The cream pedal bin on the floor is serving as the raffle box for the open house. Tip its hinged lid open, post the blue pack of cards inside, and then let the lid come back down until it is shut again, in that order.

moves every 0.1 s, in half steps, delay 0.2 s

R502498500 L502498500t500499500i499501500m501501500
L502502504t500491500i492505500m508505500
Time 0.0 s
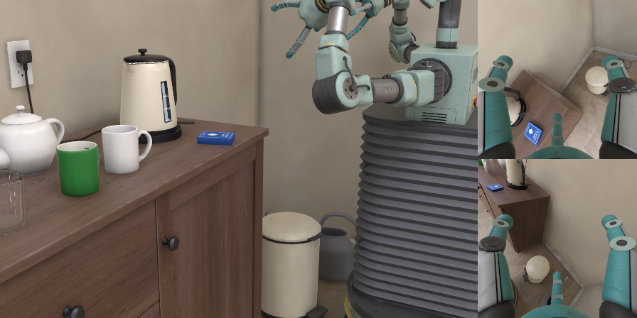C517 R595532780410538477484522596142t500418647i571541647m429541647e665565832 L540535665457551575586497551142t500582647i571459647m429459647e559565586

L503508510498498498500t500488500i490506500m510506500
L503522524498498494500t500489500i490505500m510505500
L504536538496496492500t500492500i490505500m510505500
L505556556495494488500t500494500i490505500m510506500
L506572572493492484500t500495500i491506500m509506500
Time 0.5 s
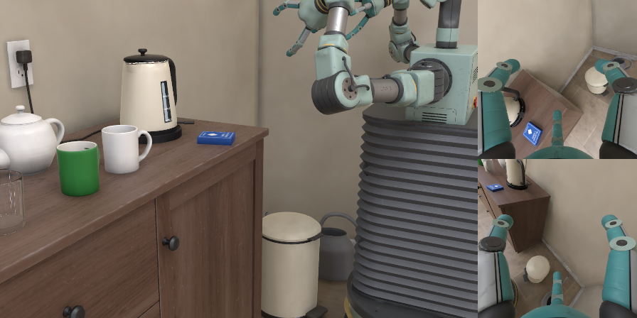C517 R595532780410538477484522596142t500418647i571541647m429541647e665565832 L540537667458552574586496552123t500569647i560465647m440465647e558566588

L507590584493492482500t500495500i497502500m503502500
L509600590491492480500t500493500i496502500m504502500
L509610592493494480500i500500499m500500499e460546568
L511614590493494482500i490506500m511506500e462554570
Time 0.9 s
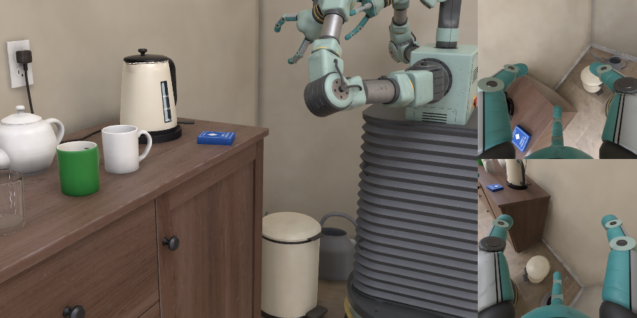C517 R595532780410538477484522596142t500418647i571541647m429541647e665565832 L540549678459558571583491555104t500562647i551470647m449471647e553569595

L511620586495496482500t500500499i498501500m502501500
L510620580495498484500t500500499i497502500m503501500
L512624573495500484500t500498500i503499500m497498500
L514626569497502486500i502499500
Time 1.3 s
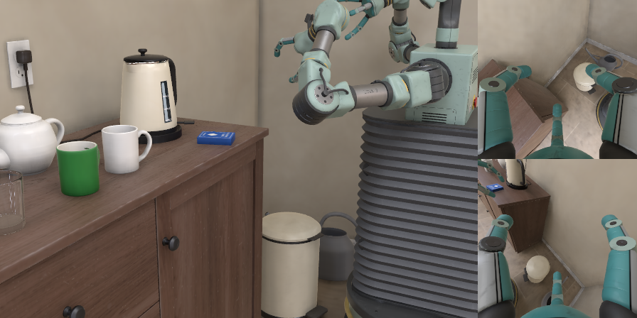C517 R595532780410538477484522596142t500418647i571541647m429541647e665565832 L541567692463564567580485558093t500558646i546473647m455474647e548578605

L516630567497504488500e500594542
L516632563499504488500e508600538
L517634557499506490500e518604531
L519636553501506490500e527606523
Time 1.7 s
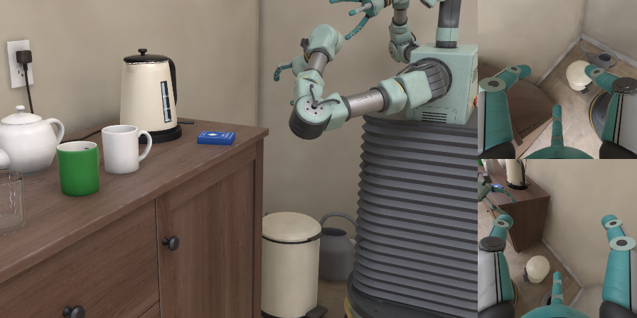C517 R595532780410538477484522596142t500418647i571541647m429541647e665565832 L543587703469568566579480558095t500556647i548473647m452472647e547591611

L521636549502508492500e535606516
L523638547502510492500e543606512
L524638543504510492500
L524638541504510494500
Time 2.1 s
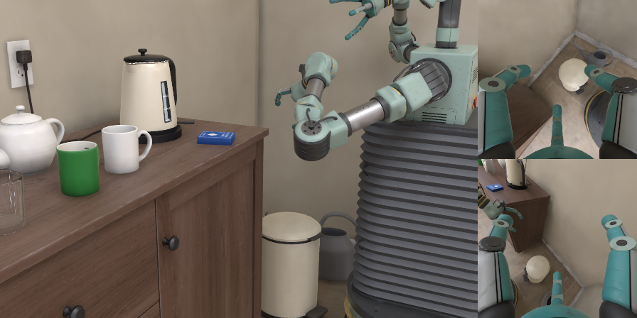C517 R595532780410538477484522596142t500418647i571541647m429541647e665565832 L546609712475570567580476555095t500556647i548473647m452472647e552607614

L526640537504510494500
L528640535504510496500
L532640534506512496500
L534640532506512496500e574584502
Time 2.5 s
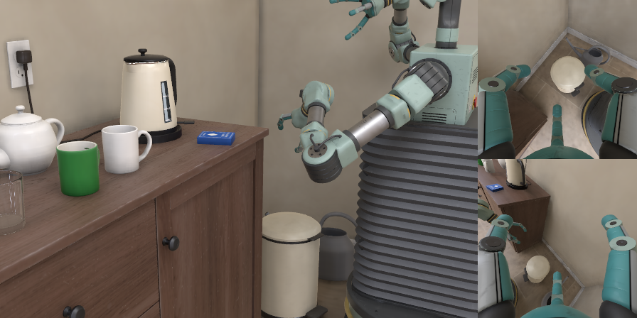C517 R595532780410538477484522596142t500418647i571541647m429541647e665565832 L550631718482570570582472550095t500556647i548473647m452472647e560622614

L536640530506510496500e576580504
L538640528506510496500e577574508
L540640528506510496500
L542640528506510496500
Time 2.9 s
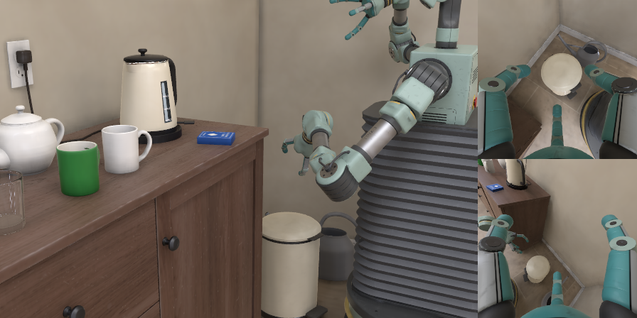C517 R595532780410538477484522596142t500418647i571541647m429541647e665565832 L555653724488568572584468544095t500556647i548473647m452472647e572635615

L544640530506508496500
L546638530506506498500
L548636529504506498500
L550636529504504498500
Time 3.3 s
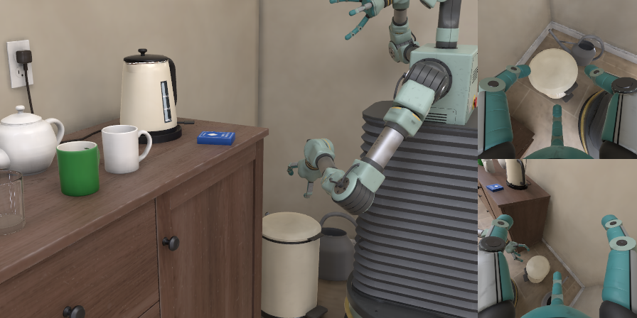C517 R595532780410538477484522596142t500418647i571541647m429541647e665565832 L561675729493566575585465538095t500556647i548473647m452472647e583644617

L552632529504504498500
L552628529504502498500
L548614527504502498500
L541598524
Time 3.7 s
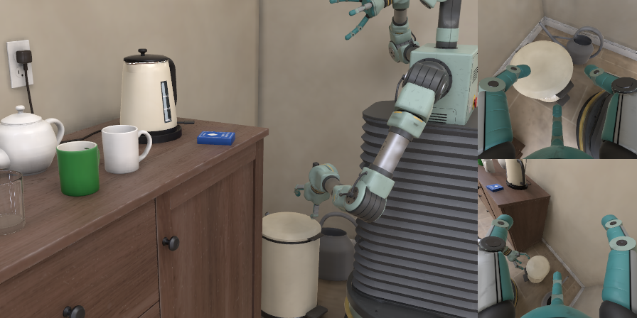C517 R595532780410538477484522596142t500418647i571541647m429541647e665565832 L569696734496564576586463535095t500556647i548473647m452472647e591650622

L533576518
L525554513
L514532507
L508516504
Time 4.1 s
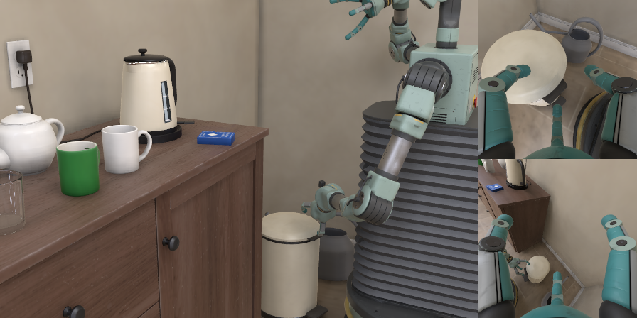C517 R595532780410538477484522596142t500418647i571541647m429541647e665565832 L575712738498563577586462534095t500556647i548473647m452472647e596654628

L504506500
hold
hold
hold
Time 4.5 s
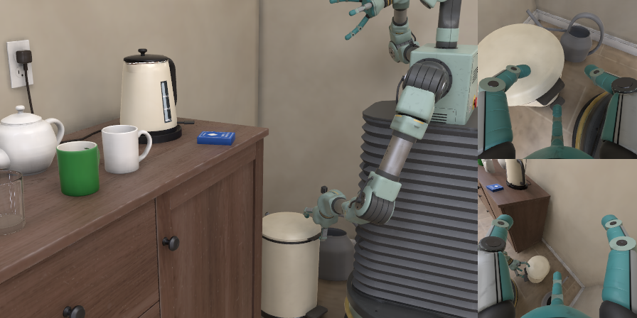C517 R595532780410538477484522596142t500418647i571541647m429541647e665565832 L576715738498563577586462534095t500556647i548473647m452472647e597654629

hold
hold
L500496500
L500494498
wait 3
L502498500
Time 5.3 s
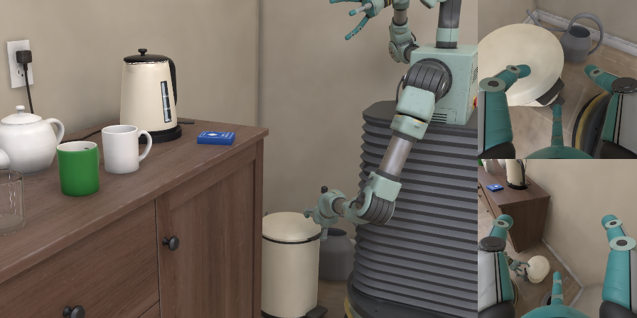C517 R595532780410538477484522596142t500418647i571541647m429541647e665565832 L576714738498563577586462534095t500556647i548473647m452472647e597654629

L500502502
L500510504
L498520508
L499530512
L495536518
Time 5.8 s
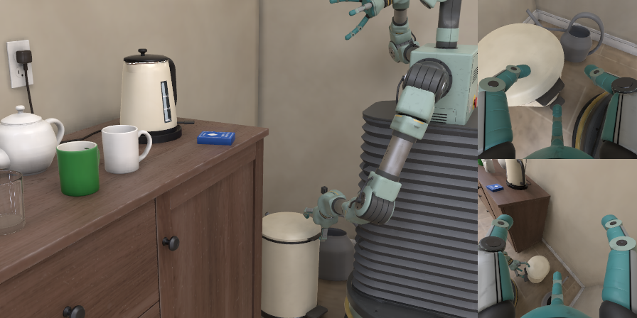C517 R595532780410538477484522596142t500418647i571541647m429541647e665565832 L576716739498563577586462534095t500556647i548473647m452472647e597654630

L493536522
L491528527
L490518529
L489508525
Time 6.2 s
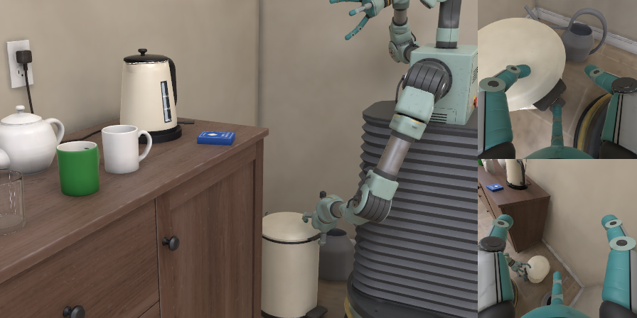C517 R595532780410538477484522596142t500418647i571541647m429541647e665565832 L575722742498563577586462534095t500556647i548473647m452472647e596655636

L491500523
L493492516
L497486510
L498472506
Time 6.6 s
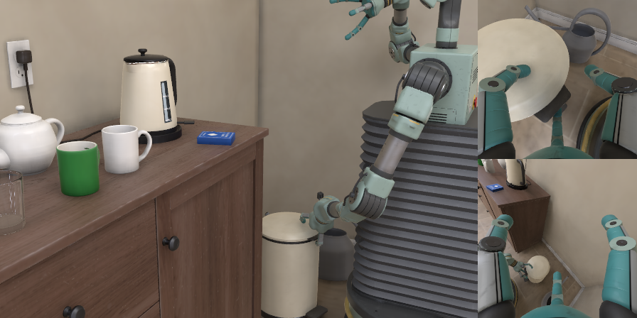C517 R595532780410538477484522596142t500418647i571541647m429541647e665565832 L574723746498563577586462534095t500556647i548473647m452472647e594654640

L498458502
L498438502
L496420504500498500500e503500482
L489400511498498500500e495496488
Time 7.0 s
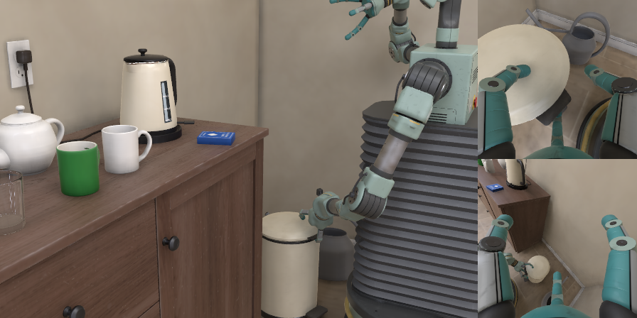C517 R595532780410538477484522596142t500418647i571541647m429541647e665565832 L573718747498563577586462534096t500556647i548473647m451472647e594654639

L481388517m501501500
L469382528496498500500
L460382536m502501500
L449388549m503501500
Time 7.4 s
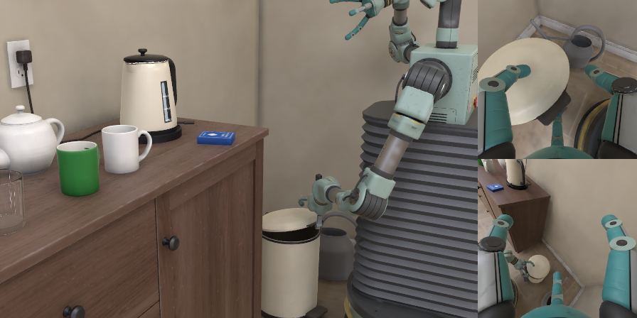C517 R595532780410538477484522596142t500418647i571541647m429541647e665565832 L571702749497564577585462535097t500556647i548473647m450472647e593653638

L439394557498498500500m504501500
L432402568
L426412572496498500500m505499500
L420424577m505499500
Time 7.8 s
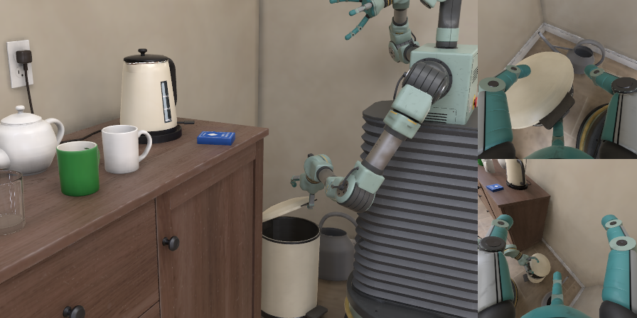C517 R595532780410538477484522596142t500418647i571541647m429541647e665565832 L562686757496565576585462537096t500556647i548473647m450473646e583649645

L416434581496500500500e439444598
L411444585496500500500m505500500e448440605
L409450587496498500500
L411458585
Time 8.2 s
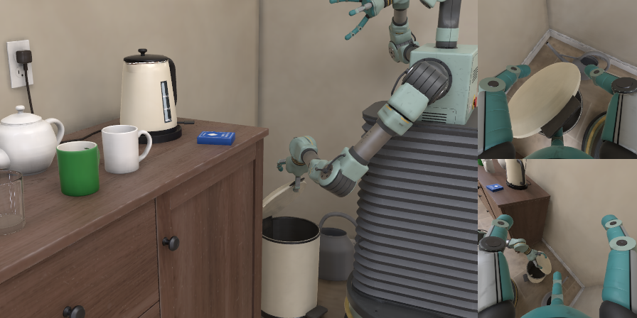C517 R595532780410538477484522596142t500418647i571541647m429541647e665565832 L550676770496567574585463538095t500556647i548473647m452472646e573640659

L414464581
L424470570m502500501
L435476560
L454482543m500499501
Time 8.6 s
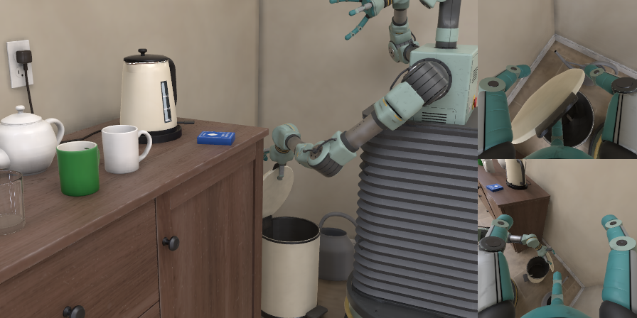C517 R595532780410538477484522596142t500418647i571541647m429541647e665565832 L536670783496568573584463539094t500556647i548473647m454473646e567630676

L469488528
L485492513
Lm499500500
hold
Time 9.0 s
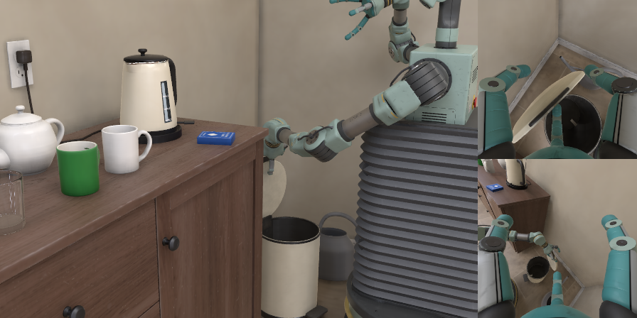C517 R595532780410538477484522596142t500418647i571541647m429541647e664565832 L530669789496568573584463539095t500556647i548473647m454472647e566623684

Lm498500499
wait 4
L502496496
hold
hold
hold
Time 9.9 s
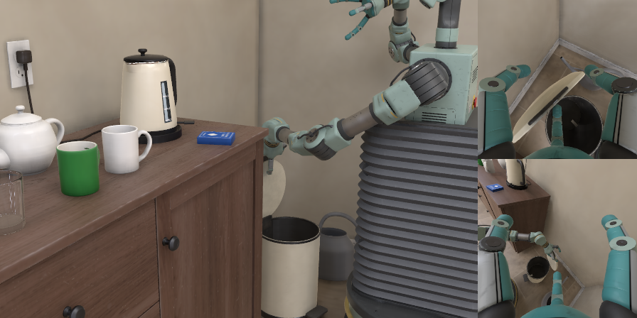C517 R595532780410538477484522596142t500418647i571541647m429541647e664565832 L529668789495568573584463539096t500556647i548473647m452472646e566623684

L504488496t500504500i504498500m496498500
L506476494t500512500i511493500m489494500
L509454489t500520500i518490500m483490500
L509432485498500500500t500515500m486492500e481490481
L511412475498500502500
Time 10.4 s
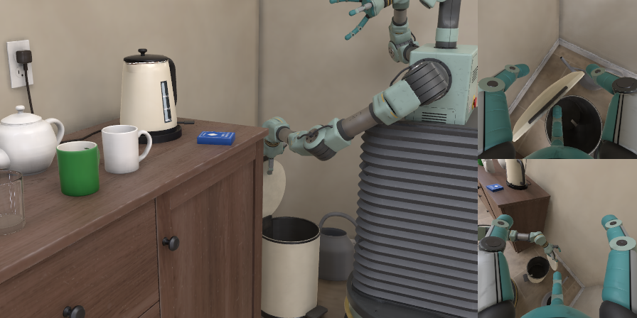C517 R595532780410538477484522596142t500418647i571541647m429541647e664565832 L530667789495568573584463539111t500564647i555468647m445468647e565623683

L506400462496498504500t500503500
L497400442494496506500
L488404423493494510500
L479410403489492513500
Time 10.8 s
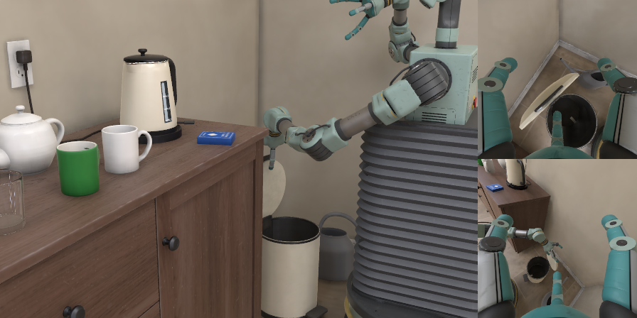C517 R595532780410538477484522596142t500418647i571541647m429541647e665565832 L531654785494569572585465541137t500576647i566462647m434462647e560621676

L472414387487490517500t500499500
L467416380483490517500
L465416378483490517500e443428407
L463416378481490515500
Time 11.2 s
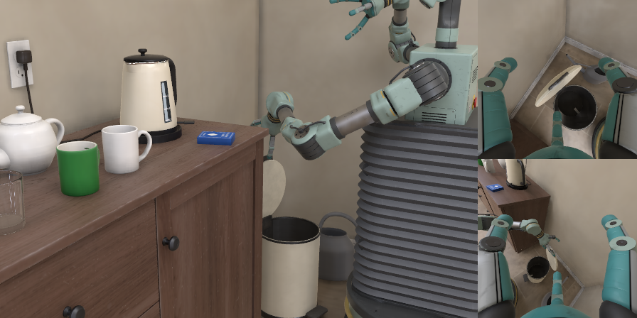C517 R595532780410538477484522596142t500418647i571541647m429541647e665565832 L527641770486572568585474546137t500577647i566462647m434461647e552614662

L463416378481492515500
L463416378481492513500
L463416378481492513500
L465416378481492511500
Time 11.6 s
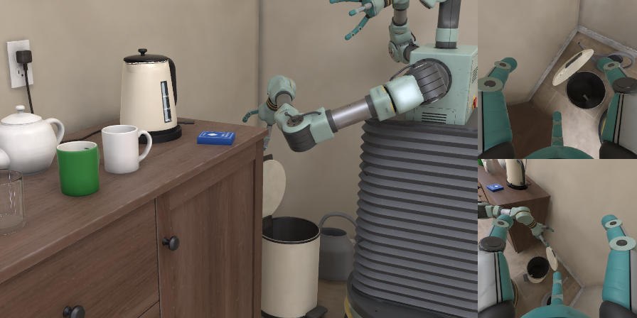C517 R595532780410538477484522596142t500418647i571541647m429541647e665565832 L521628751475577559584486552137t500576647i566462647m434461647e544602648

L463416378481492511500
L465416376480492509500e490426424
L465418376480492509500
L465420376480492509500
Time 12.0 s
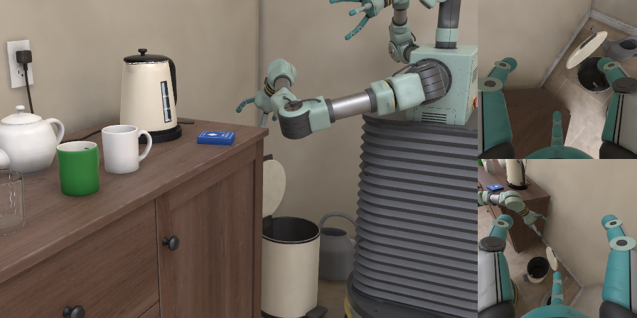C517 R595532780410538477484522596142t500418647i571541647m429541647e665565832 L515616732468580550582497557137t500576647i566462647m434461647e541589635

L463422376482492507500
L465424374482490507500
L465426372484490507500
L465428370484490507500
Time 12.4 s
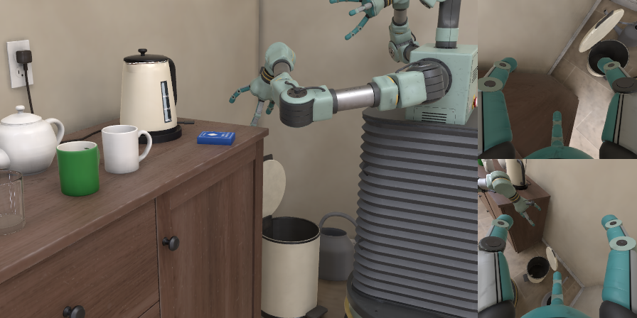C517 R595532780410538477484522596142t500418647i571541647m429541647e665565832 L509604713462583541580507560137t500576647i566462647m434461647e541578622

L465432368486490507500
L465436366486490507500
L467442366488488509500
L466448364490488509500
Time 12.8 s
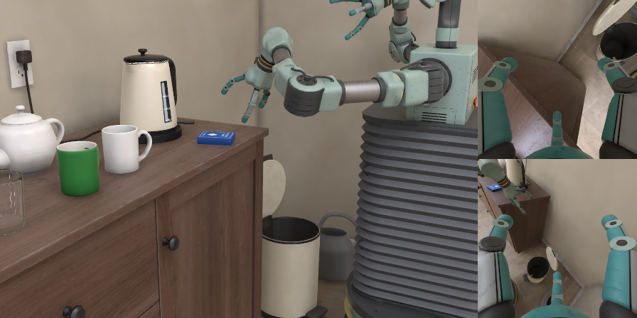C517 R595532780410538477484522596142t500418647i571541647m429541647e665565832 L503593693457584532576515563137t500576647i566462647m434461647e545569609

L468452362490486509500e542480424
L468458358493486510500e546490423
L468464358495484512500
L470474355495484514500
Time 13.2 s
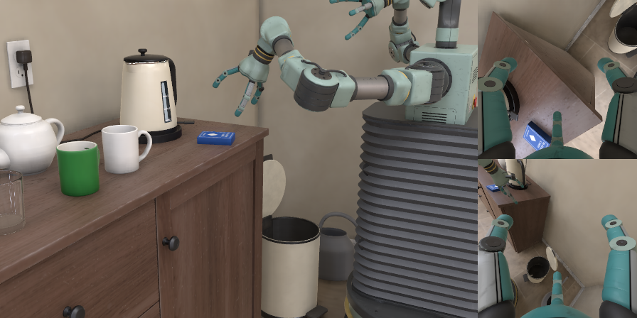C517 R595532780410538477484522596142t500418647i571541647m429541647e665565832 L498585671451584524571522567137t500576647i566462647m434461647e552565597

L470480355497482516500
L472488353499482518500
L474496355499482520500
L477502365501482520500
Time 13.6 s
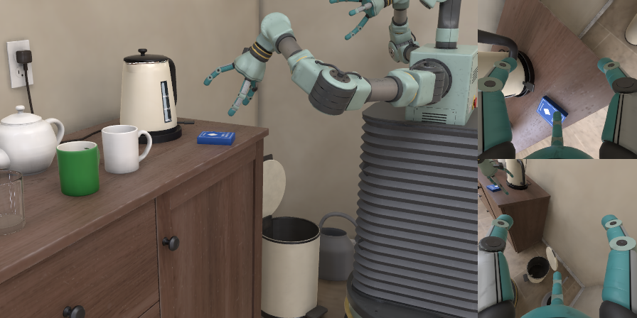C517 R595532780410538477484522596142t500418647i571541647m429541647e665565832 L492581649443580518563528573137t500576647i566462647m434461647e561566584

L481506383501484518500
L487506411503486514500
L492506436503490510500
L496502464500494508500
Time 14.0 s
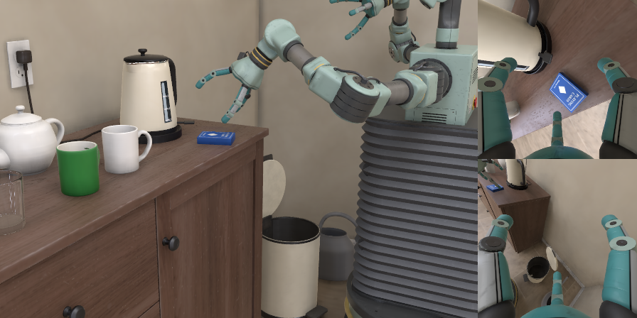C517 R595532779410538477484522596142t500418647i571541647m429541647e665565832 L488582628434574513553533578137t500576647i566462647m434461647e572567574

L499500482
hold
hold
L502496500500500500500
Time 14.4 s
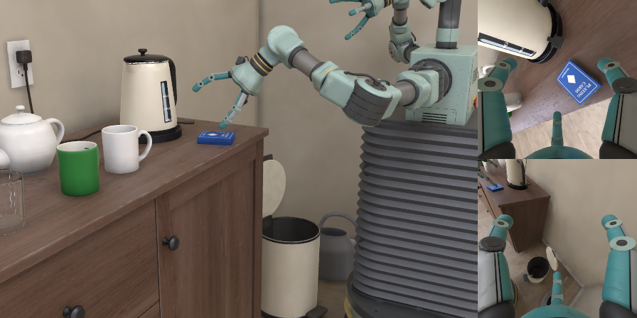C517 R595532779410538477484522596142t500418647i571541647m429541647e665565832 L487582622431571511549535580137t500576647i566462647m434461647e575568571

hold
L502498500t500496500i497501500m504502500
L498506500t500489500i490505500m510506500
L492518500t500489500i490505500m510506500
L484536503t500492500i491505500m510506500
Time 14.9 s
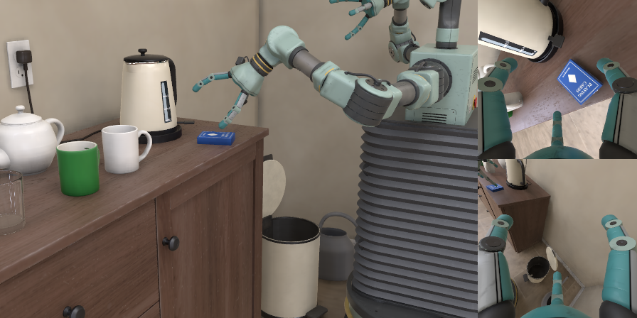C517 R595532779410538477484522596142t500418647i571541647m429541647e665565832 L487583622431571511549535580127t500571647i562464647m438464647e575568571

L478550503t500495500i491506500m510506500
L480558503t500496500i491506500m510506500
L484558503t500495500i491506500m510506500
L492548500t500493500i490505500m510506500
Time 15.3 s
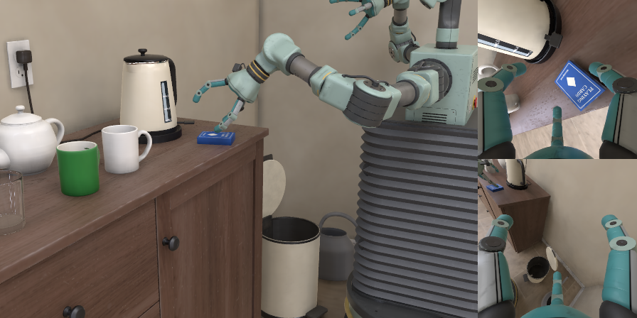C517 R595532780410538477484522596142t500418647i571541647m429541647e665565832 L484590622431572511549535580102t500562647i550471647m451471647e574569571

L498534500t500492500i490505500m510506500
L502520500t500491500i490505500m510506500
Lt500492500i490506500m509505500
L502504502t500492500i496503500m501500500
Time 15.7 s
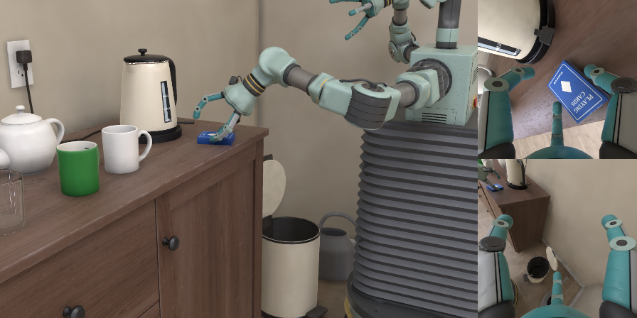C517 R595532779410538477484522596142t500418647i571541647m429541647e665565832 L482596622431571511549535580079t500553647i539477647m462478647e575570571

L502502502t500502500i495503500m498499500
L502502500t500496499i494504498m507505498
L502502500t500486497i482510493m521514493
L502500500t500475494i473516487m531519487
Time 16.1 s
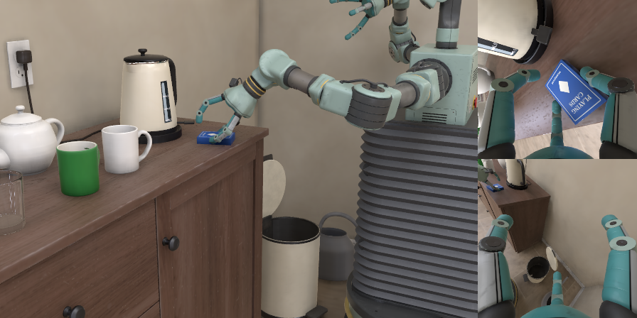C517 R595532780410538477484522596142t500418647i571541647m429541647e665565832 L482597622431572511549535580070t500550647i532482647m464478647e575570571

L502500500t500473493i475514488m529521486
Lt500470492i483510492m525526487
Lt500469492i493504498m518531488
Lt500472493i499500502m513533490
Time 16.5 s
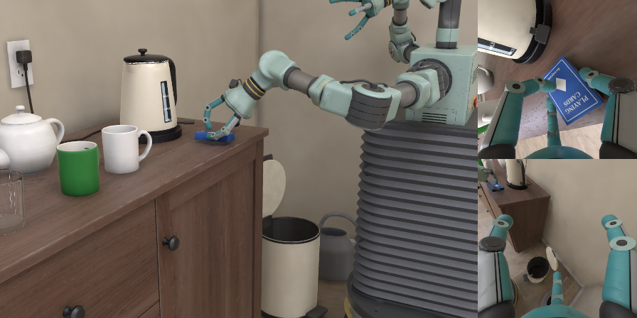C517 R595532780410538477484522596142t500418647i571541647m429541647e665565832 L482598622431572511549535580041t500546646i505497634m481473643e575570571

Lt500475494i504497504m509533491
Lt500479496i507496505m505532493
Lt500482497i509495505m503530494
Lt501483497i508496504m503527495
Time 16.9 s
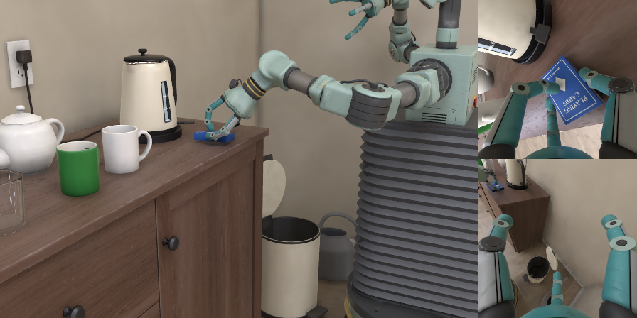C517 R595532780410538477484522596142t500418647i571541647m429541647e665565832 L482598622431572511549535580043t500546646i506496637m478474645e575570571

Lt501482497i504498502m507526494
Lt501475494i495503497m517529488
L502492500t500471492i490506494m523531485
L502486500t500470492i490505494m525531484
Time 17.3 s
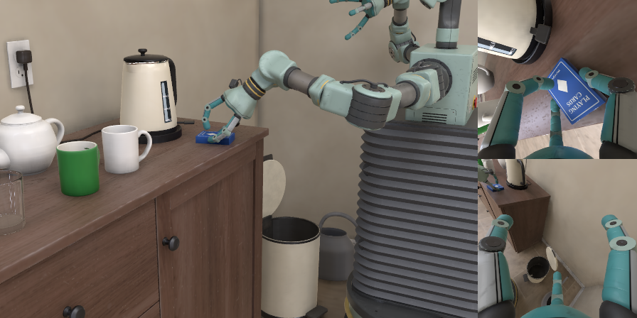C517 R595532780410538477484522596142t500418647i571541647m429541647e665565832 L482598622431571511549535580050t500547646i512493640m469478647e575570571

L502474500t501473493i496502497m523531485
L502464502t501474494i501499501m521531486
L506452508500504500500t501476495i505498503m518530488
L511446515502508500500t501477495i505497504m516530489
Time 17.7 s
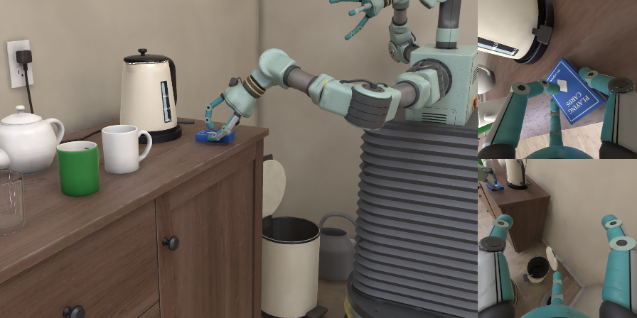C517 R595532779410538477484522596142t500418647i571541647m429541647e665565832 L482595622431572511549535580043t500547646i504498635m470477647e575570571

L520444529504514498500t501478495
L524448541506520498500t501477495i501499501
L529456550506524498500t501476495i499501499
L529466552506524498500t501476495m518530488
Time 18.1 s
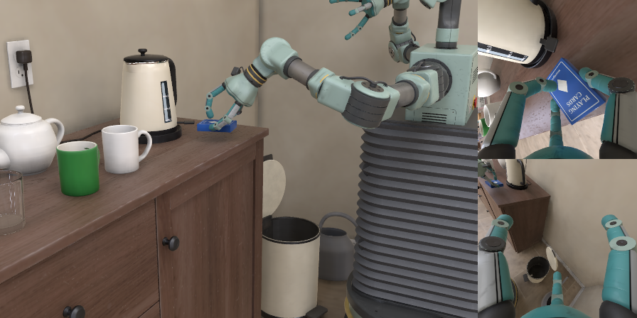C517 R595532779410538477484522596142t500418647i571541647m429541647e665565832 L484588626432572516554533578047t500547646i508495639m470478647e574569572

L525476547506520500500
L518484535504514500500t501475495i499501499m518531488
L511490521
hold
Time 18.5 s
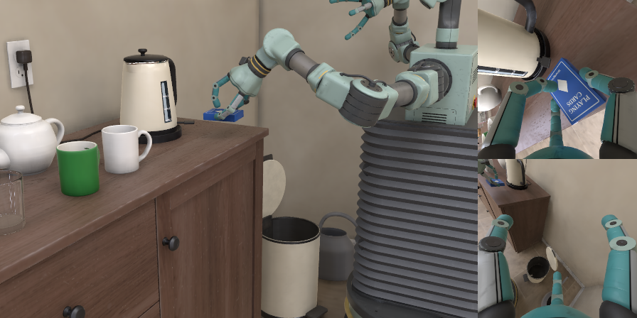C517 R595532780410538477484522596142t500418647i571541647m429541647e665565832 L488584633435572526562531572046t500547646i507496638m470478647e573569573

L504496504502502500500t501474494i499500499m519531487
L504496502t501473494i498501499
Lt501473493m520531486
L502496500500500500500t501472493m520532486
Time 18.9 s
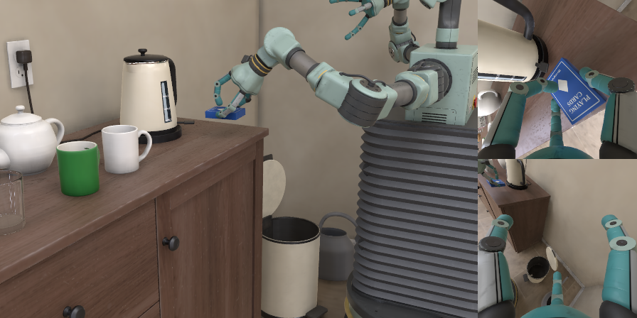C517 R595532780410538477484522596142t500418647i571541647m429541647e665565832 L488583635436572527564530571046t500547647i506497637m469479647e572569573

L504496500t501473493
L506494506500504500500t501473494i501500501m519531487
L511490513502508500500
L518486529504514498500t501474494i501499501m518530488
L527484547504520498500t501475494i501499500
L536482572506526498500
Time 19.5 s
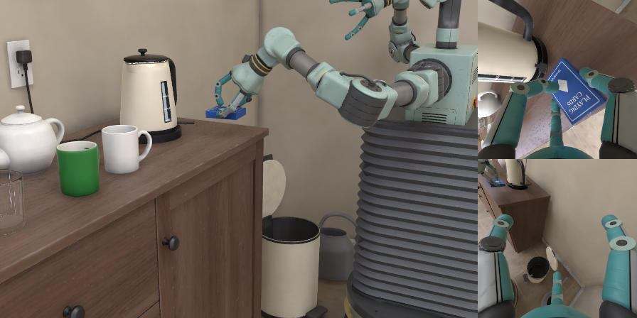C517 R595532779410538477484522596142t500418647i571541647m429541647e665565832 L489583636437572529565530570045t500547647i506497637m469478647e572568573

L543482594508532496500t501476495i502499501m517529489
L548484613508534496500t501475494i501500500m518530488
L551490627508532496500t501473494i499500499m519531487
L550500637508528498500t501473494i498501499e451504551
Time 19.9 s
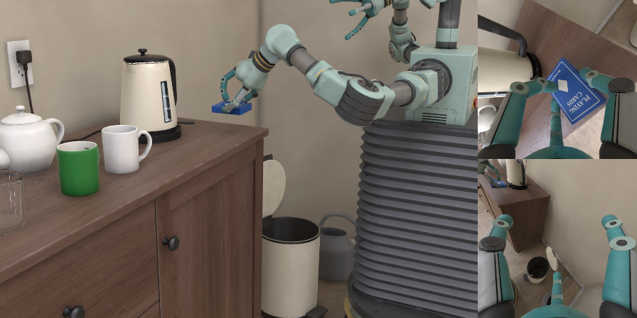C517 R595532779410538477484522596142t500418647i571541647m429541647e665565832 L494581647443572540575526561046t500547646i507496638m469479647e569569576

L550508641508524498500t501473493i498501499m520531486
L548516642506522500500t501473493
L546522642506520500500t501473494m519531487
L544530640504518500500
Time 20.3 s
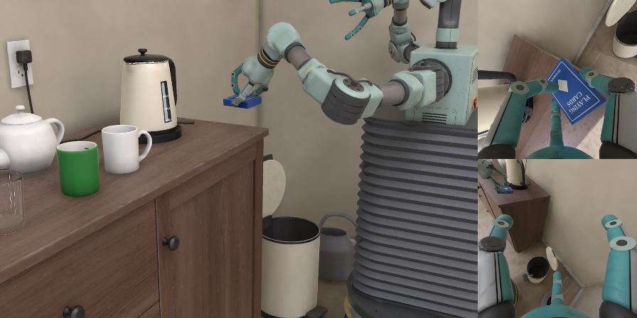C517 R595532780410538477484522596142t500418647i571541647m429541647e665565832 L502581669451571551584523550045t500547646i505497637m469478647e561569584

L544536640504516500500t501474494i501499501m518531487
L544544638502514502500
L543552634500514502500t501474494m517530488
L543560630500514502500
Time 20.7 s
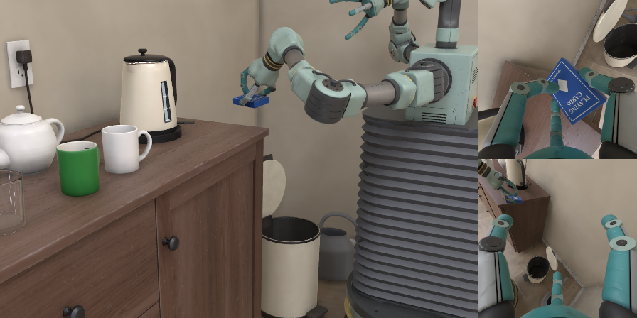C517 R595532780410538477484522596142t500418647i571541647m429541647e665565832 L508586691456570557588522542045t500547646i505497637m469479647e551572597

L543566626498516502500t501475494i501500500
L543574622498516504500
L543582618496516504500
L542590612496518504500t501474494i499500500m518530488
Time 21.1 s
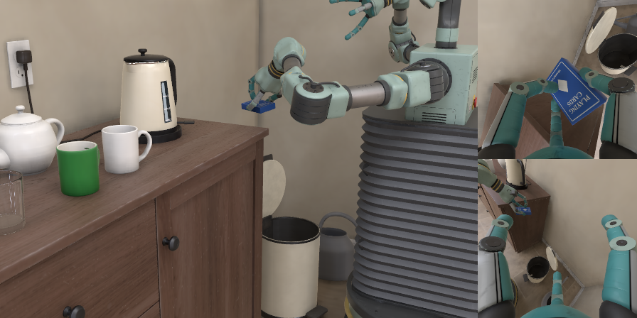C517 R595532780410538477484522596142t500418647i571541647m429541647e665565832 L515596711460570559591523535046t500547646i506496637m469479647e544578612

L542596604494518504500t501473494i498501499m519531487
L541604596494520504500
L541612588492520506500
L540618578490522507500t501474494i501500500m518531487
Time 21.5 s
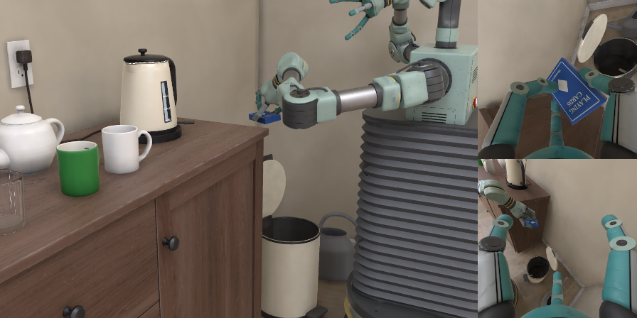C517 R595532780410538477484522596142t500418647i571541647m429541647e665565832 L521611729464570561593526526045t500547646i505497637m469479647e541586626

L540622570490522507500
L537628562490522505500t501475494i502499501m517530488
L537632556488522505500
L537636548488522505500t501474494i499500500m518530487
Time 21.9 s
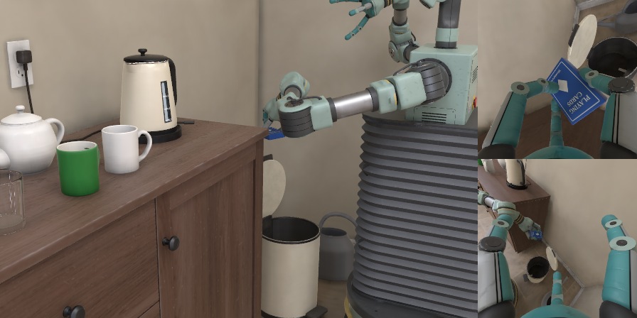C517 R595532780410538477484522596142t500418647i571541647m429541647e665565832 L527629742469573561595529514045t500547646i506497637m469479647e542596637

L536636542488522505500t501473494m519531487
L536640536488522505500t501472494i498501499
L534640532488520503500t501473494
L534642530488518503500e537570550
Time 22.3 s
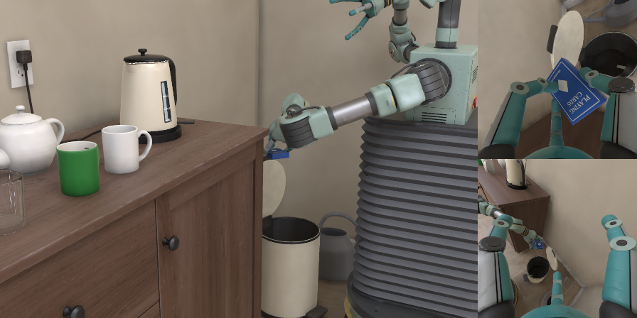C517 R595532780410538477484522596142t500418647i571541647m429541647e665565832 L533651750474576560595532500045t500547646i505497637m469479647e545606645

L532642526488516503500t501474494i501499501m518530488e541570552
L533644524488516503500e545568554
L531642524488514501500t501475494i502499501e547564557
L529638524488510501500
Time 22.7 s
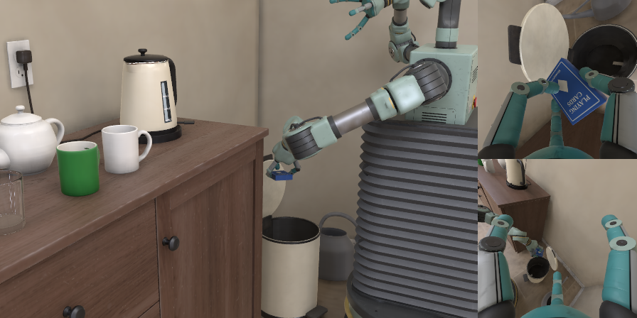C517 R595532780410538477484522596142t500418647i571541647m429541647e665565832 L538674755479579557594533489045t500547646i505497637m469479647e551616653

L527630525490508501500
L527620523490504499500
L525612523492504498500t501474494i499501499m519530487
L521600521492500498500
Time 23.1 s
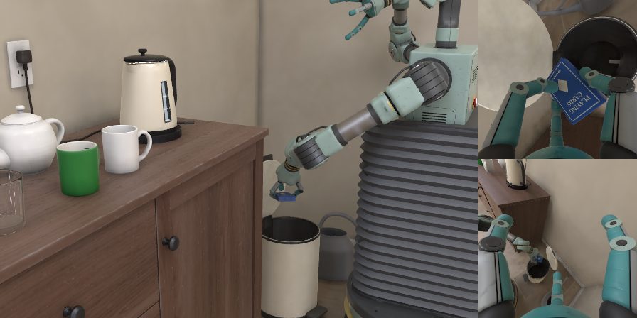C517 R595532780410538477484522596142t500418647i571541647m429541647e665565832 L542696759482583553593532481046t500547646i507496638m469479647e559625662

L519588521t501473494
L517572517494498500500
L515560515496498498500
L511542511
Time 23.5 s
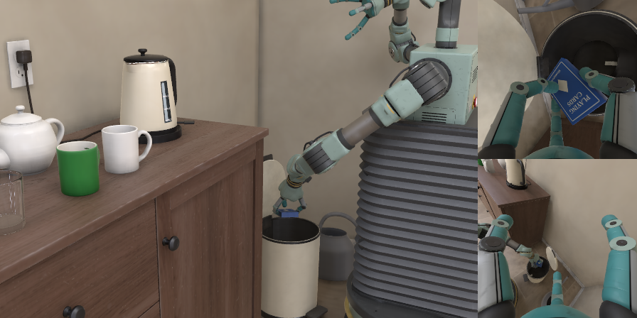C517 R595532780410538477484522596142t500418647i571541647m429541647e665565832 L545712762483585550593530479045t500547646i506497637m469479647e567631672

L506528508
L504514502
Lt501474494
hold
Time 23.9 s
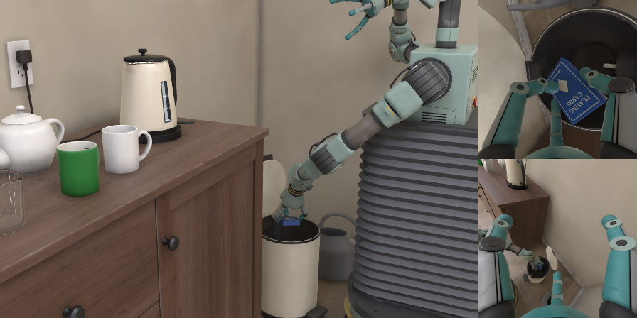C517 R595532780410538477484522596142t500418647i571541647m429541647e665565832 L547719764484586548593529479045t500547647i506497637m469479647e572633677

hold
L502498500
R502504496e500510500 L502504500e504508506
R502516496e500522500 L502514498e504520506
R502532496e500538500 L500530498e504536504
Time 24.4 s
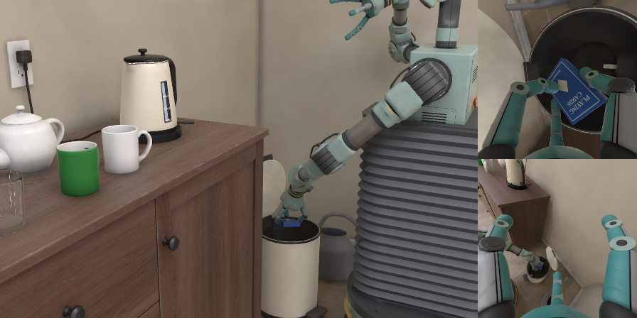C517 R595532780410538477484522596142t500418647i571541647m429541647e665565832 L547720765484586548593529479045t500547646i506497637m469479647e572633678

R502548498e500554500 L500546498e504548506
R500562498e504566502 L500562498e509558512
R500564498e504570502 L502564498e509560512
R502558496e502564500 L502558498e506558508
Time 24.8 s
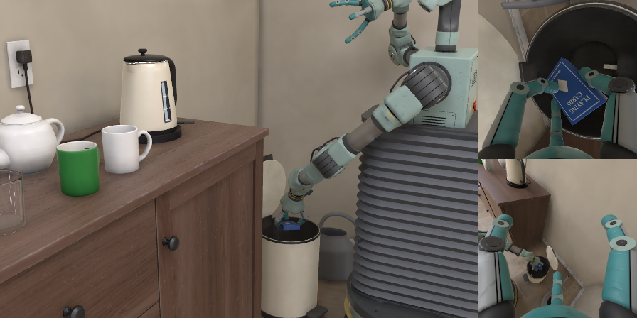C517 R595538780410538477484522596142t500418647i571541647m429541647e665572832 L547726765484586548593529479045t500547646i506497637m469479647e573639678

R502554496e500560500 L502552498e502556506
R502550496e498556500 L502548498e500554502
R502552496e500558500 L502550498e500554504
R502550498e498556500 L500548498e500554502
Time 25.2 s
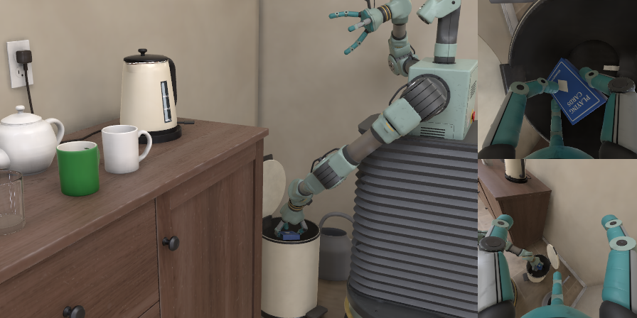C517 R595548780410538477484522596142t500418647i571541647m429541647e665581832 L547736765484586548593529479045t500547646i506497637m469479647e574648679

R502550498e500558500 L500550498e500554504
R500550498e500558500 L500550498e500554504
R500550496e498556500 L502550498e500554504
R500548496e498554500 L502548500e500554502
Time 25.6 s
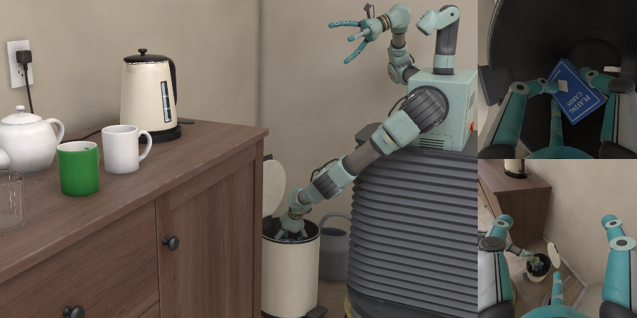C517 R595556780410538477484522596142t500418647i571541647m429541647e665590832 L547744765484586548593529479045t500547646i506497637m469479647e573657679

R502550496e498556500 L502548500e500554502
R502550498e500558500 L500550498e500556502
R502548498e498556500 L500548498e498554500
R502540498e496550498 L500540498e494552496
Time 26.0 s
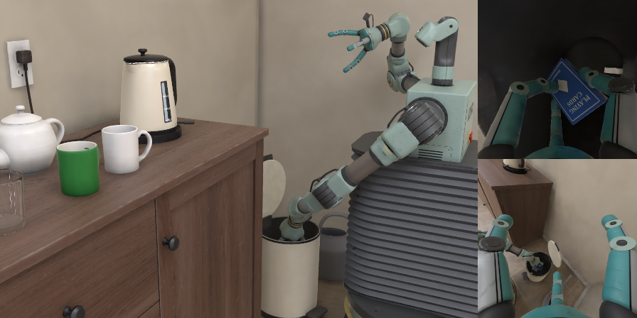C517 R595564780410538477484522596142t500418647i571541647m429541647e665598832 L547752765484586548593529479045t500547646i506497637m469479647e573665679

R500528496 L502526498e492538494
R500514496 Le496522498
L502500500
hold
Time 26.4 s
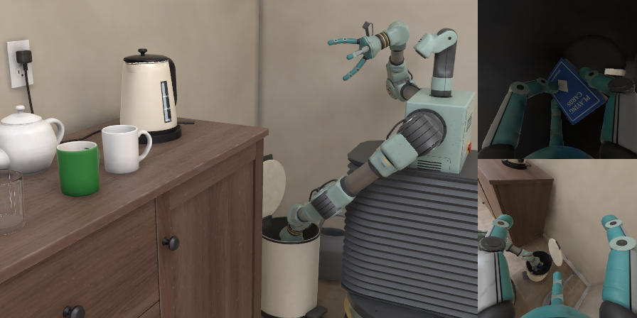C517 R595571780410538477484522596142t500418647i571541647m429541647e664604832 L547759764484586548593529480045t500547646i506497637m469479647e572672678

hold
hold
hold
Lt501485498m514515494
Lt500499500m501502500
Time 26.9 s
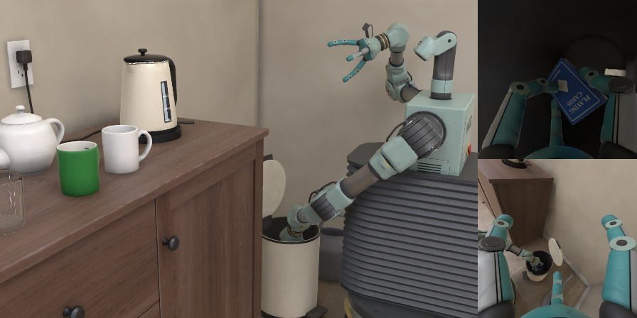C517 R595571780410538477484522596142t500418647i571541647m429541647e664604832 L547759765484586548593529479045t500547646i506497637m469479647e572672678

Lt500501500i501499500m499500500
Lt500503500i503498501m497500500
Lt500503500i504498501m496500500
Lt500506500i512493504m492497500
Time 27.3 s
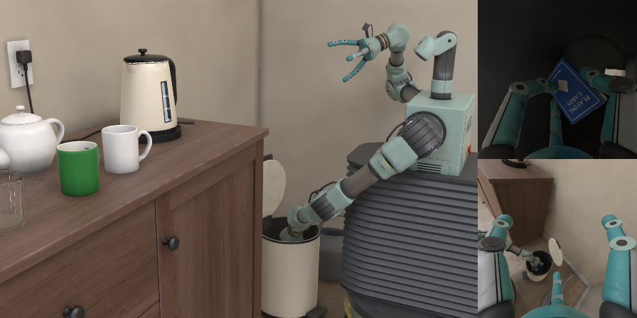C517 R595571780410538477484522596142t500418647i571541647m429541647e664604832 L547759765484586548593529479049t500550647i507496637m467477647e572672678

L500498498t500514500i530483508m485494500
Lt500510500i534480508
Lt500504500i528484505
Lt500497500i516491502m497499500
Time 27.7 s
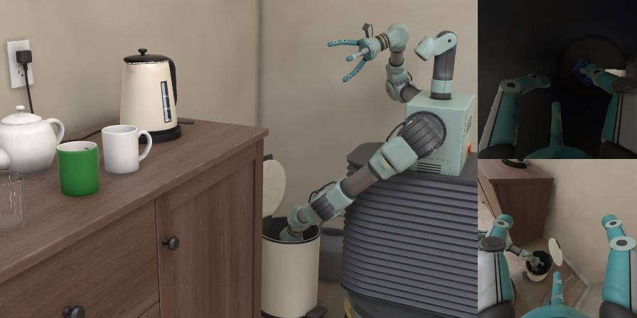C517 R595571780410538477484522596142t500418647i571541647m429541647e664604832 L547759765484586548593529479085t500561647i531482645m455472647e572672678

Lt500494500i508495500m499500499
hold
L502492500
L502482502
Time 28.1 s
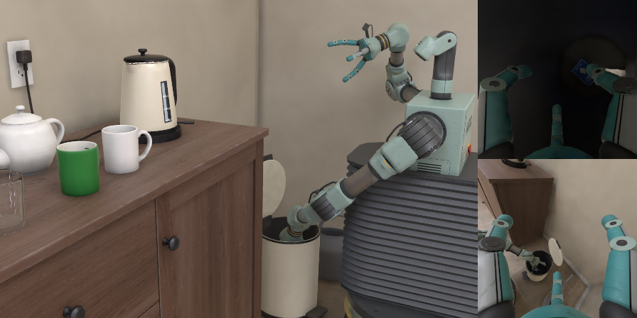C517 R595571780410538477484522596142t500418647i571541647m429541647e664604832 L547759765484586548593529479096t500557647i547473647m452472647e572672678

L500464504500498500500
L500442506500498498500
L500416508502496498500
L503390512504496496500
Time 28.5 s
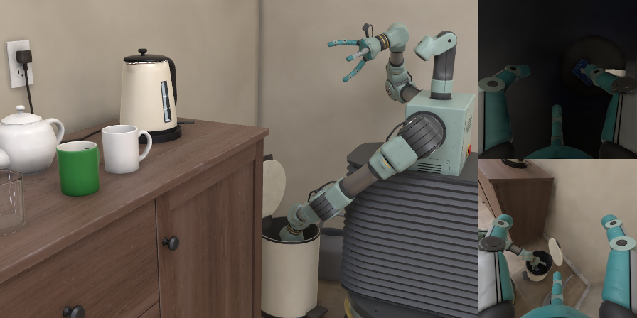C517 R595571780410538477484522596142t500418647i571541647m429541647e664604832 L547755765483586548594529480096t500556647i548472646m452471646e570671676

L505368514504496496500
L505354514506496494500
L507346512506496494500
L509342510508494494500e447438479
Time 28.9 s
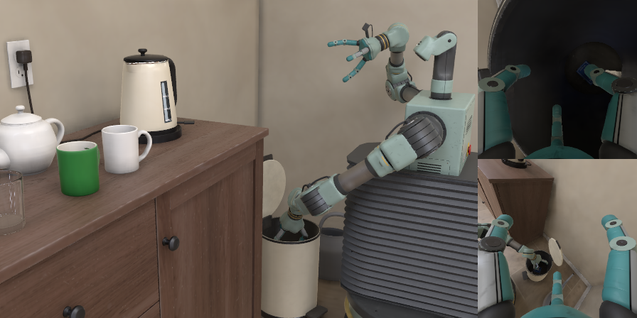C517 R595571780410538477484522596142t500418647i571541647m429541647e664604832 L547737767484585549595528483096t500556647i548472646m452471646e561663672

L510342507510494491500
L508342506510492491500
L506342506511490489500
L504342508511486487500
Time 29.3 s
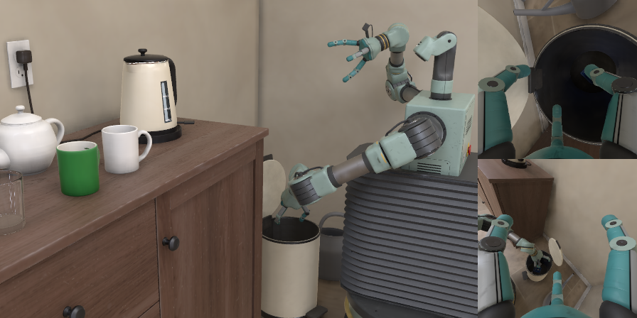C517 R595571780410538477484522596142t500418647i571541647m429541647e664604832 L548713769486584553596524487096t500556647i548472646m452471646e553653668

L503342510513484485500
L499342512513480483500e474436503
L493346516515478479500
L487352521515474475500
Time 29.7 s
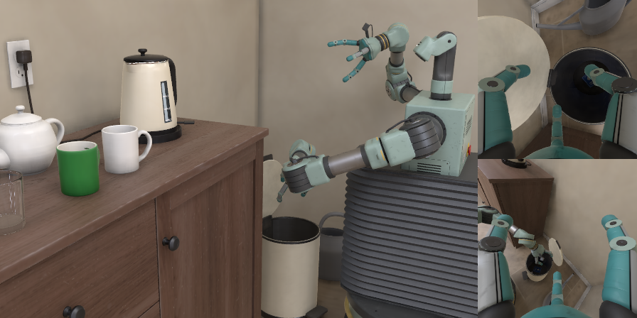C517 R595571780410538477484522596142t500418647i571541647m429541647e664604832 L549689771487581557598518497096t500556647i548472646m452471646e547642667

L477362525516472471500
L472374530516468469500
L466392532514466467500
L460408536514464465500
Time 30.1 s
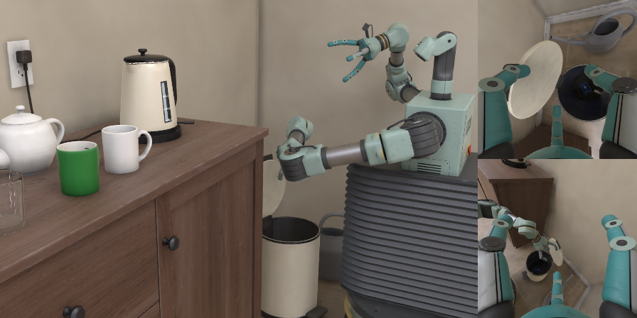C517 R595571780410538477484522596142t500418647i571541647m429541647e664604832 L546667775489578562599504512096t500556647i548472646m452471646e545634669

L456426538512464463500
L452442539512464463500
L452456539510466465500e514492543
L456468534508470469500e516498541
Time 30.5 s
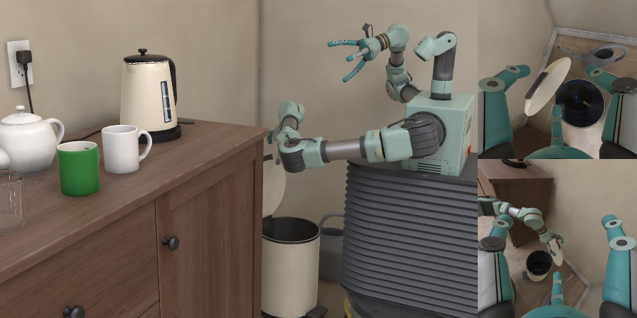C517 R595571780410538477484522596142t500418647i571541647m429541647e664604832 L539655781492575565594483531096t500556647i548472646m452471646e546629675

L463478528507476476500
L475486519505484482500
L483492511503488490500
L492494506
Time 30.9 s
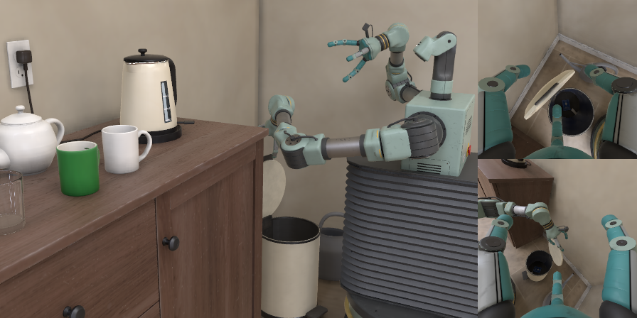C517 R595571780410538477484522596142t500418647i571541647m429541647e664604832 L533651786494574567585469542096t500556647i548472646m452471646e548628680

hold
hold
L500496498500500500500
hold
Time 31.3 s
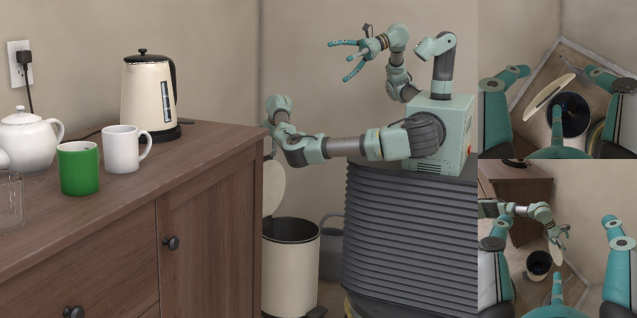C517 R595571780410538477484522596142t500418647i571541647m429541647e664604832 L532650787494574567583466545096t500556647i548472646m452471646e548628681

hold
L502508498
L502520496
L504546496
L506566492
L513582485
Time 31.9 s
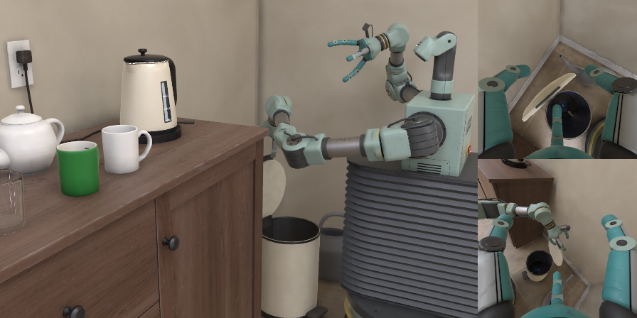C517 R595571780410538477484522596142t500418647i571541647m429541647e664604832 L532653787494574567583466545096t500556647i548472646m452471646e548630681

L523588475502500500500
L540578462502502500500
L557566447504504500500e507574440
L570552432504504500500e506570428
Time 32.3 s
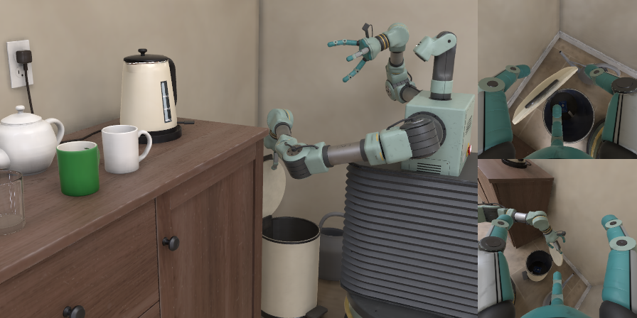C517 R595571780410538477484522596142t500418647i571541647m429541647e664604832 L535666784494574568583466544096t500556647i548472646m452471646e549639677

L582542421506506500500e507570417
L586538417506506500500
L587542415506508500500
L586548419506508500500
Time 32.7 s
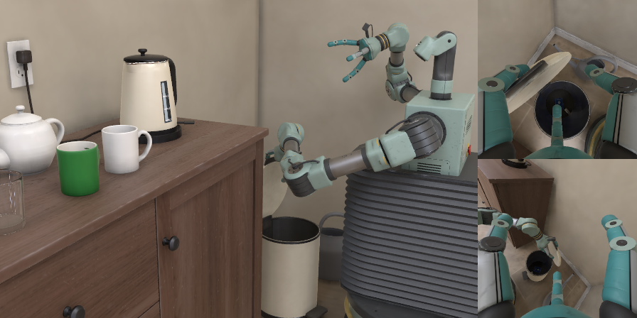C517 R595571780410538477484522596142t500418647i571541647m429541647e664604832 L546674773495572570584465541097t500556647i549472646m452471646e550650664

L582556421506508500500
L578566426506508500500
L574574428506508500500i499500501
L568582434506506500500
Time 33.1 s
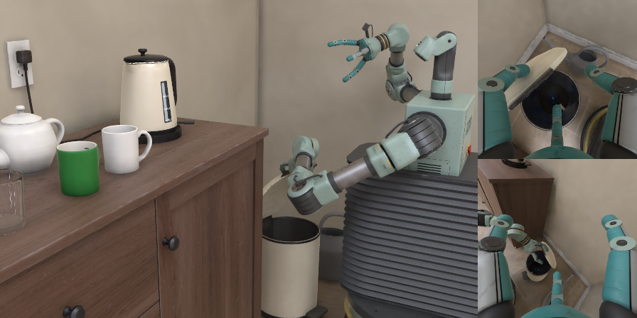C517 R595571780410538477484522596142t500418647i571541647m429541647e664604832 L559682761498569572586464537097t500556647i549472646m452471646e553659651

L561590441506506500500
L553598449506506498500
L544602458506506498500
L532600466506506500500
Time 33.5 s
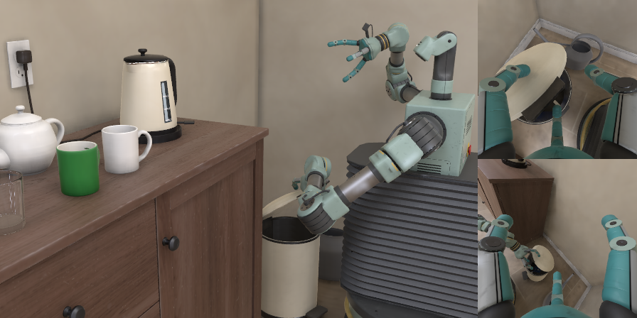C517 R595571780410538477484522596142t500418647i571541647m429541647e664604832 L569696752501567574587463533096t500556647i548472647m452471646e561669639

L523594475506506500500
L515582483
L509568489504504500500
L506552494m500501501
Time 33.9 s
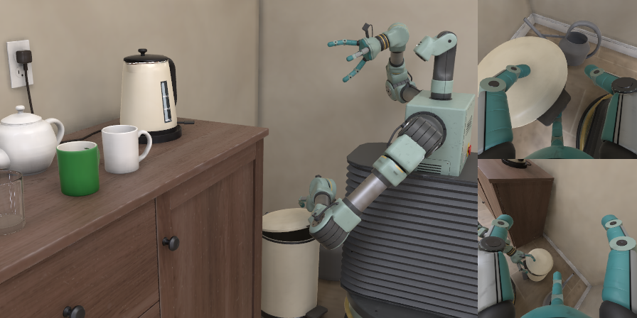C517 R595571780410538477484522596142t500418647i571541647m429541647e664604832 L573711748503565576588462529096t500556647i548472647m451472646e568676633

L504538496
L502528498
L502518498i500500499
L500514500502502500500
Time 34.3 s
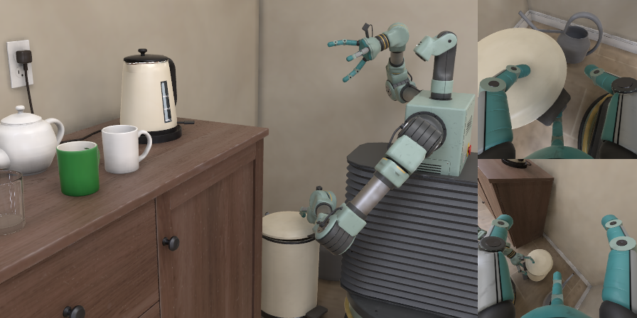C517 R595571780410538477484522596142t500418647i571541647m429541647e664604832 L574719747504564577588461528097t500556647i548472647m450472647e571678631

L500512500m502501500
L500510500
L500510500m503500500
L500510498
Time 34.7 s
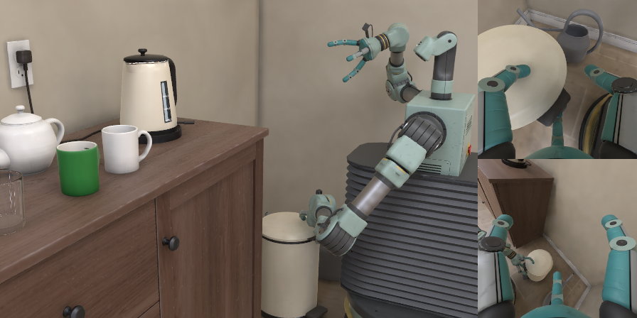C517 R595571780410538477484522596142t500418647i571541647m429541647e664604832 L574721747505563577588461526096t500556647i548472646m451472647e572679631

L500508498m501500500
L500506498m499500500
hold
hold
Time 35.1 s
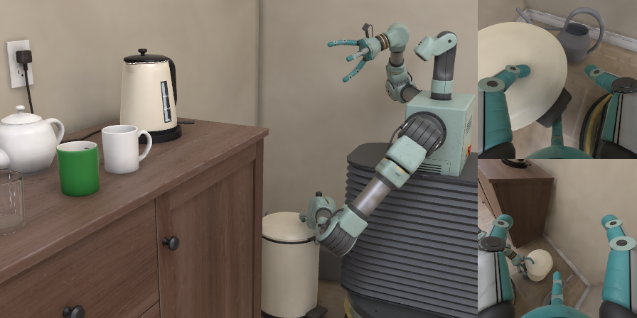C517 R595571780410538477484522596142t500418647i571541647m429541647e664604832 L574723747505563577588461526095t500556647i548472646m452472647e572679631

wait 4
L500498500
hold
hold
L502498496t500504500i504498501m496498500
L505498490t500512500i511494501m489494500
L509496477i510494500
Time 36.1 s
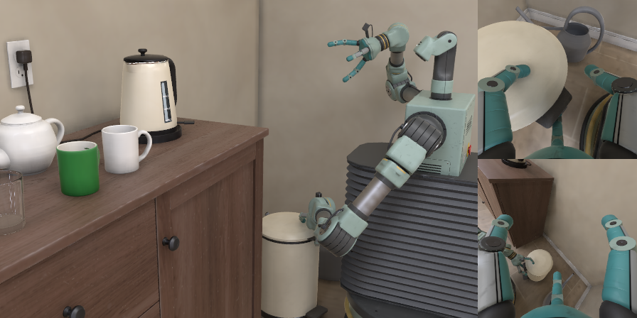C517 R595571780410538477484522596142t500418647i571541647m429541647e664604832 L574724747505563577588461526096t500556647i548472646m452472647e573679632

L512490467
L514476461
L516458461
L514432465
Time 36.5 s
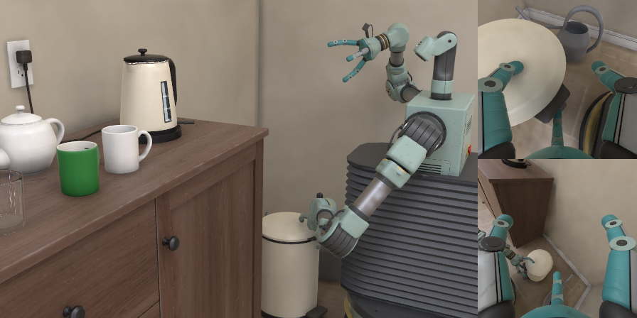C517 R595571780410538477484522596142t500418647i571541647m429541647e664604832 L575723744505563577588461527119t500567647i558466647m441466647e573679628

L512410471
L509400477
L507402484
L505418488
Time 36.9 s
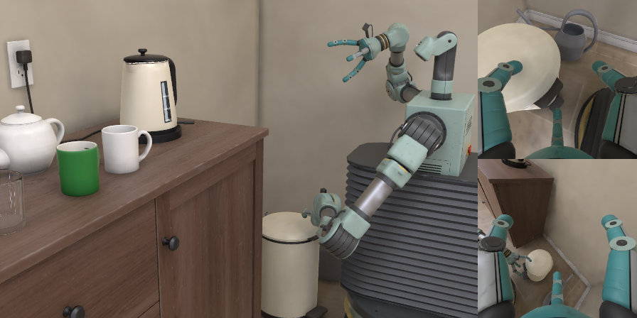C517 R595571780410538477484522596142t500418647i571541647m429541647e664604832 L577713739505563577588461527120t500568647i559466647m441466647e571676623

L506440492
L504464494
hold
hold
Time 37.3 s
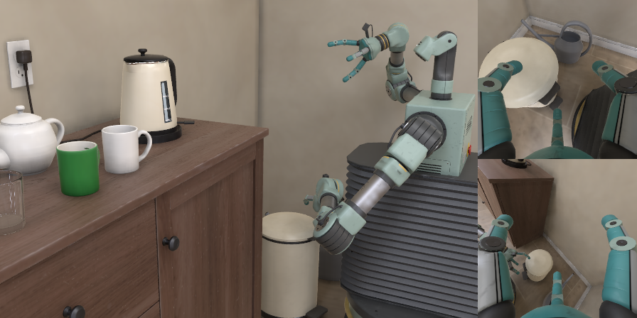C517 R595571780410538477484522596142t500418647i571541647m429541647e664604832 L578701737505564577588461527120t500568647i559466647m441466647e567672622

hold
hold
hold
hold
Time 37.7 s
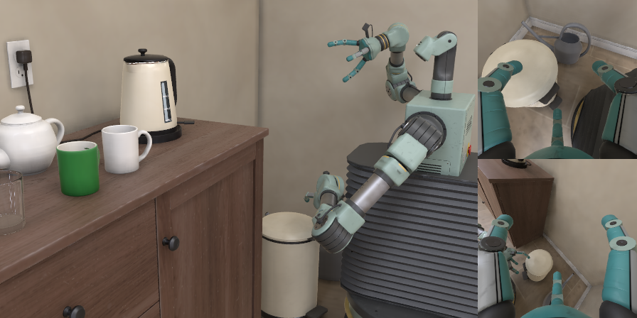C517 R595571780410538477484522596142t500418647i571541647m429541647e664604832 L578700737505563577588461527120t500568647i559466647m441466647e567672622

hold
hold
hold
hold
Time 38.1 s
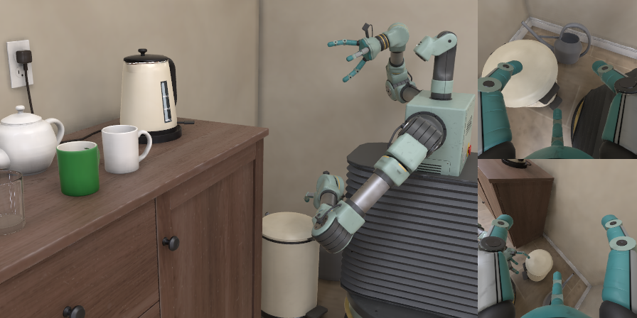C517 R595571780410538477484522596142t500418647i571541647m429541647e664604832 L578700737505563577588461526120t500568647i559466647m441466647e567672622

hold
hold
hold
hold
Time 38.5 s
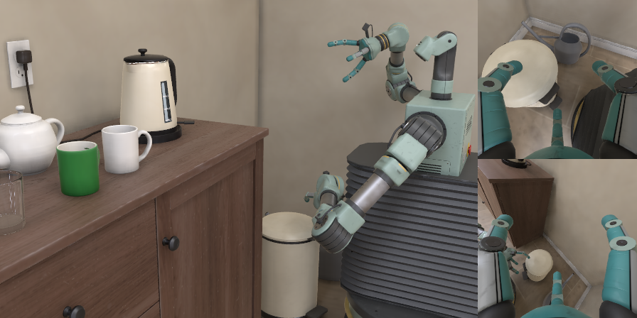C517 R595571780410538477484522596142t500418647i571541647m429541647e664604832 L578700737505563577588461526120t500568647i559466647m441466647e567672622

done
